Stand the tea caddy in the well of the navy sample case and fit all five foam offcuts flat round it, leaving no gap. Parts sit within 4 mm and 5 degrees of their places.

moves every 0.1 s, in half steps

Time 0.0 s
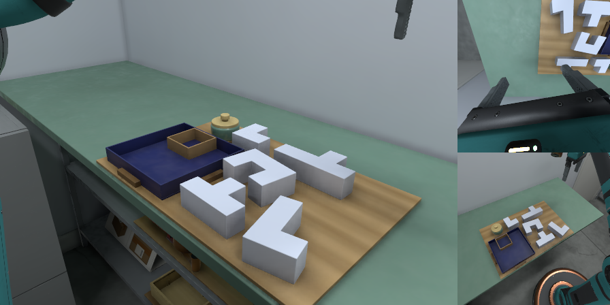C527 R563519353500600500415500553110

R496498499500500500478
R488504511
R474512532500502500500
R456526560
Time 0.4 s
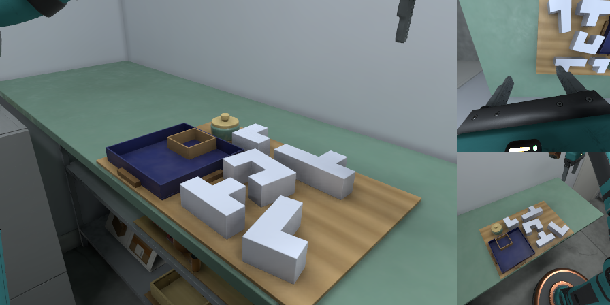C527 R561521357500600500416500554088

R438538584500504500500
R428546600500506500500
R423548609501506498500
R422550611502506499500
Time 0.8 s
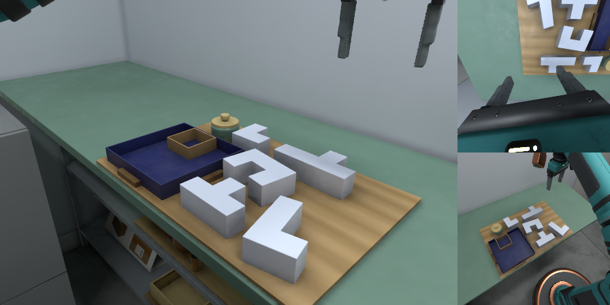C527 R549529375500600499418501557088

R421550610502506499500
R421550610502506501500
R420550612502506501500
R422552613502506501500
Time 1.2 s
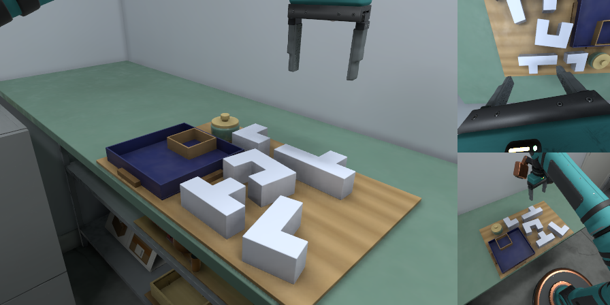C527 R535539395500600499420501560088

R420550612502506501500
R422550613502506501500
R422552613502506501500
R422552611
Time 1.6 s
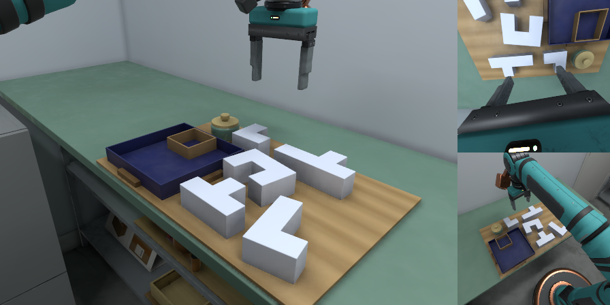C527 R521549416501600499422501563088

R422552611502506501500
R422552611502506501500
R422554611502506501500
R426560608502504501500
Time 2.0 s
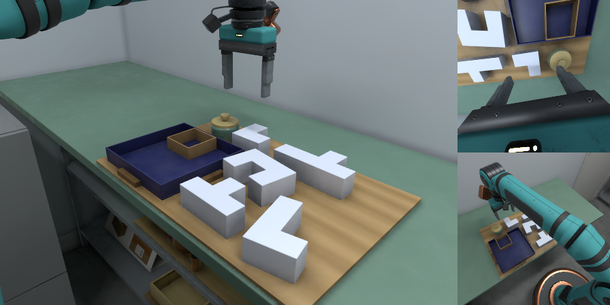C527 R508558434501600499424501565088

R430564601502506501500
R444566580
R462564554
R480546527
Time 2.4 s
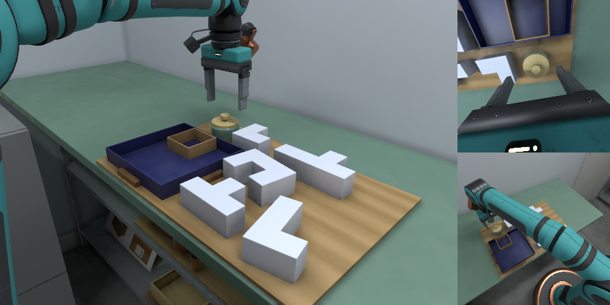C527 R497571450501600500426501567088

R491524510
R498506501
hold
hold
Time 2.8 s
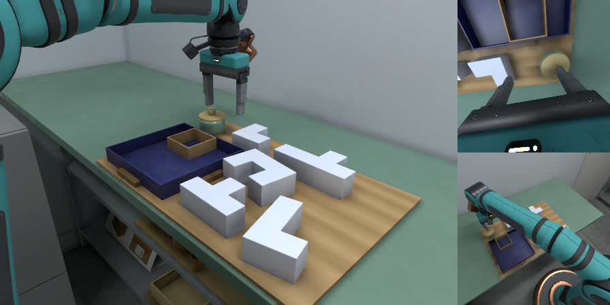C527 R497573450500600500426500567088

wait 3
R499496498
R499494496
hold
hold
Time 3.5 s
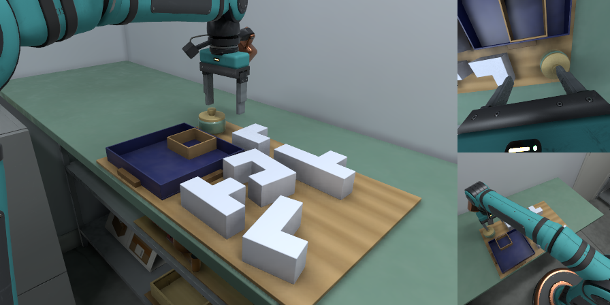C527 R497573450500600500426500567088

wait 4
R488500513
R475502530
R462504545
R460508547
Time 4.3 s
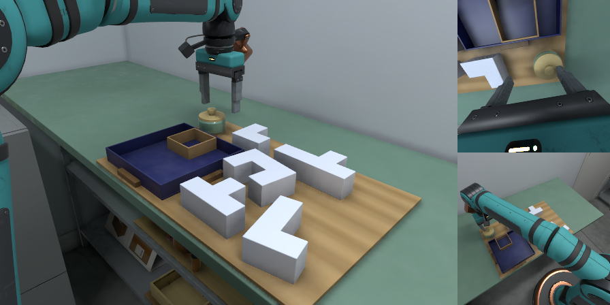C527 R493573455500600500426500567088

R467524536500502500500
R481542522
R491552508
R498546501
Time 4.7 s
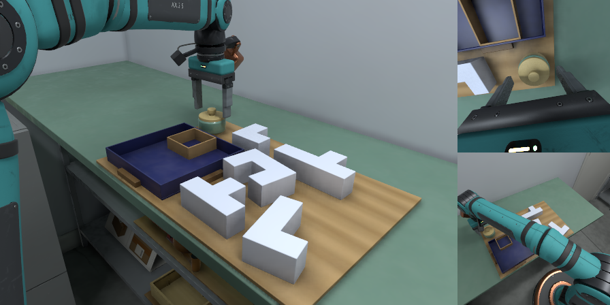C527 R489579460501600500426501568088

R499528498
hold
hold
hold
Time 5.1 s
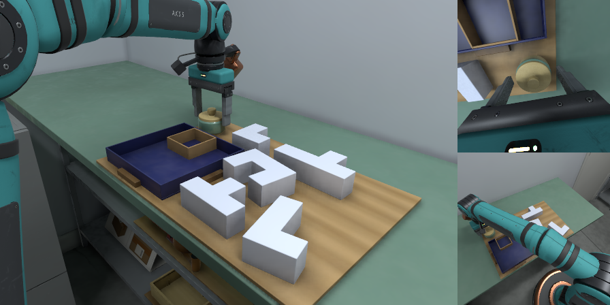C527 R489584460500600500426500568088

R501498498500500500475
hold
hold
hold
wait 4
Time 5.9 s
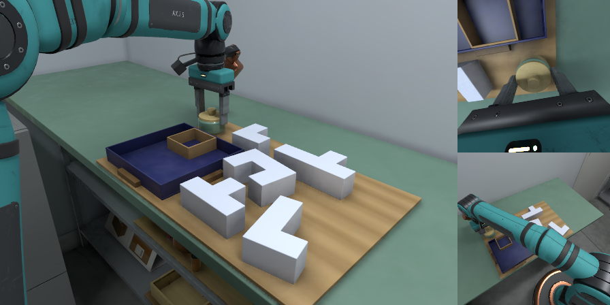C527 R489584460500600500426500568069

R498470493
R493446481
R479428448
R468432414
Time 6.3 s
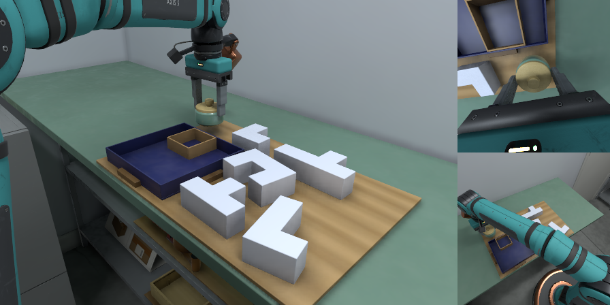C527 R487576455500600500426500568069

R459454388500502500500
R457480382
R463506402499502502500
R473518428
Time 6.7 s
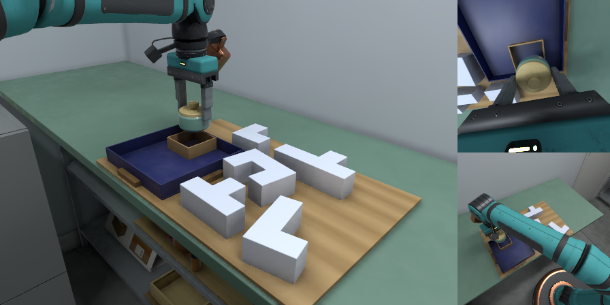C527 R480572436500600500427500568069

R486516463
hold
hold
hold
hold
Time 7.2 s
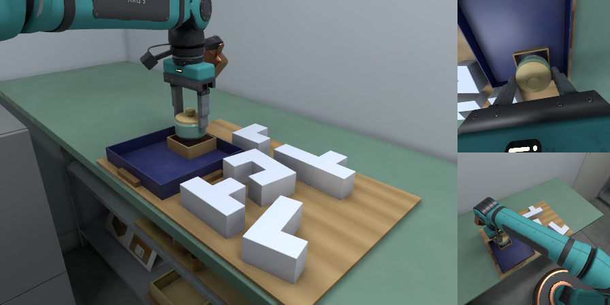C527 R478574433500600500427500568069

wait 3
R499500496
R501502496
R501506496
R501508498
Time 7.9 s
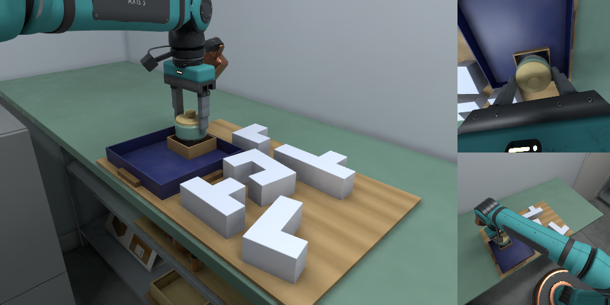C527 R479576433500600500427500568069

R499510498
R499510498
R499510498
R498510499
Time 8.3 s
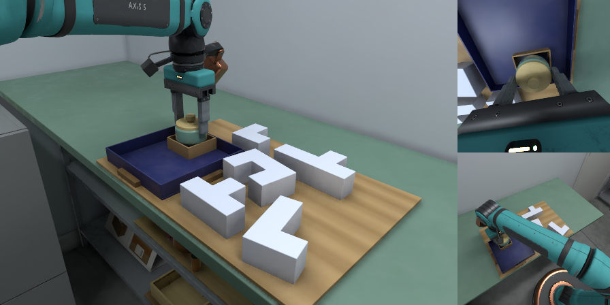C527 R479578432500600500427500568069

R500512500
R501512498
R501510498
R499508498
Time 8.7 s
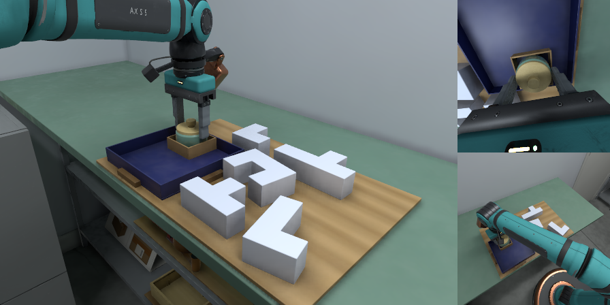C527 R479581433500600500427500568069

R499510498
R499510498
R499508498
hold
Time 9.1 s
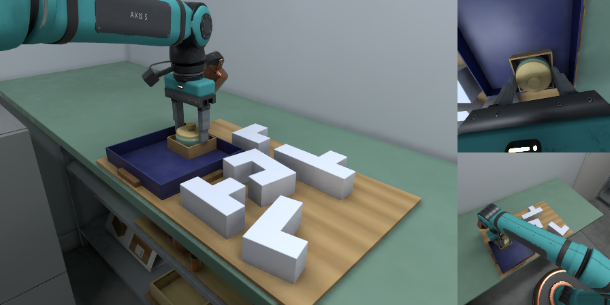C527 R478583433500600500427500568069

hold
hold
R501498498500500500510
hold
hold
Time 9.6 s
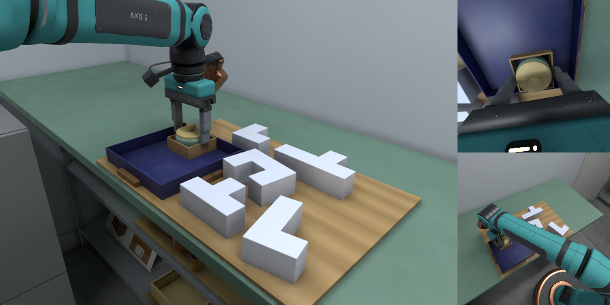C527 R479583432500600500427500568079

hold
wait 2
R501472498
R507446498
R535428495500502500500
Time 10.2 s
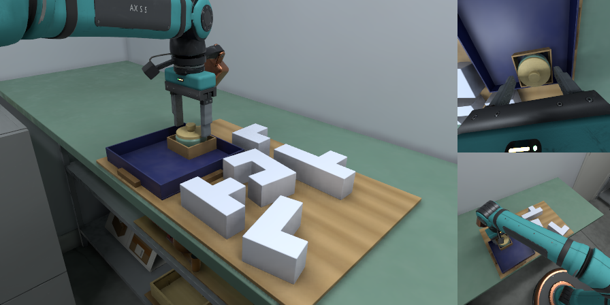C527 R479577432500600500427500568079

R569432493500502500518
R603454490500504500500
R620476488
R622496487501504498500
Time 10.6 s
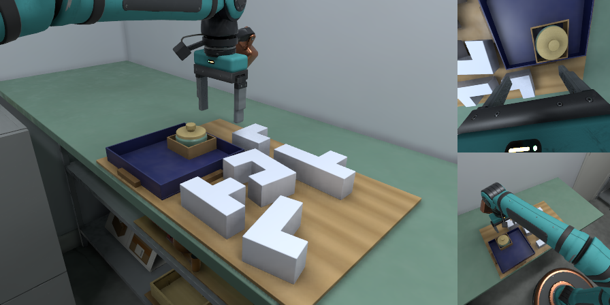C527 R498570431499600500428499570097

R613508489
R586520491
R556530493
R526524495
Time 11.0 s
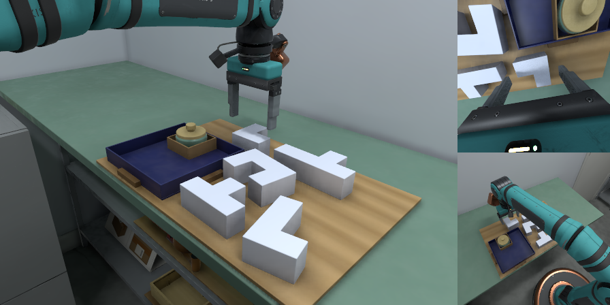C527 R512574430500600500429500571097

hold
hold
hold
R498498499500502500500
hold
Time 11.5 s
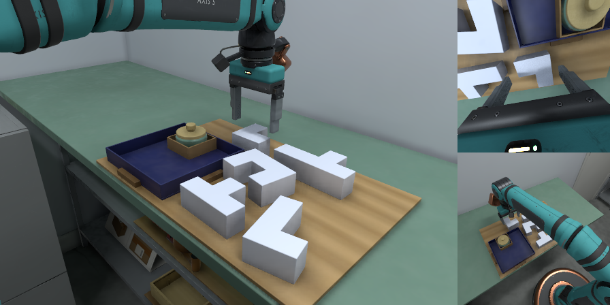C527 R513575430500600500429500571097

hold
hold
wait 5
R498518499
R498536499500498500500
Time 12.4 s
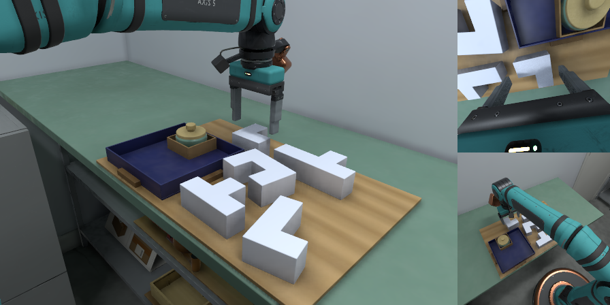C527 R513576430500600500430500571097

R498546499
R499540498
R499524498
R499510498
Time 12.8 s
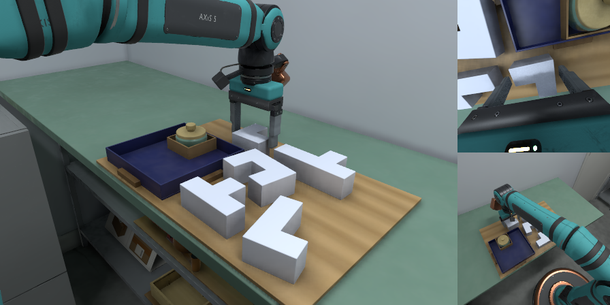C527 R513583430500600500429500571097

hold
hold
R498496499500500500475
hold
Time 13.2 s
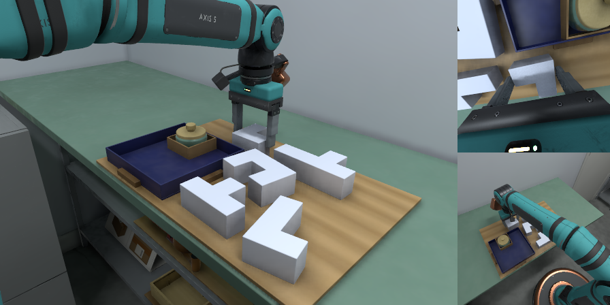C527 R513583430500600500429500571078

hold
hold
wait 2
R499472498
R497444497500498500500
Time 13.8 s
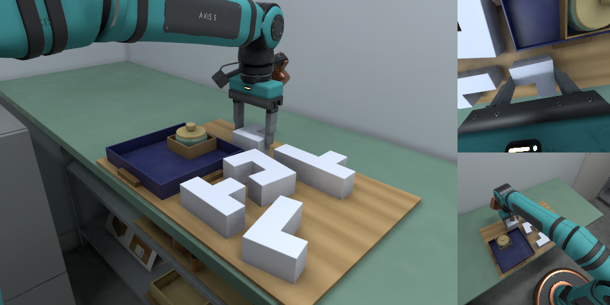C527 R513581430500600500429500571076

R477410493500486500500
R453402489500468500500
R420418483500444500500
R394450478500426500500
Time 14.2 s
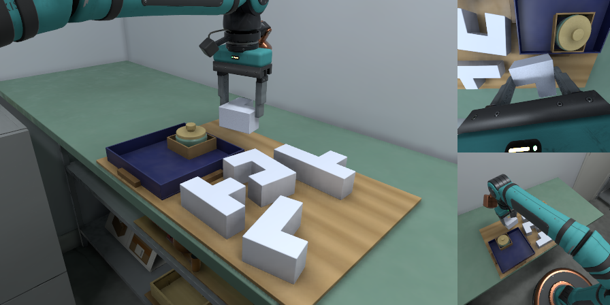C527 R503566428500600500414500552076

R378478476500416500500
R377492473499412502500
R377498473499412502500
R377500473499410502500
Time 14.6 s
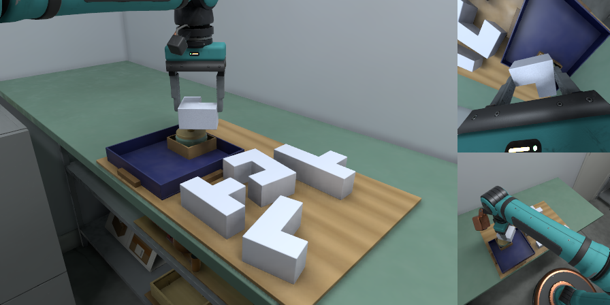C527 R484564424501600500400501506076

R377500473499412502500
R377502473499412502500
R382514475499416502500
R392530477499424502500
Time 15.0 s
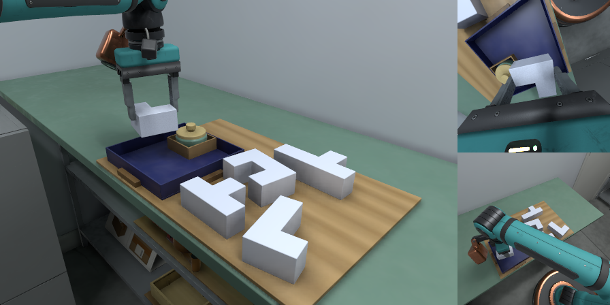C527 R459566419501600500415501447076

R424544482499446502500
R457552490499470502500
R485538496
hold
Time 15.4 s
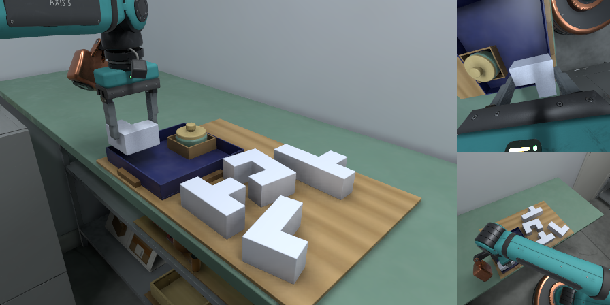C527 R452574417500600500427500432076

R499502498
hold
hold
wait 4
R501500498500498500500
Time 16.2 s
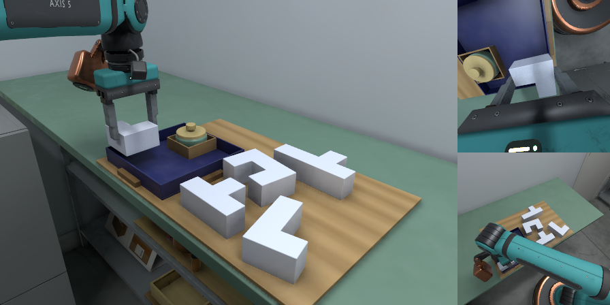C527 R451574417500600500427500432076

hold
R499504498
R499506498
R499510498
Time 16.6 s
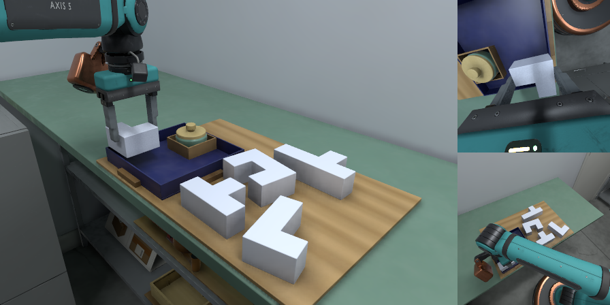C527 R451575417500600500428500431076

R501512498
R499512498
R498512499
R498510499
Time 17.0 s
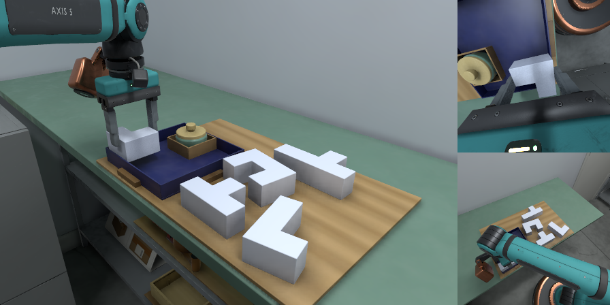C527 R451577417500600500428500431076

R498510499
R499510498
R499512498
R499512498
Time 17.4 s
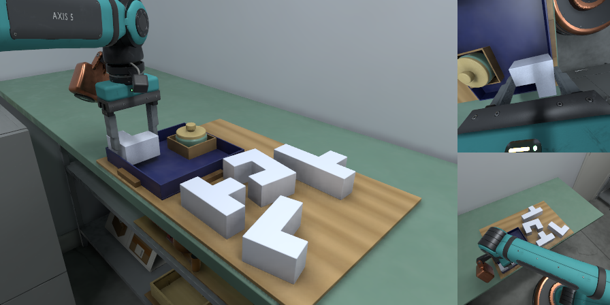C527 R451580417500600500428500431076

R498512499
R499512498
R501512498
hold
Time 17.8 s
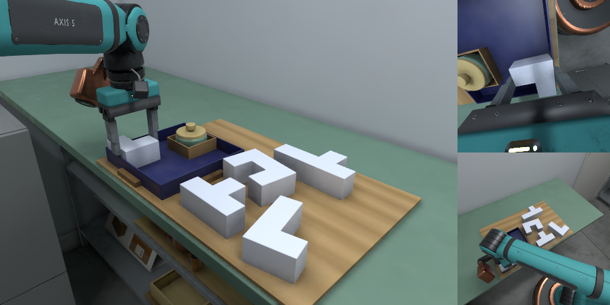C527 R451582417500600500428500431076

hold
R499498498
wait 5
R500498500500500500511
hold
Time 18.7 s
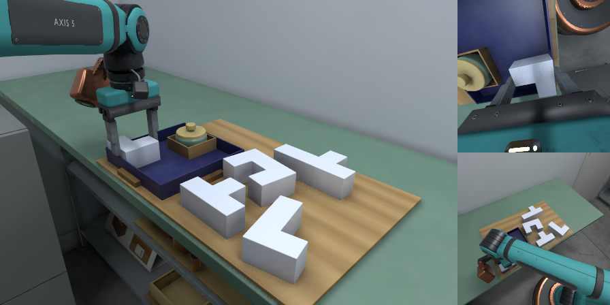C527 R451582417500600500427500431084

hold
hold
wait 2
R501468496
R510442495
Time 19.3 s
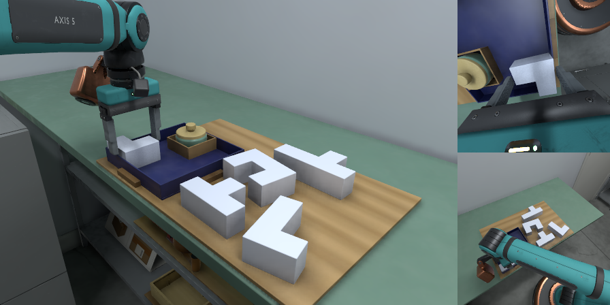C527 R451580417500600500427500431087

R547434488
R590452484500500500510
R623474479
R636488474
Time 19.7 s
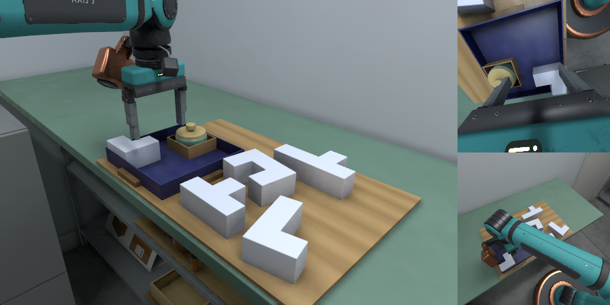C527 R464572415500600500428500431097

R639496471
R641500472
R643500474
R643500474
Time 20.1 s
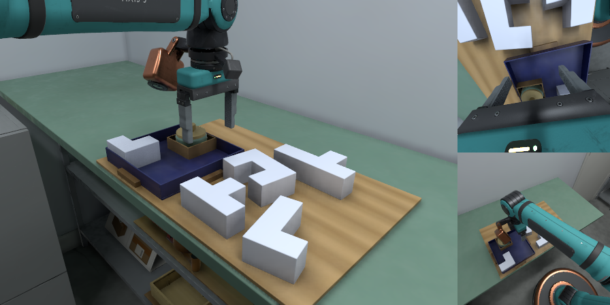C527 R493572410499600500428500431097

R643498474
R641500472
R641500472
R641500474499502498500
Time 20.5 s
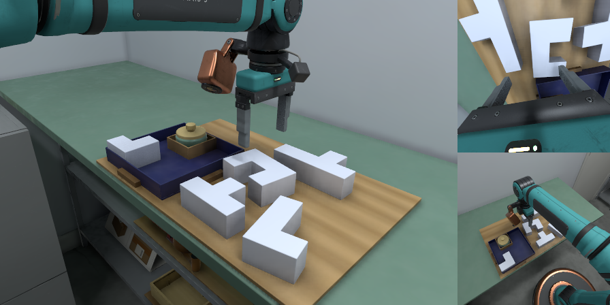C527 R516572406499600500428500431097

R636500474
R629504477
R604512480
R573518485
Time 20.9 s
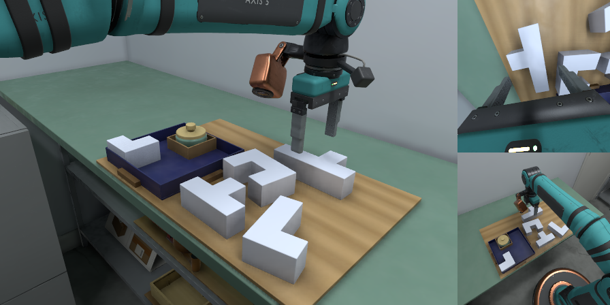C527 R539573402499600500427500432097

R538514490
hold
R502500499
hold
hold
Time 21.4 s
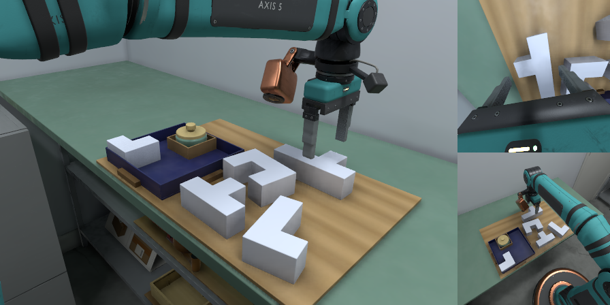C527 R544575401500600500427500432097

hold
hold
R496498501
hold
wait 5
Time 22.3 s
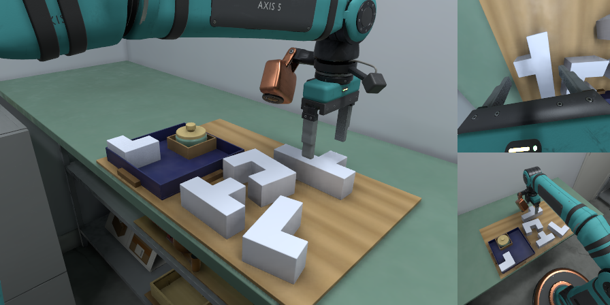C527 R544575401500600500427500432097

R496516499
R497534497
R497546497
R498540499502500501500
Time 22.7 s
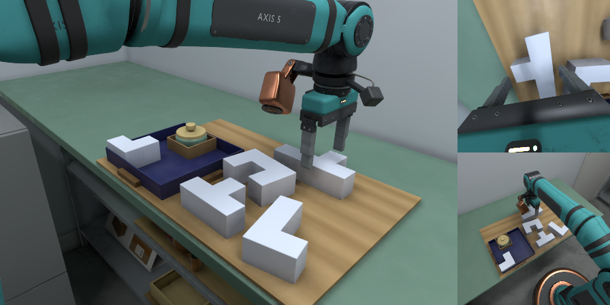C527 R544581401500600500427500432097

R496524499
R498510499
hold
hold
R498496499500500500474
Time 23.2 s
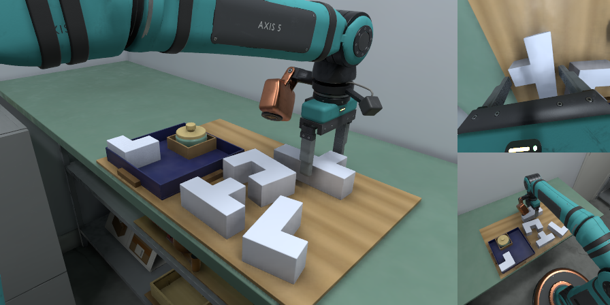C527 R544584401500600500427500432097

hold
hold
hold
hold
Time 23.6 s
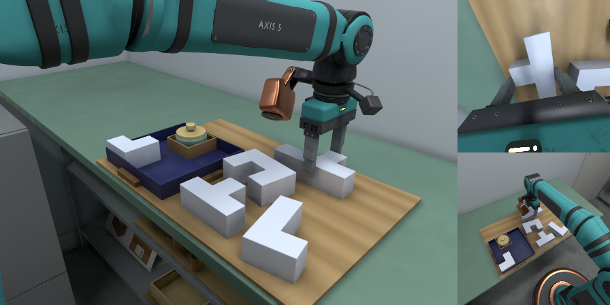C527 R544583401500600500427500432076

R496498499
hold
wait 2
R496472501500502500500
R489444503500506500500
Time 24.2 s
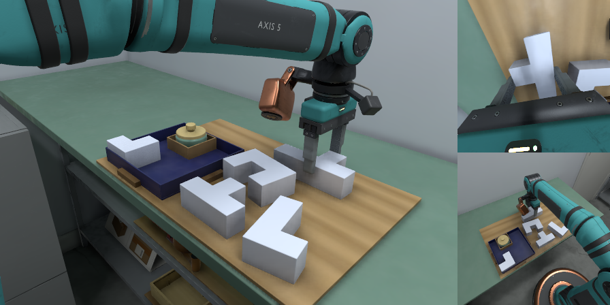C527 R544583401500600500427500432076

R466416511500518500500
R440408520500532500500
R408422532500548500500
R386446542500560500500
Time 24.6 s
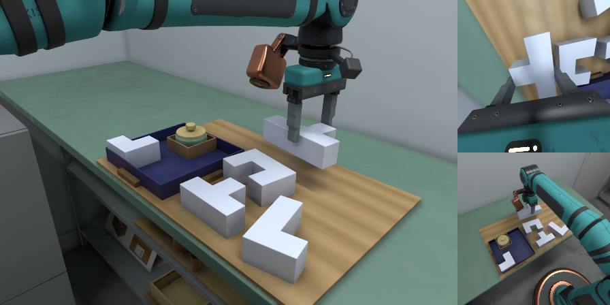C527 R535568405500600500416500446076

R370472546500568500500
R365488549500572500500
R363496548502572501500
R365500549502572501500
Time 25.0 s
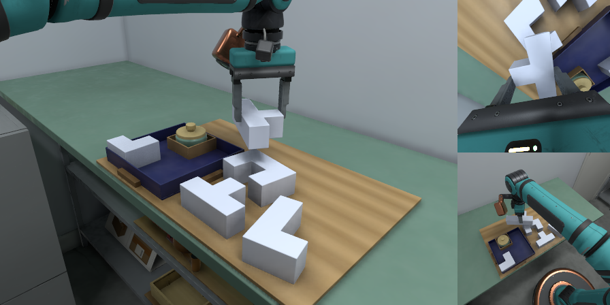C527 R514564412501600499402501482076

R365498549502572501500
R365500549501574502500
R365498549501574502500
R365500549502572501500
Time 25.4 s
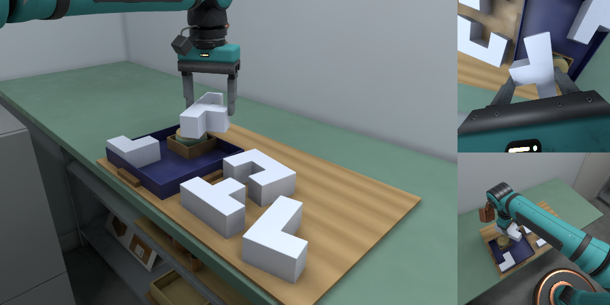C527 R490564421501600500404501528076

R370504548502570501500
R380510543502564501500
R410522532501550502500
R440530520501532502500
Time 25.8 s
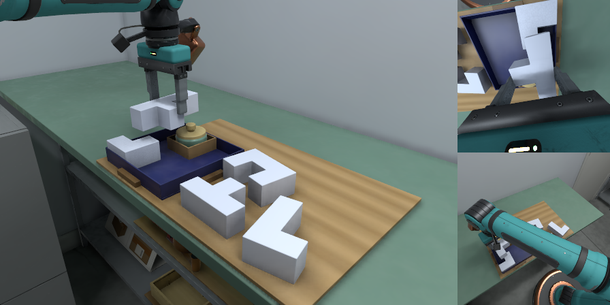C527 R465566430501600500427501568076

R472526511499516502500
hold
R498502499
hold
hold
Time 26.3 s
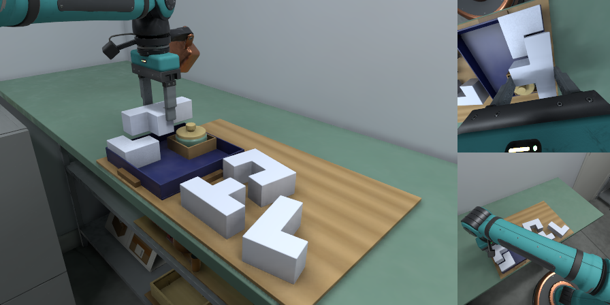C527 R462570432500600499432500573076

hold
hold
R501498496
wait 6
R501498498
R501500498
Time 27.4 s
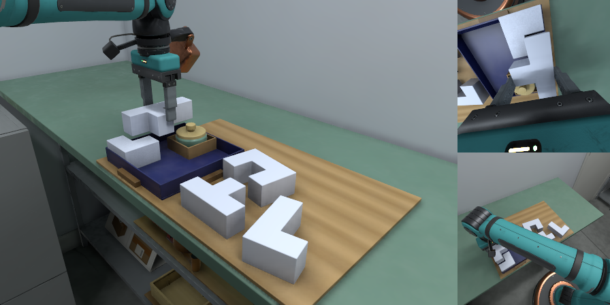C527 R462570432500600500431500573076

R501502498
R501506498
R501510498
R499512498
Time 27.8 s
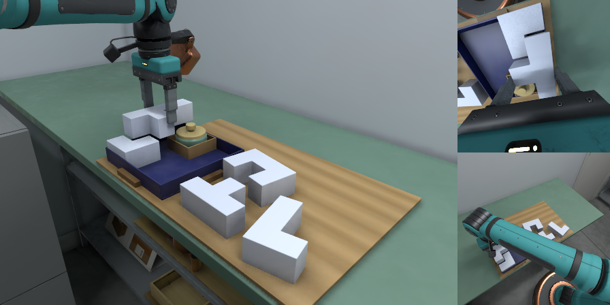C527 R462571432500600500431500573076

R499512498
R499512496
R501512496
R501512496
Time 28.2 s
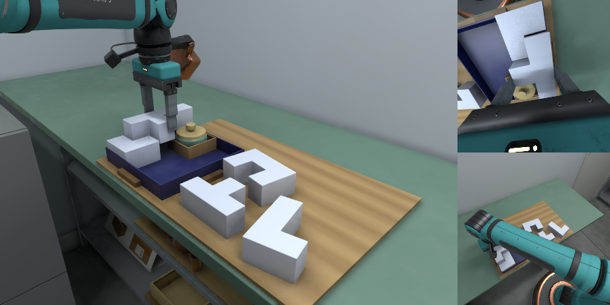C527 R462574431500600499431500573076

R501510498
R499510498
R499510498
R499512498
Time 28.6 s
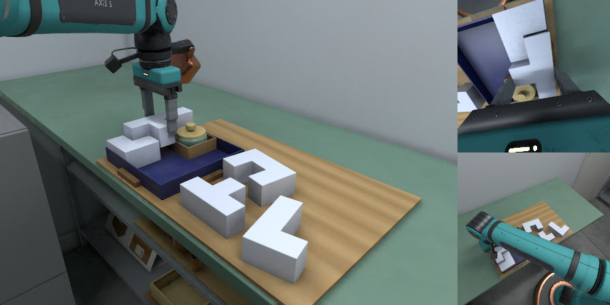C527 R462576431500600500431500573076

R501512498
R501512498
R501510498
R501510498
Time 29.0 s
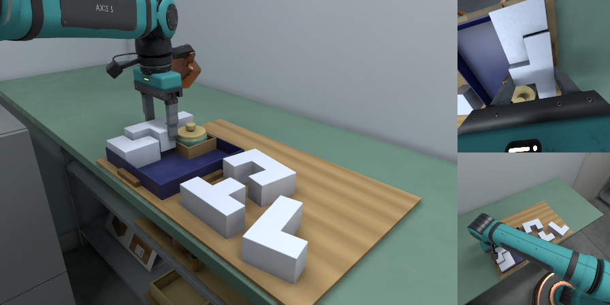C527 R462579431500600499431500573076

R501512498
R501512498
R499512498
R499510498
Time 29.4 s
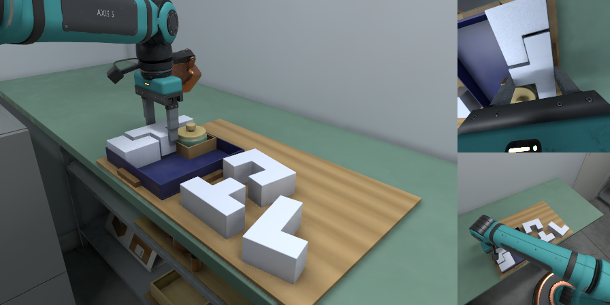C527 R462581431500600499431500573076

R499510498
hold
hold
hold
R501498498500500500511
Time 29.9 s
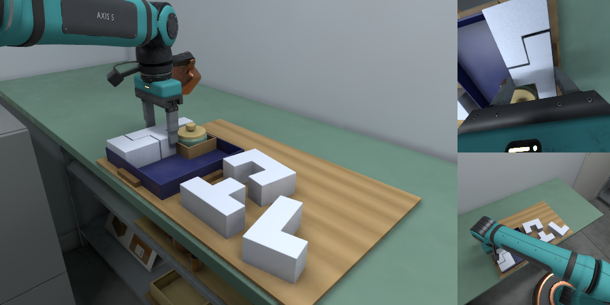C527 R462582431500600500431500573076

hold
hold
hold
R499498498
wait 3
R501466496500502500500
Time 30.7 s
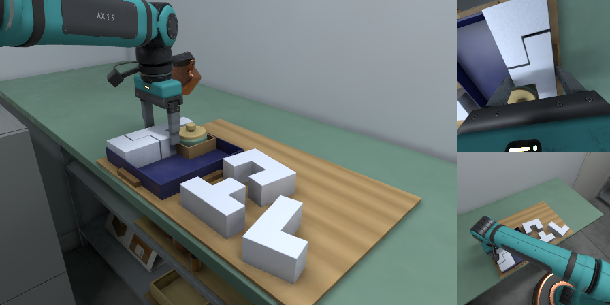C527 R462583431500600500431500573087

R505438489500508500500
R519430456502536501500
R533450420500564500470
R543474392500584500500
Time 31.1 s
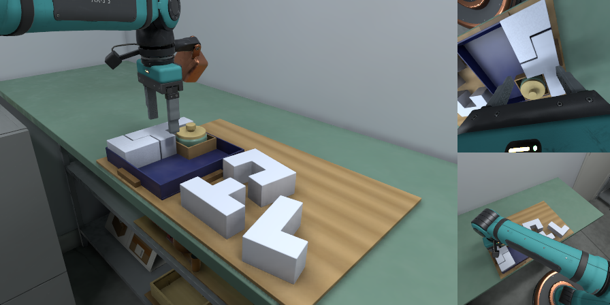C527 R465573425500600500447500585083

R549490387500590500500
R549498387500594500500
R549498387498594499500
R549498385498594499500
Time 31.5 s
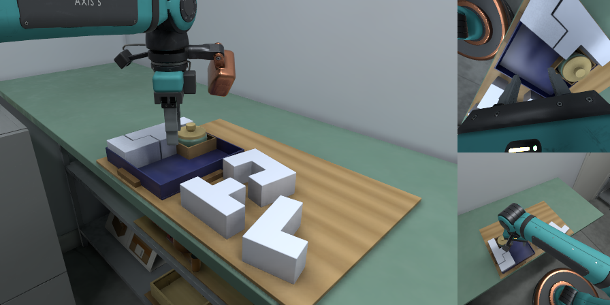C527 R474572405499600501502499600057

R549498385499592498500
R546502388499590498500
R545504394498586499500
R537512413498572499500
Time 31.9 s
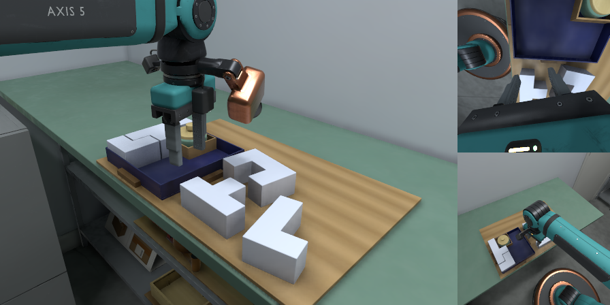C527 R483572385499600501556499583057

R527520435496552499500
R515516463496530499500
R507508483
hold
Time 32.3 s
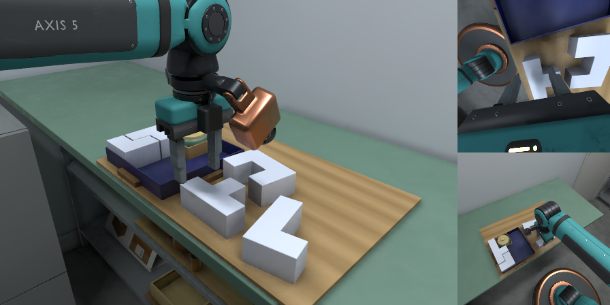C527 R487574376499600500574500567057

hold
hold
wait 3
R499518498
R499538498
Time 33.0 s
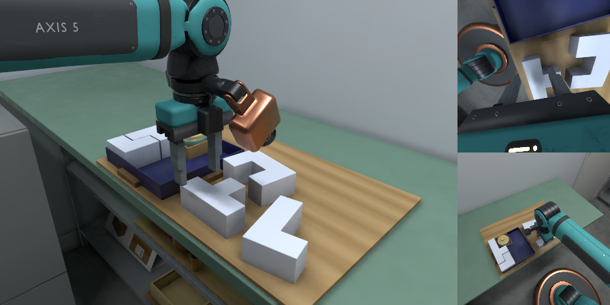C527 R487576376500600500575501567057

R499548498
R499540498
R499524498
R499510498
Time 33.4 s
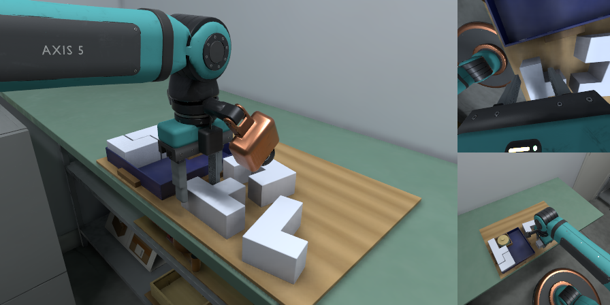C527 R487583376499600500575501567057

hold
hold
R498498499501500498476
hold
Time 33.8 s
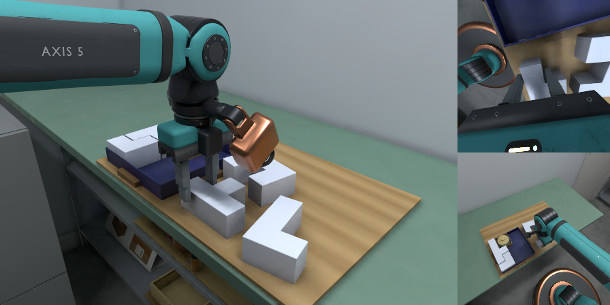C527 R487584376500600500575500567044

hold
hold
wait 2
R498470501500494500500
R496442507500484500500
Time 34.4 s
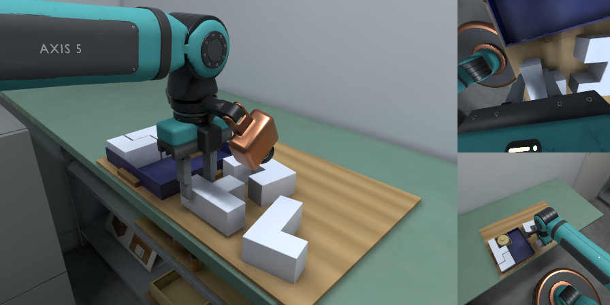C527 R486581376500600500573500568037

R487420523500460500500
R478422540500436500500
R471440552499418502500
R467462557499410502500
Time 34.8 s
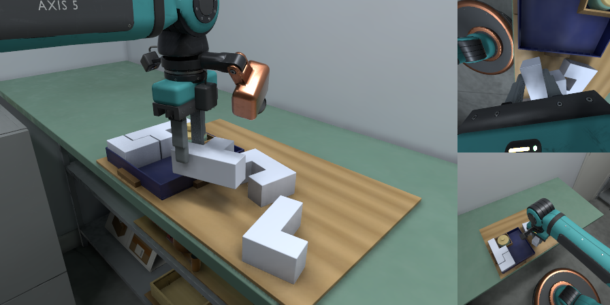C527 R483569382501600499547500588037

R469480558501408502500
R467490557502408501500
R469496558502408501500
R467500557502408501500
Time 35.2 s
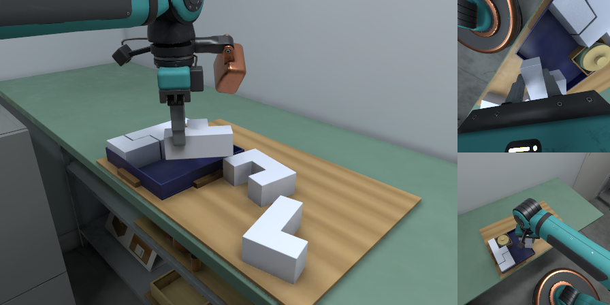C527 R478567393501600500490501599037

R469504556501410502500
R471506552501416502500
R478512541502432501500
R483516530502450501500
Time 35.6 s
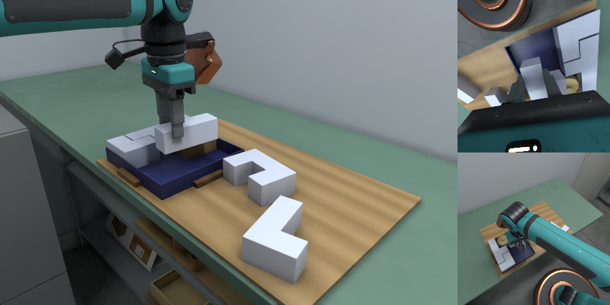C527 R473568403500600500441500581037

R489514516500472500500
hold
hold
hold
hold
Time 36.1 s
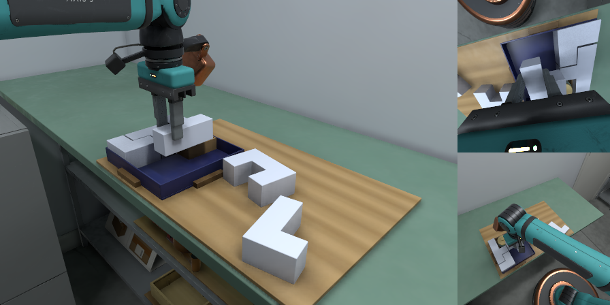C527 R471570405500600500431500573037

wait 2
R501498498
R501500498502502501500
R501504498
R501508498
R501510498
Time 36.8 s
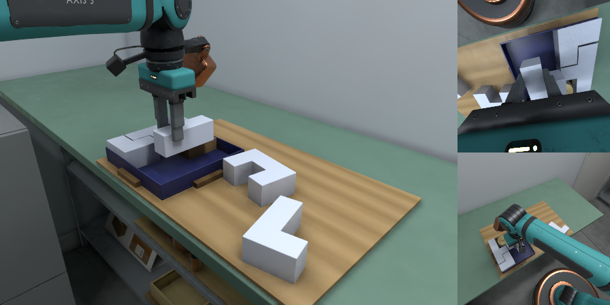C527 R472571405500600500432500573037

R501512498
R499512498
R499512498
R499510498
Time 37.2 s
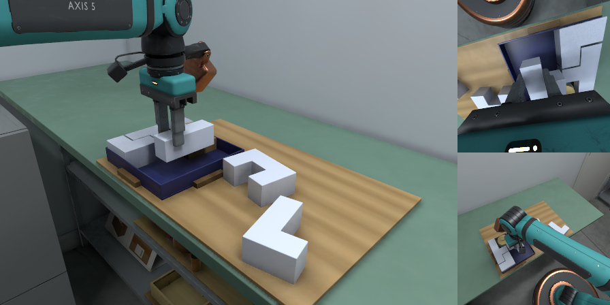C527 R472573405500600500432500573037

R501510498
R501510498
R498512499
R498512499
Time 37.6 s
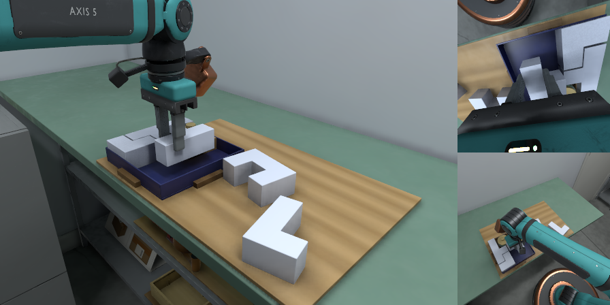C527 R472576405500600500432500573037

R499512498
R501512498
R499512498
R498512499
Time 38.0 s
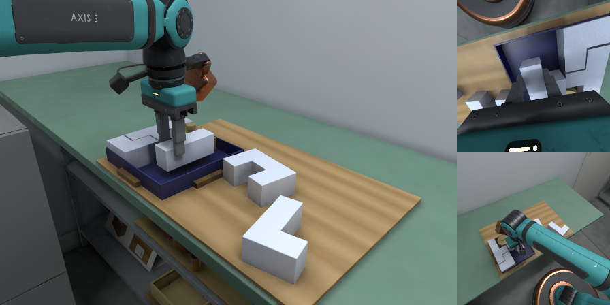C527 R472578405500600500432500573037

R498512499
R500510500
R500510500
R500512500
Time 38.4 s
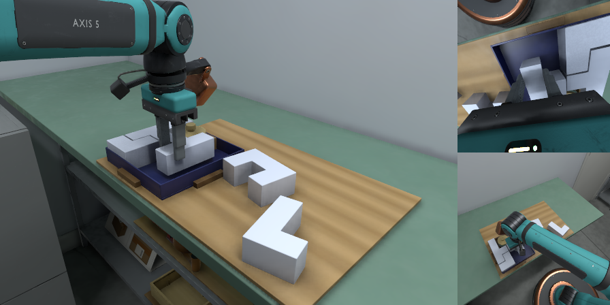C527 R472581406500600500432500573037

R499512498
R499510498
hold
hold
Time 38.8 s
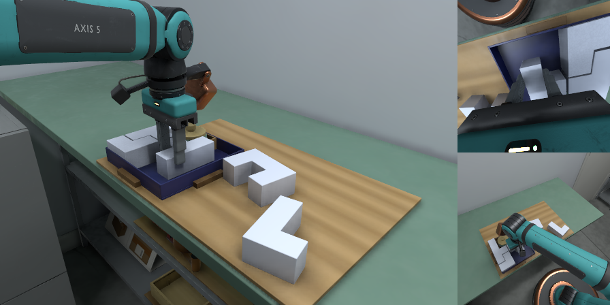C527 R472583406500600500432500573037

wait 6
R498498499500500500510
hold
hold
hold
hold
R501498498
hold
hold
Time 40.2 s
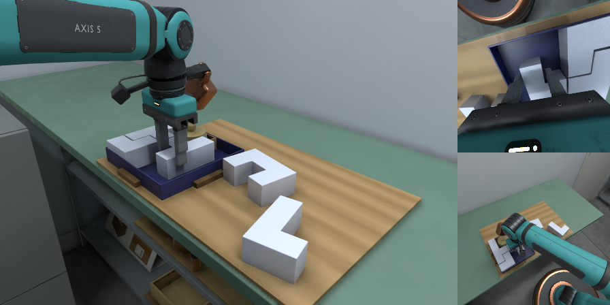C527 R472583406500600500432500573047

hold
R499470498
R505444497500494500500
R524434495500470500500
R550448491500444500540
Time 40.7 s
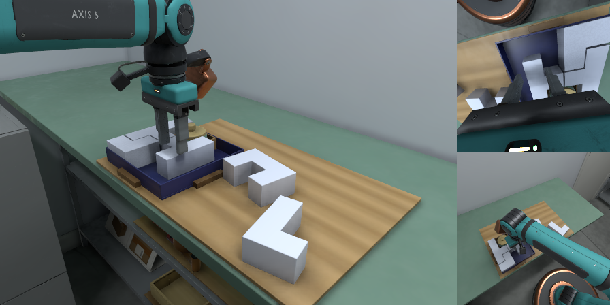C527 R472577405500600500430500572047

R567472490500426500540
R574486490500418500540
R574496488500416500525
R574498488500414500500
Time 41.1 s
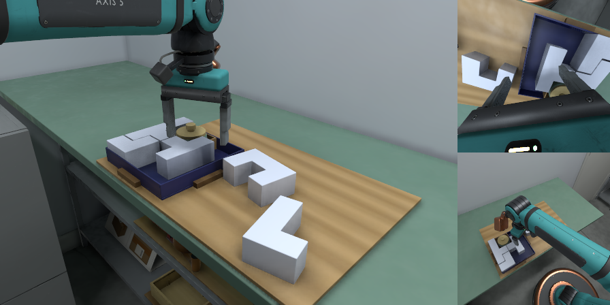C527 R484572404500600500406499533098

R574500488501416498500
R574498490501416498500
R572502489499418498500
R567504490498424499500
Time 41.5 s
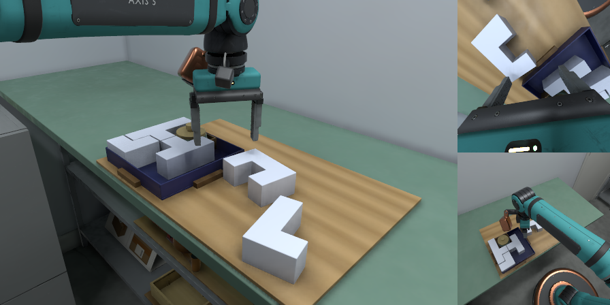C527 R500572402500600501404500474097

R555512491498438499500
R540516493500456500500
R520512495501476498500
R507504498501490498500
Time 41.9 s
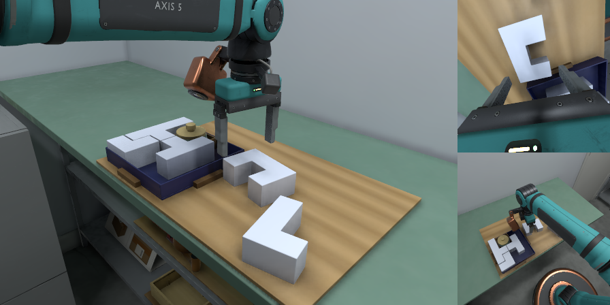C527 R508575401500600500417500445097

hold
hold
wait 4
R496498499
hold
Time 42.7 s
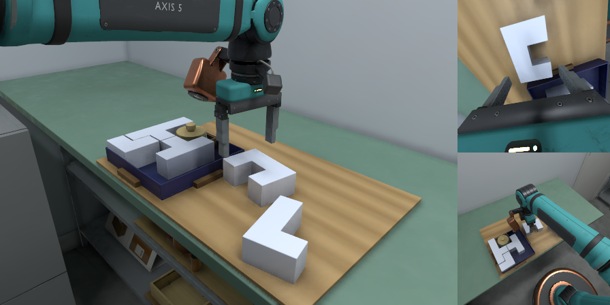C527 R508575401500600500417500444097

hold
hold
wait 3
R501516498
R501536498
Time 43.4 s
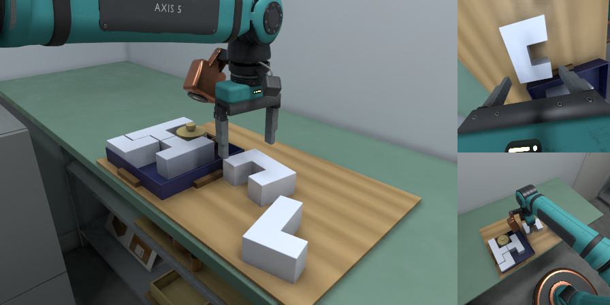C527 R508576401500600500417500444097

R499546498
R498542499
R498524499
hold
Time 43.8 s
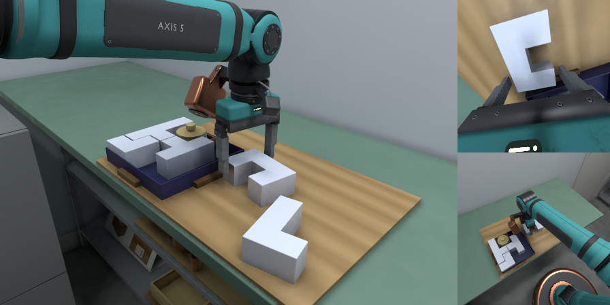C527 R508583401500600500417500444097

R499500498
R499498498500500500474
hold
hold
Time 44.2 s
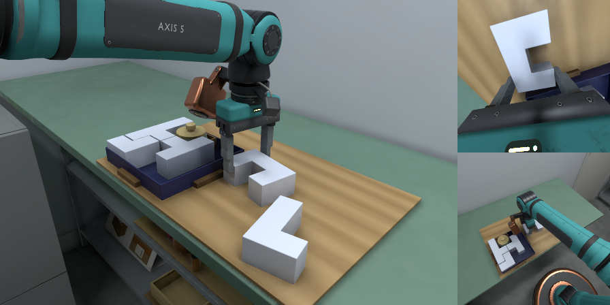C527 R508584401500600500417500444076

hold
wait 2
R498470499
R496442499500506500500
R485424496502532501500
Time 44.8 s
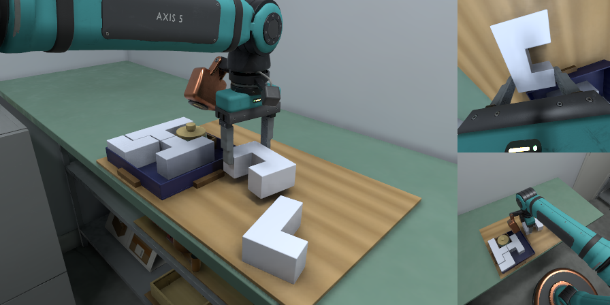C527 R508579401500600500417500445076

R473428492500560500500
R463444491500580500500
R460462493500588500500
R460478493500590500500
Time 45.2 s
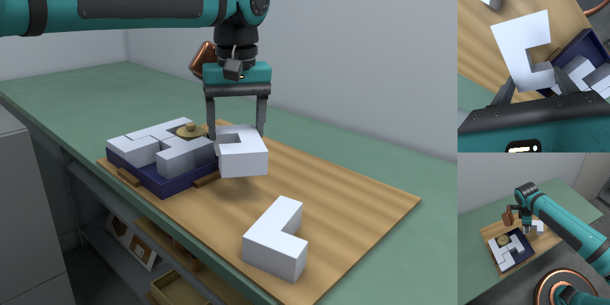C527 R502568400500600500400500493076

R460486493500590500500
R461490491502590501500
R461492491502590501500
R461496491502590501500
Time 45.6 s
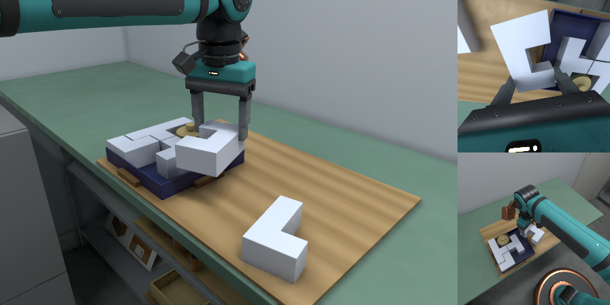C527 R495567399500600501413500548076

R460496493500590500500
R461498491500590500500
R461498491500590500500
R462498493500592500500
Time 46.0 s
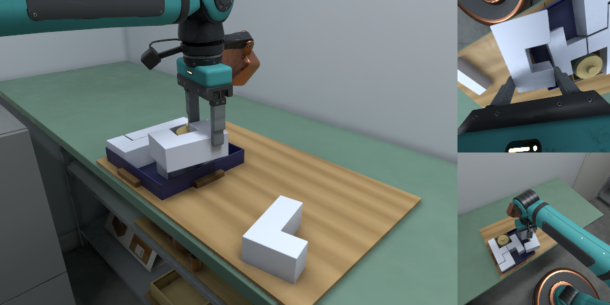C527 R489567398500600501447499585076

R462498493500592500500
R460498493500592500500
R461500491500590500500
R461500491499590502500
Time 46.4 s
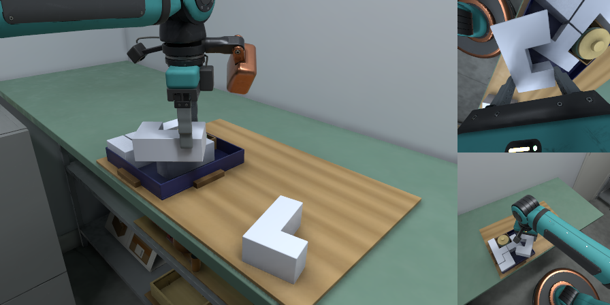C527 R481567396501600500509499600076

R461500491499590502500
R462502493499588502500
R465504492500582500500
R471510494500566500500
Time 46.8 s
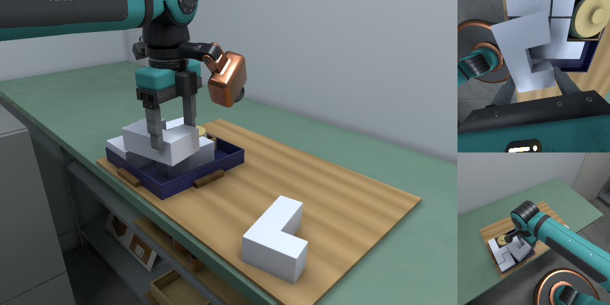C527 R475568395500600500555500584076

R479514494500548500500
R488510497500528500500
hold
hold
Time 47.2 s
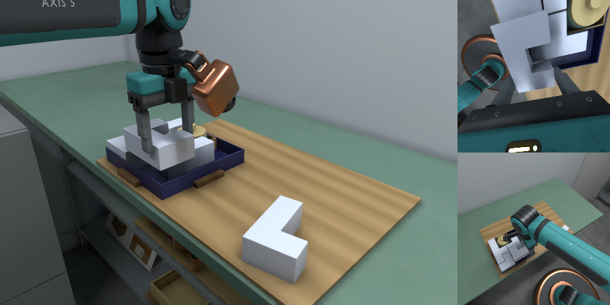C527 R472570395500600500572500569076

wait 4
R499500498500502500500
hold
R499502498500502500500
R499506498
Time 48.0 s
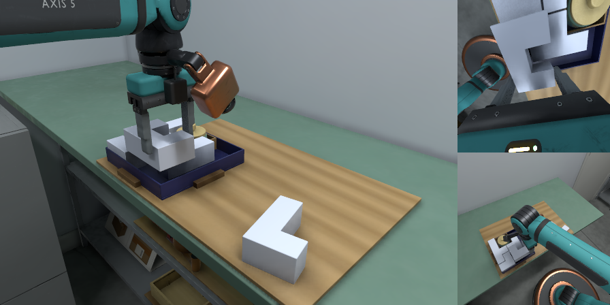C527 R472570395500600500573500568076

R499510498
R499512498
R498512499
R500512500
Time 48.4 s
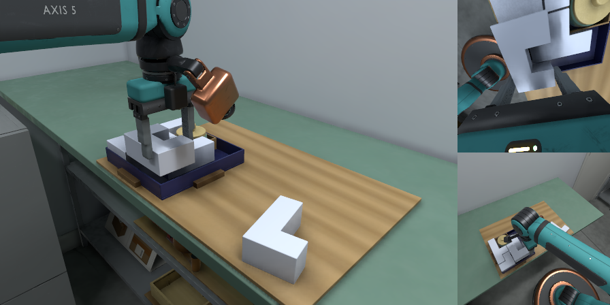C527 R472572394500600500573500568076

R500512500
R500512500
R498512499
R499512498
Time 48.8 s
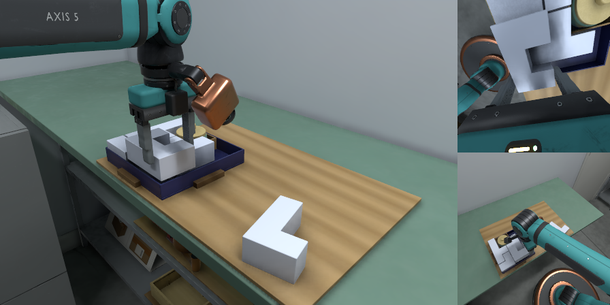C527 R472575395500600500573500568076

R499510498
R499510498
R498510499
R499512498
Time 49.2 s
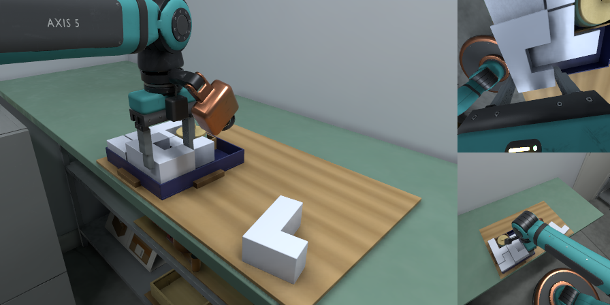C527 R472578395500600500573500568076

R501512498
R501512498
R499512498
R499512498
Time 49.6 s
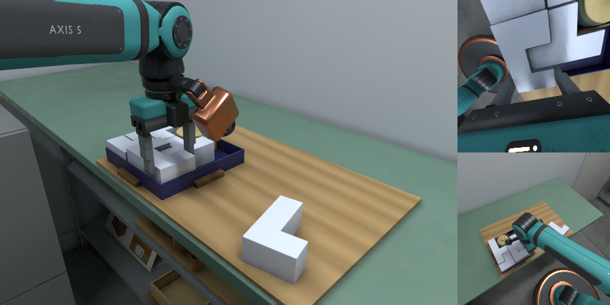C527 R472580395500600500573500568076

R499512498
R500510500
R498510499
hold
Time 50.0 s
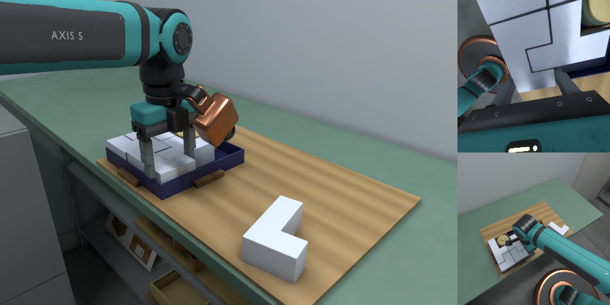C527 R472583395500600500573500568076

R499502498
hold
hold
R499498498500500500511
hold
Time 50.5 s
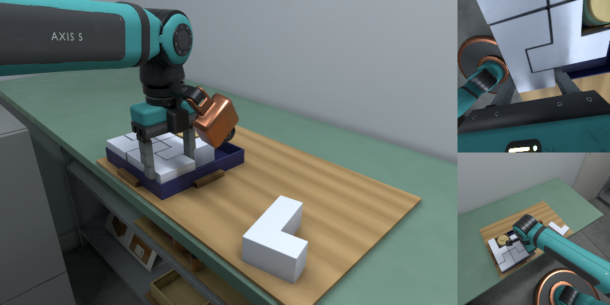C527 R472583395500600500573500568086

hold
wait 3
R501470498
R505442491500506500500
R527434462500526500500
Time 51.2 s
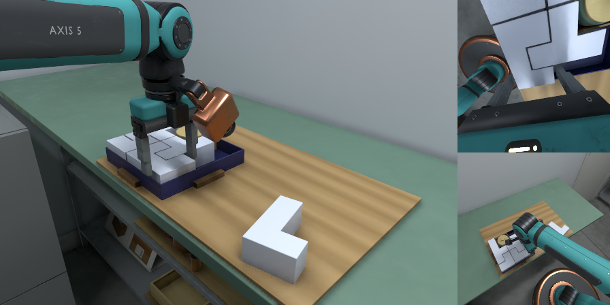C527 R473578394500600500574500567087

R552448427500550500510
R572472400500568500500
R580486388500576500500
R584496382498580499500
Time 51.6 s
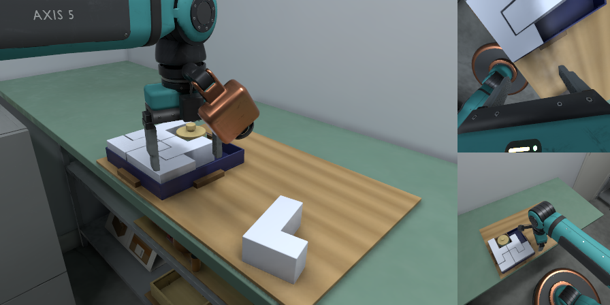C527 R484572379499600501593500537097

R585498383498582499500
R585500383499582498500
R584500382499580498500
R581502386496578499500
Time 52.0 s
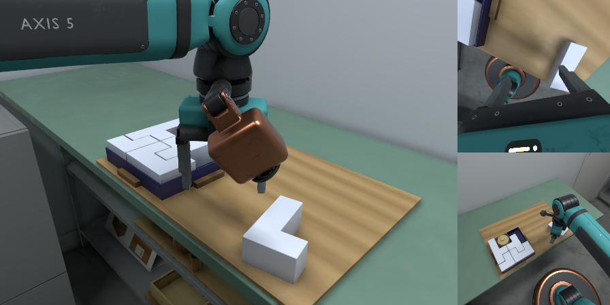C527 R499572359499600502599501486097

R576504393496574499500
R562512414496560499500
R545518436498542499500
R525516463498522499500
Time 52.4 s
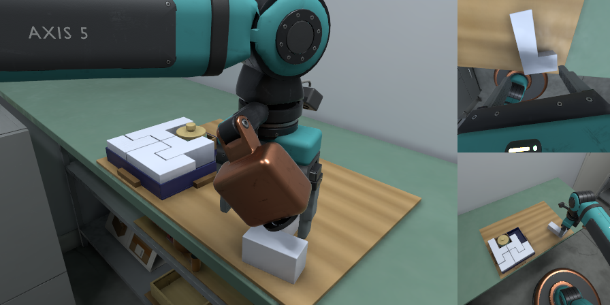C527 R510573344499600501588501452097

hold
hold
hold
hold
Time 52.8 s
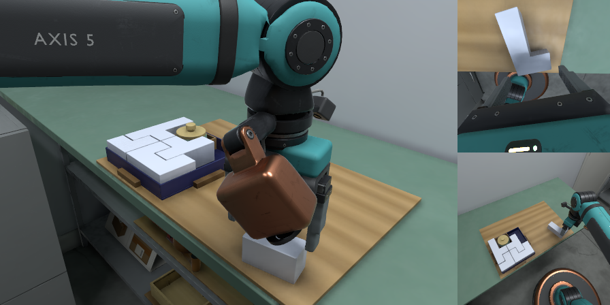C527 R513575341500600500584501446097

hold
hold
R499518498
R499536498
R499548498
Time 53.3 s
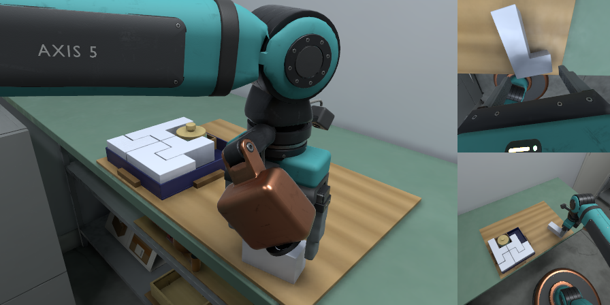C527 R513579341500600500584500446097

R499542498
R499526498
hold
hold
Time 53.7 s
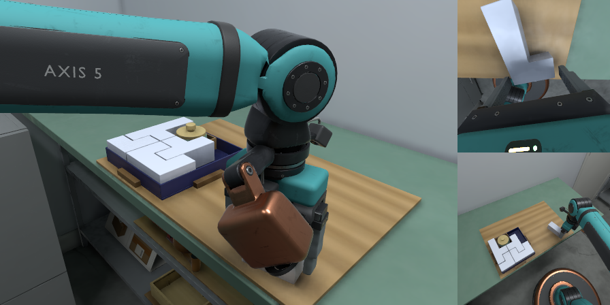C527 R513584340500600500584500446097

hold
R498498499501502498475
hold
R499498498500500500500
R499498498
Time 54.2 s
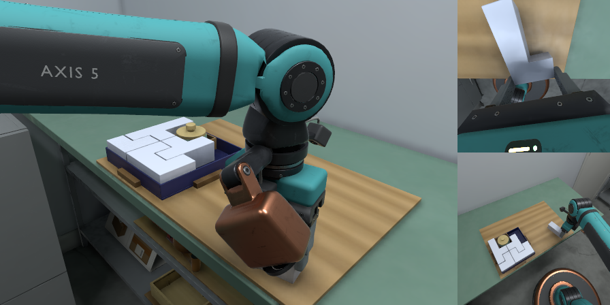C527 R513584340500600500584500446076

hold
hold
R497472503500496500495
R497446512500488500500
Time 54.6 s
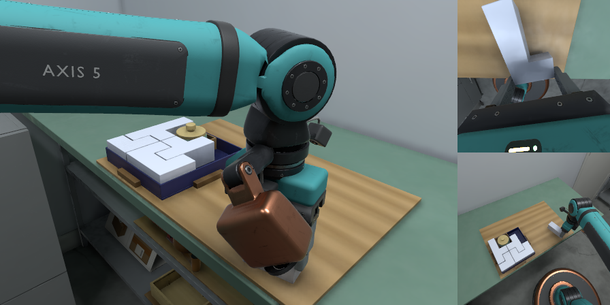C527 R513583340500600500584500446076

R493424533500466500500
R490422557500442500500
R486438577500424500500
R484458585502416501500
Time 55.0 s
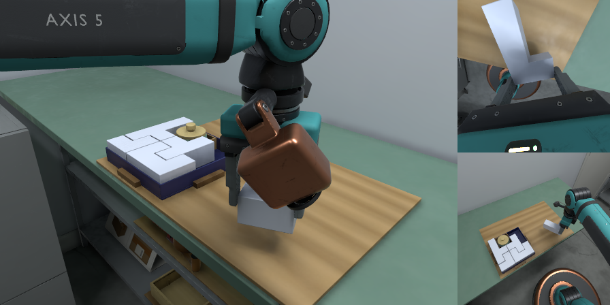C527 R511570350500600499597500475076

R483478587502412501500
R483488587502412501500
R483494587502412501500
R483496587502412501500
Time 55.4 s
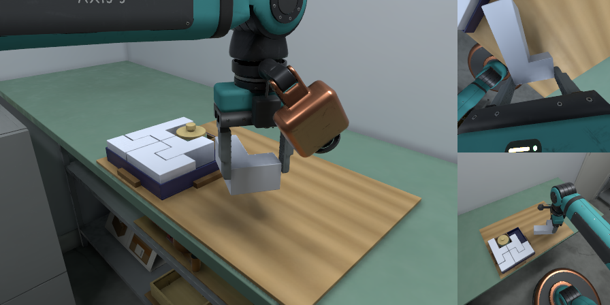C527 R509567364500600499597500523076

R483498587502410501500
R483500589502410501500
R483500587502412501500
R483500587502412501500
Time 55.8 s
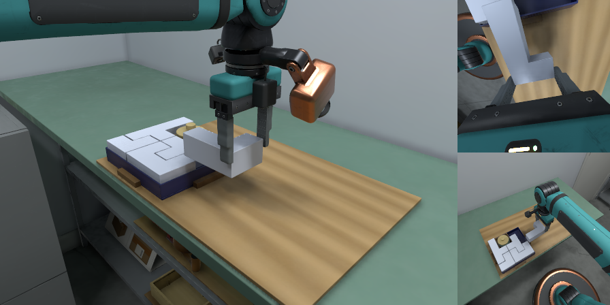C527 R506567382500600499565501576076

R483498587502412501500
R483498589502410501500
R483500589502412501500
R485500587502412501500
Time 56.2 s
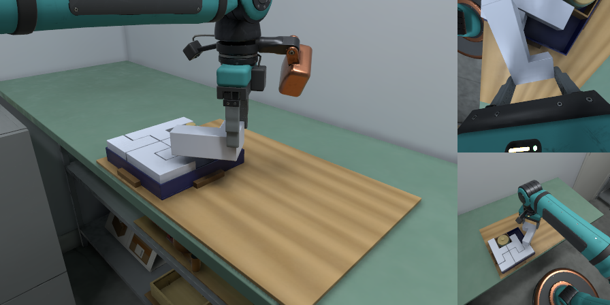C527 R503566396500600499521501598076

R483500587502412501500
R483500587502412501500
R485502583502414501500
R486504577502420501500
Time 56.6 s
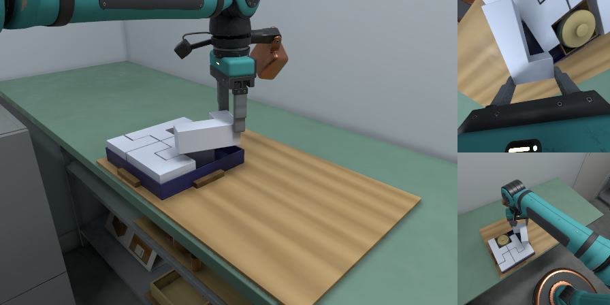C527 R500567414501600500460501591076

R489512561502436501500
R491516545500454500500
R495514524500476500500
hold
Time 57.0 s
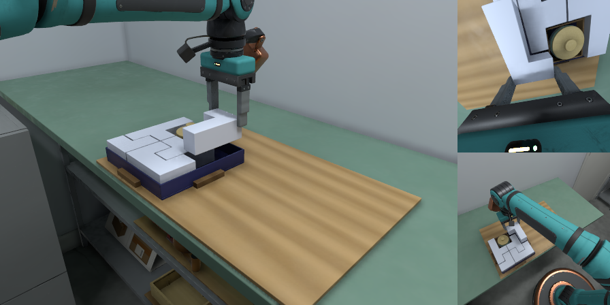C527 R498570423501600500432501573076

R498500499502498501500
hold
hold
hold
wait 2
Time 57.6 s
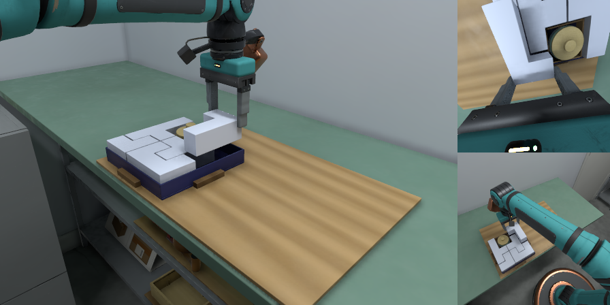C527 R498570424500600500432500573076

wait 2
R500500500500498500500
R501504498
R501508498
R499510498
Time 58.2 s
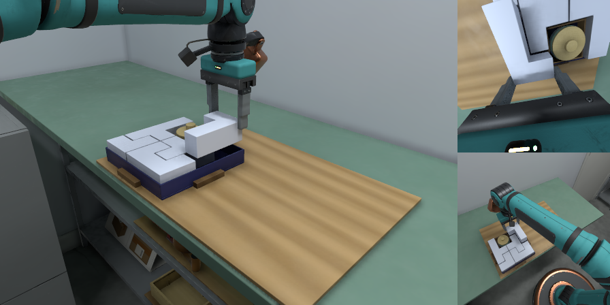C527 R499571424500600500431500572076

R498510499
R498510499
R498510499
R497510497
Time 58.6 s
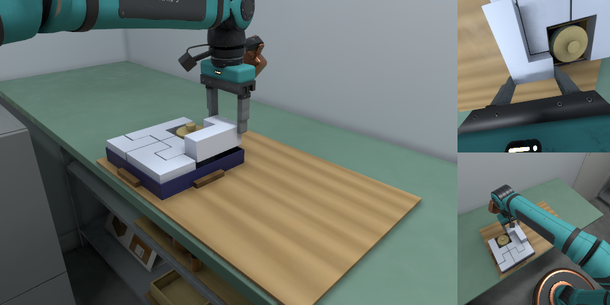C527 R498573424500600500431500572076

R497512497
R497512497
R499512498
R499512498
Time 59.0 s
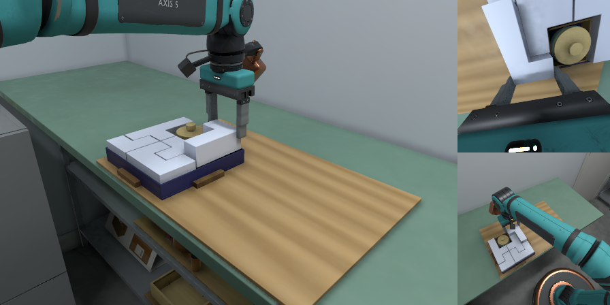C527 R498576424500600500431500572076

R499510498
R498510499
R500510500
R500512500
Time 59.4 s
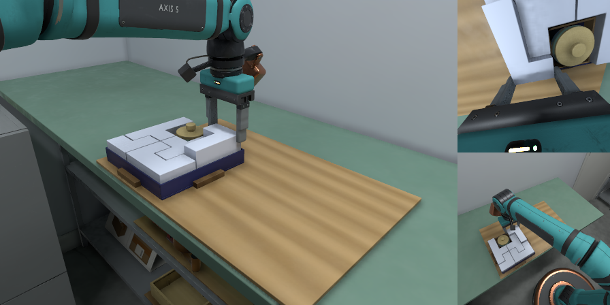C527 R498578424500600500431500572076

R501512498
R499512498
R499512498
R498512499
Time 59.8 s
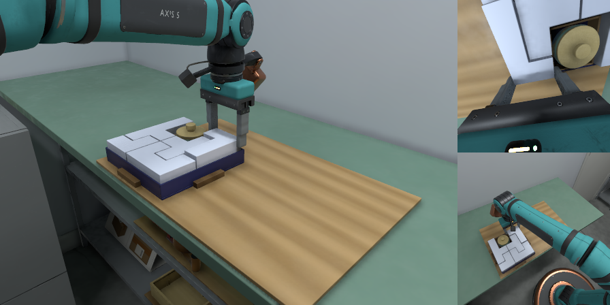C527 R498581424500600500431500572076

R498510499
R498508499
R499504498
hold
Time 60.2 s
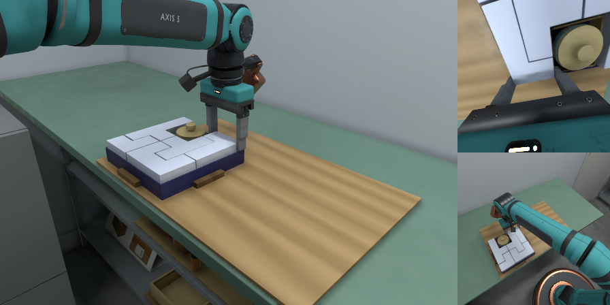C527 R498583424500600500431500572076

hold
hold
R500498500500500500510
R500498500500500500507
hold
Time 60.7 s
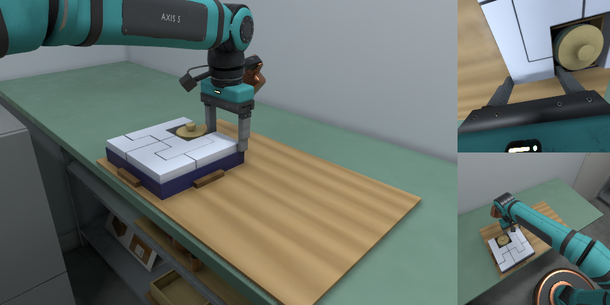C527 R498583424500600500431500572086

R499498498
hold
hold
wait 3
R499464498
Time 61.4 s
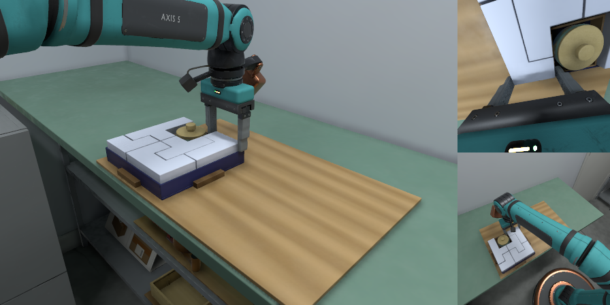C527 R498583424500600500431500572083

R499428498500500500507
R499392498
R498382499
R500390500
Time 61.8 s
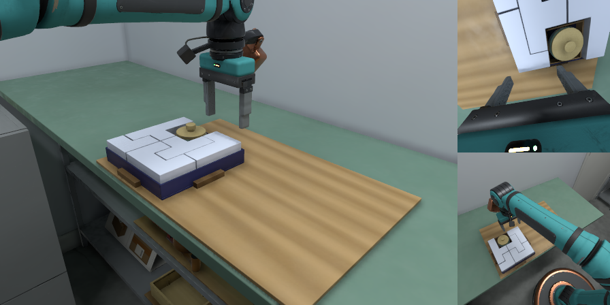C527 R498567424500600500431500572090

R500410500
R501446498
R499476498
hold
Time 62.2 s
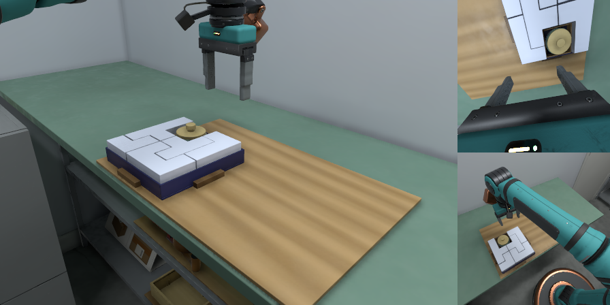C527 R498555424500600500431500572090

hold
hold
hold
hold
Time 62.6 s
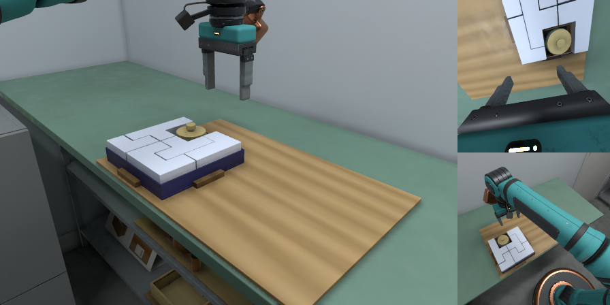C527 R498555424500600500431500572090

hold
hold
hold
hold
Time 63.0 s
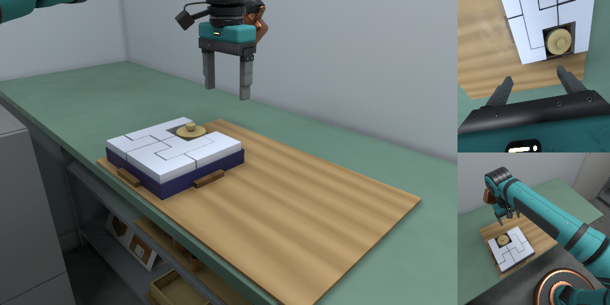C527 R498555424500600500431500572090

done
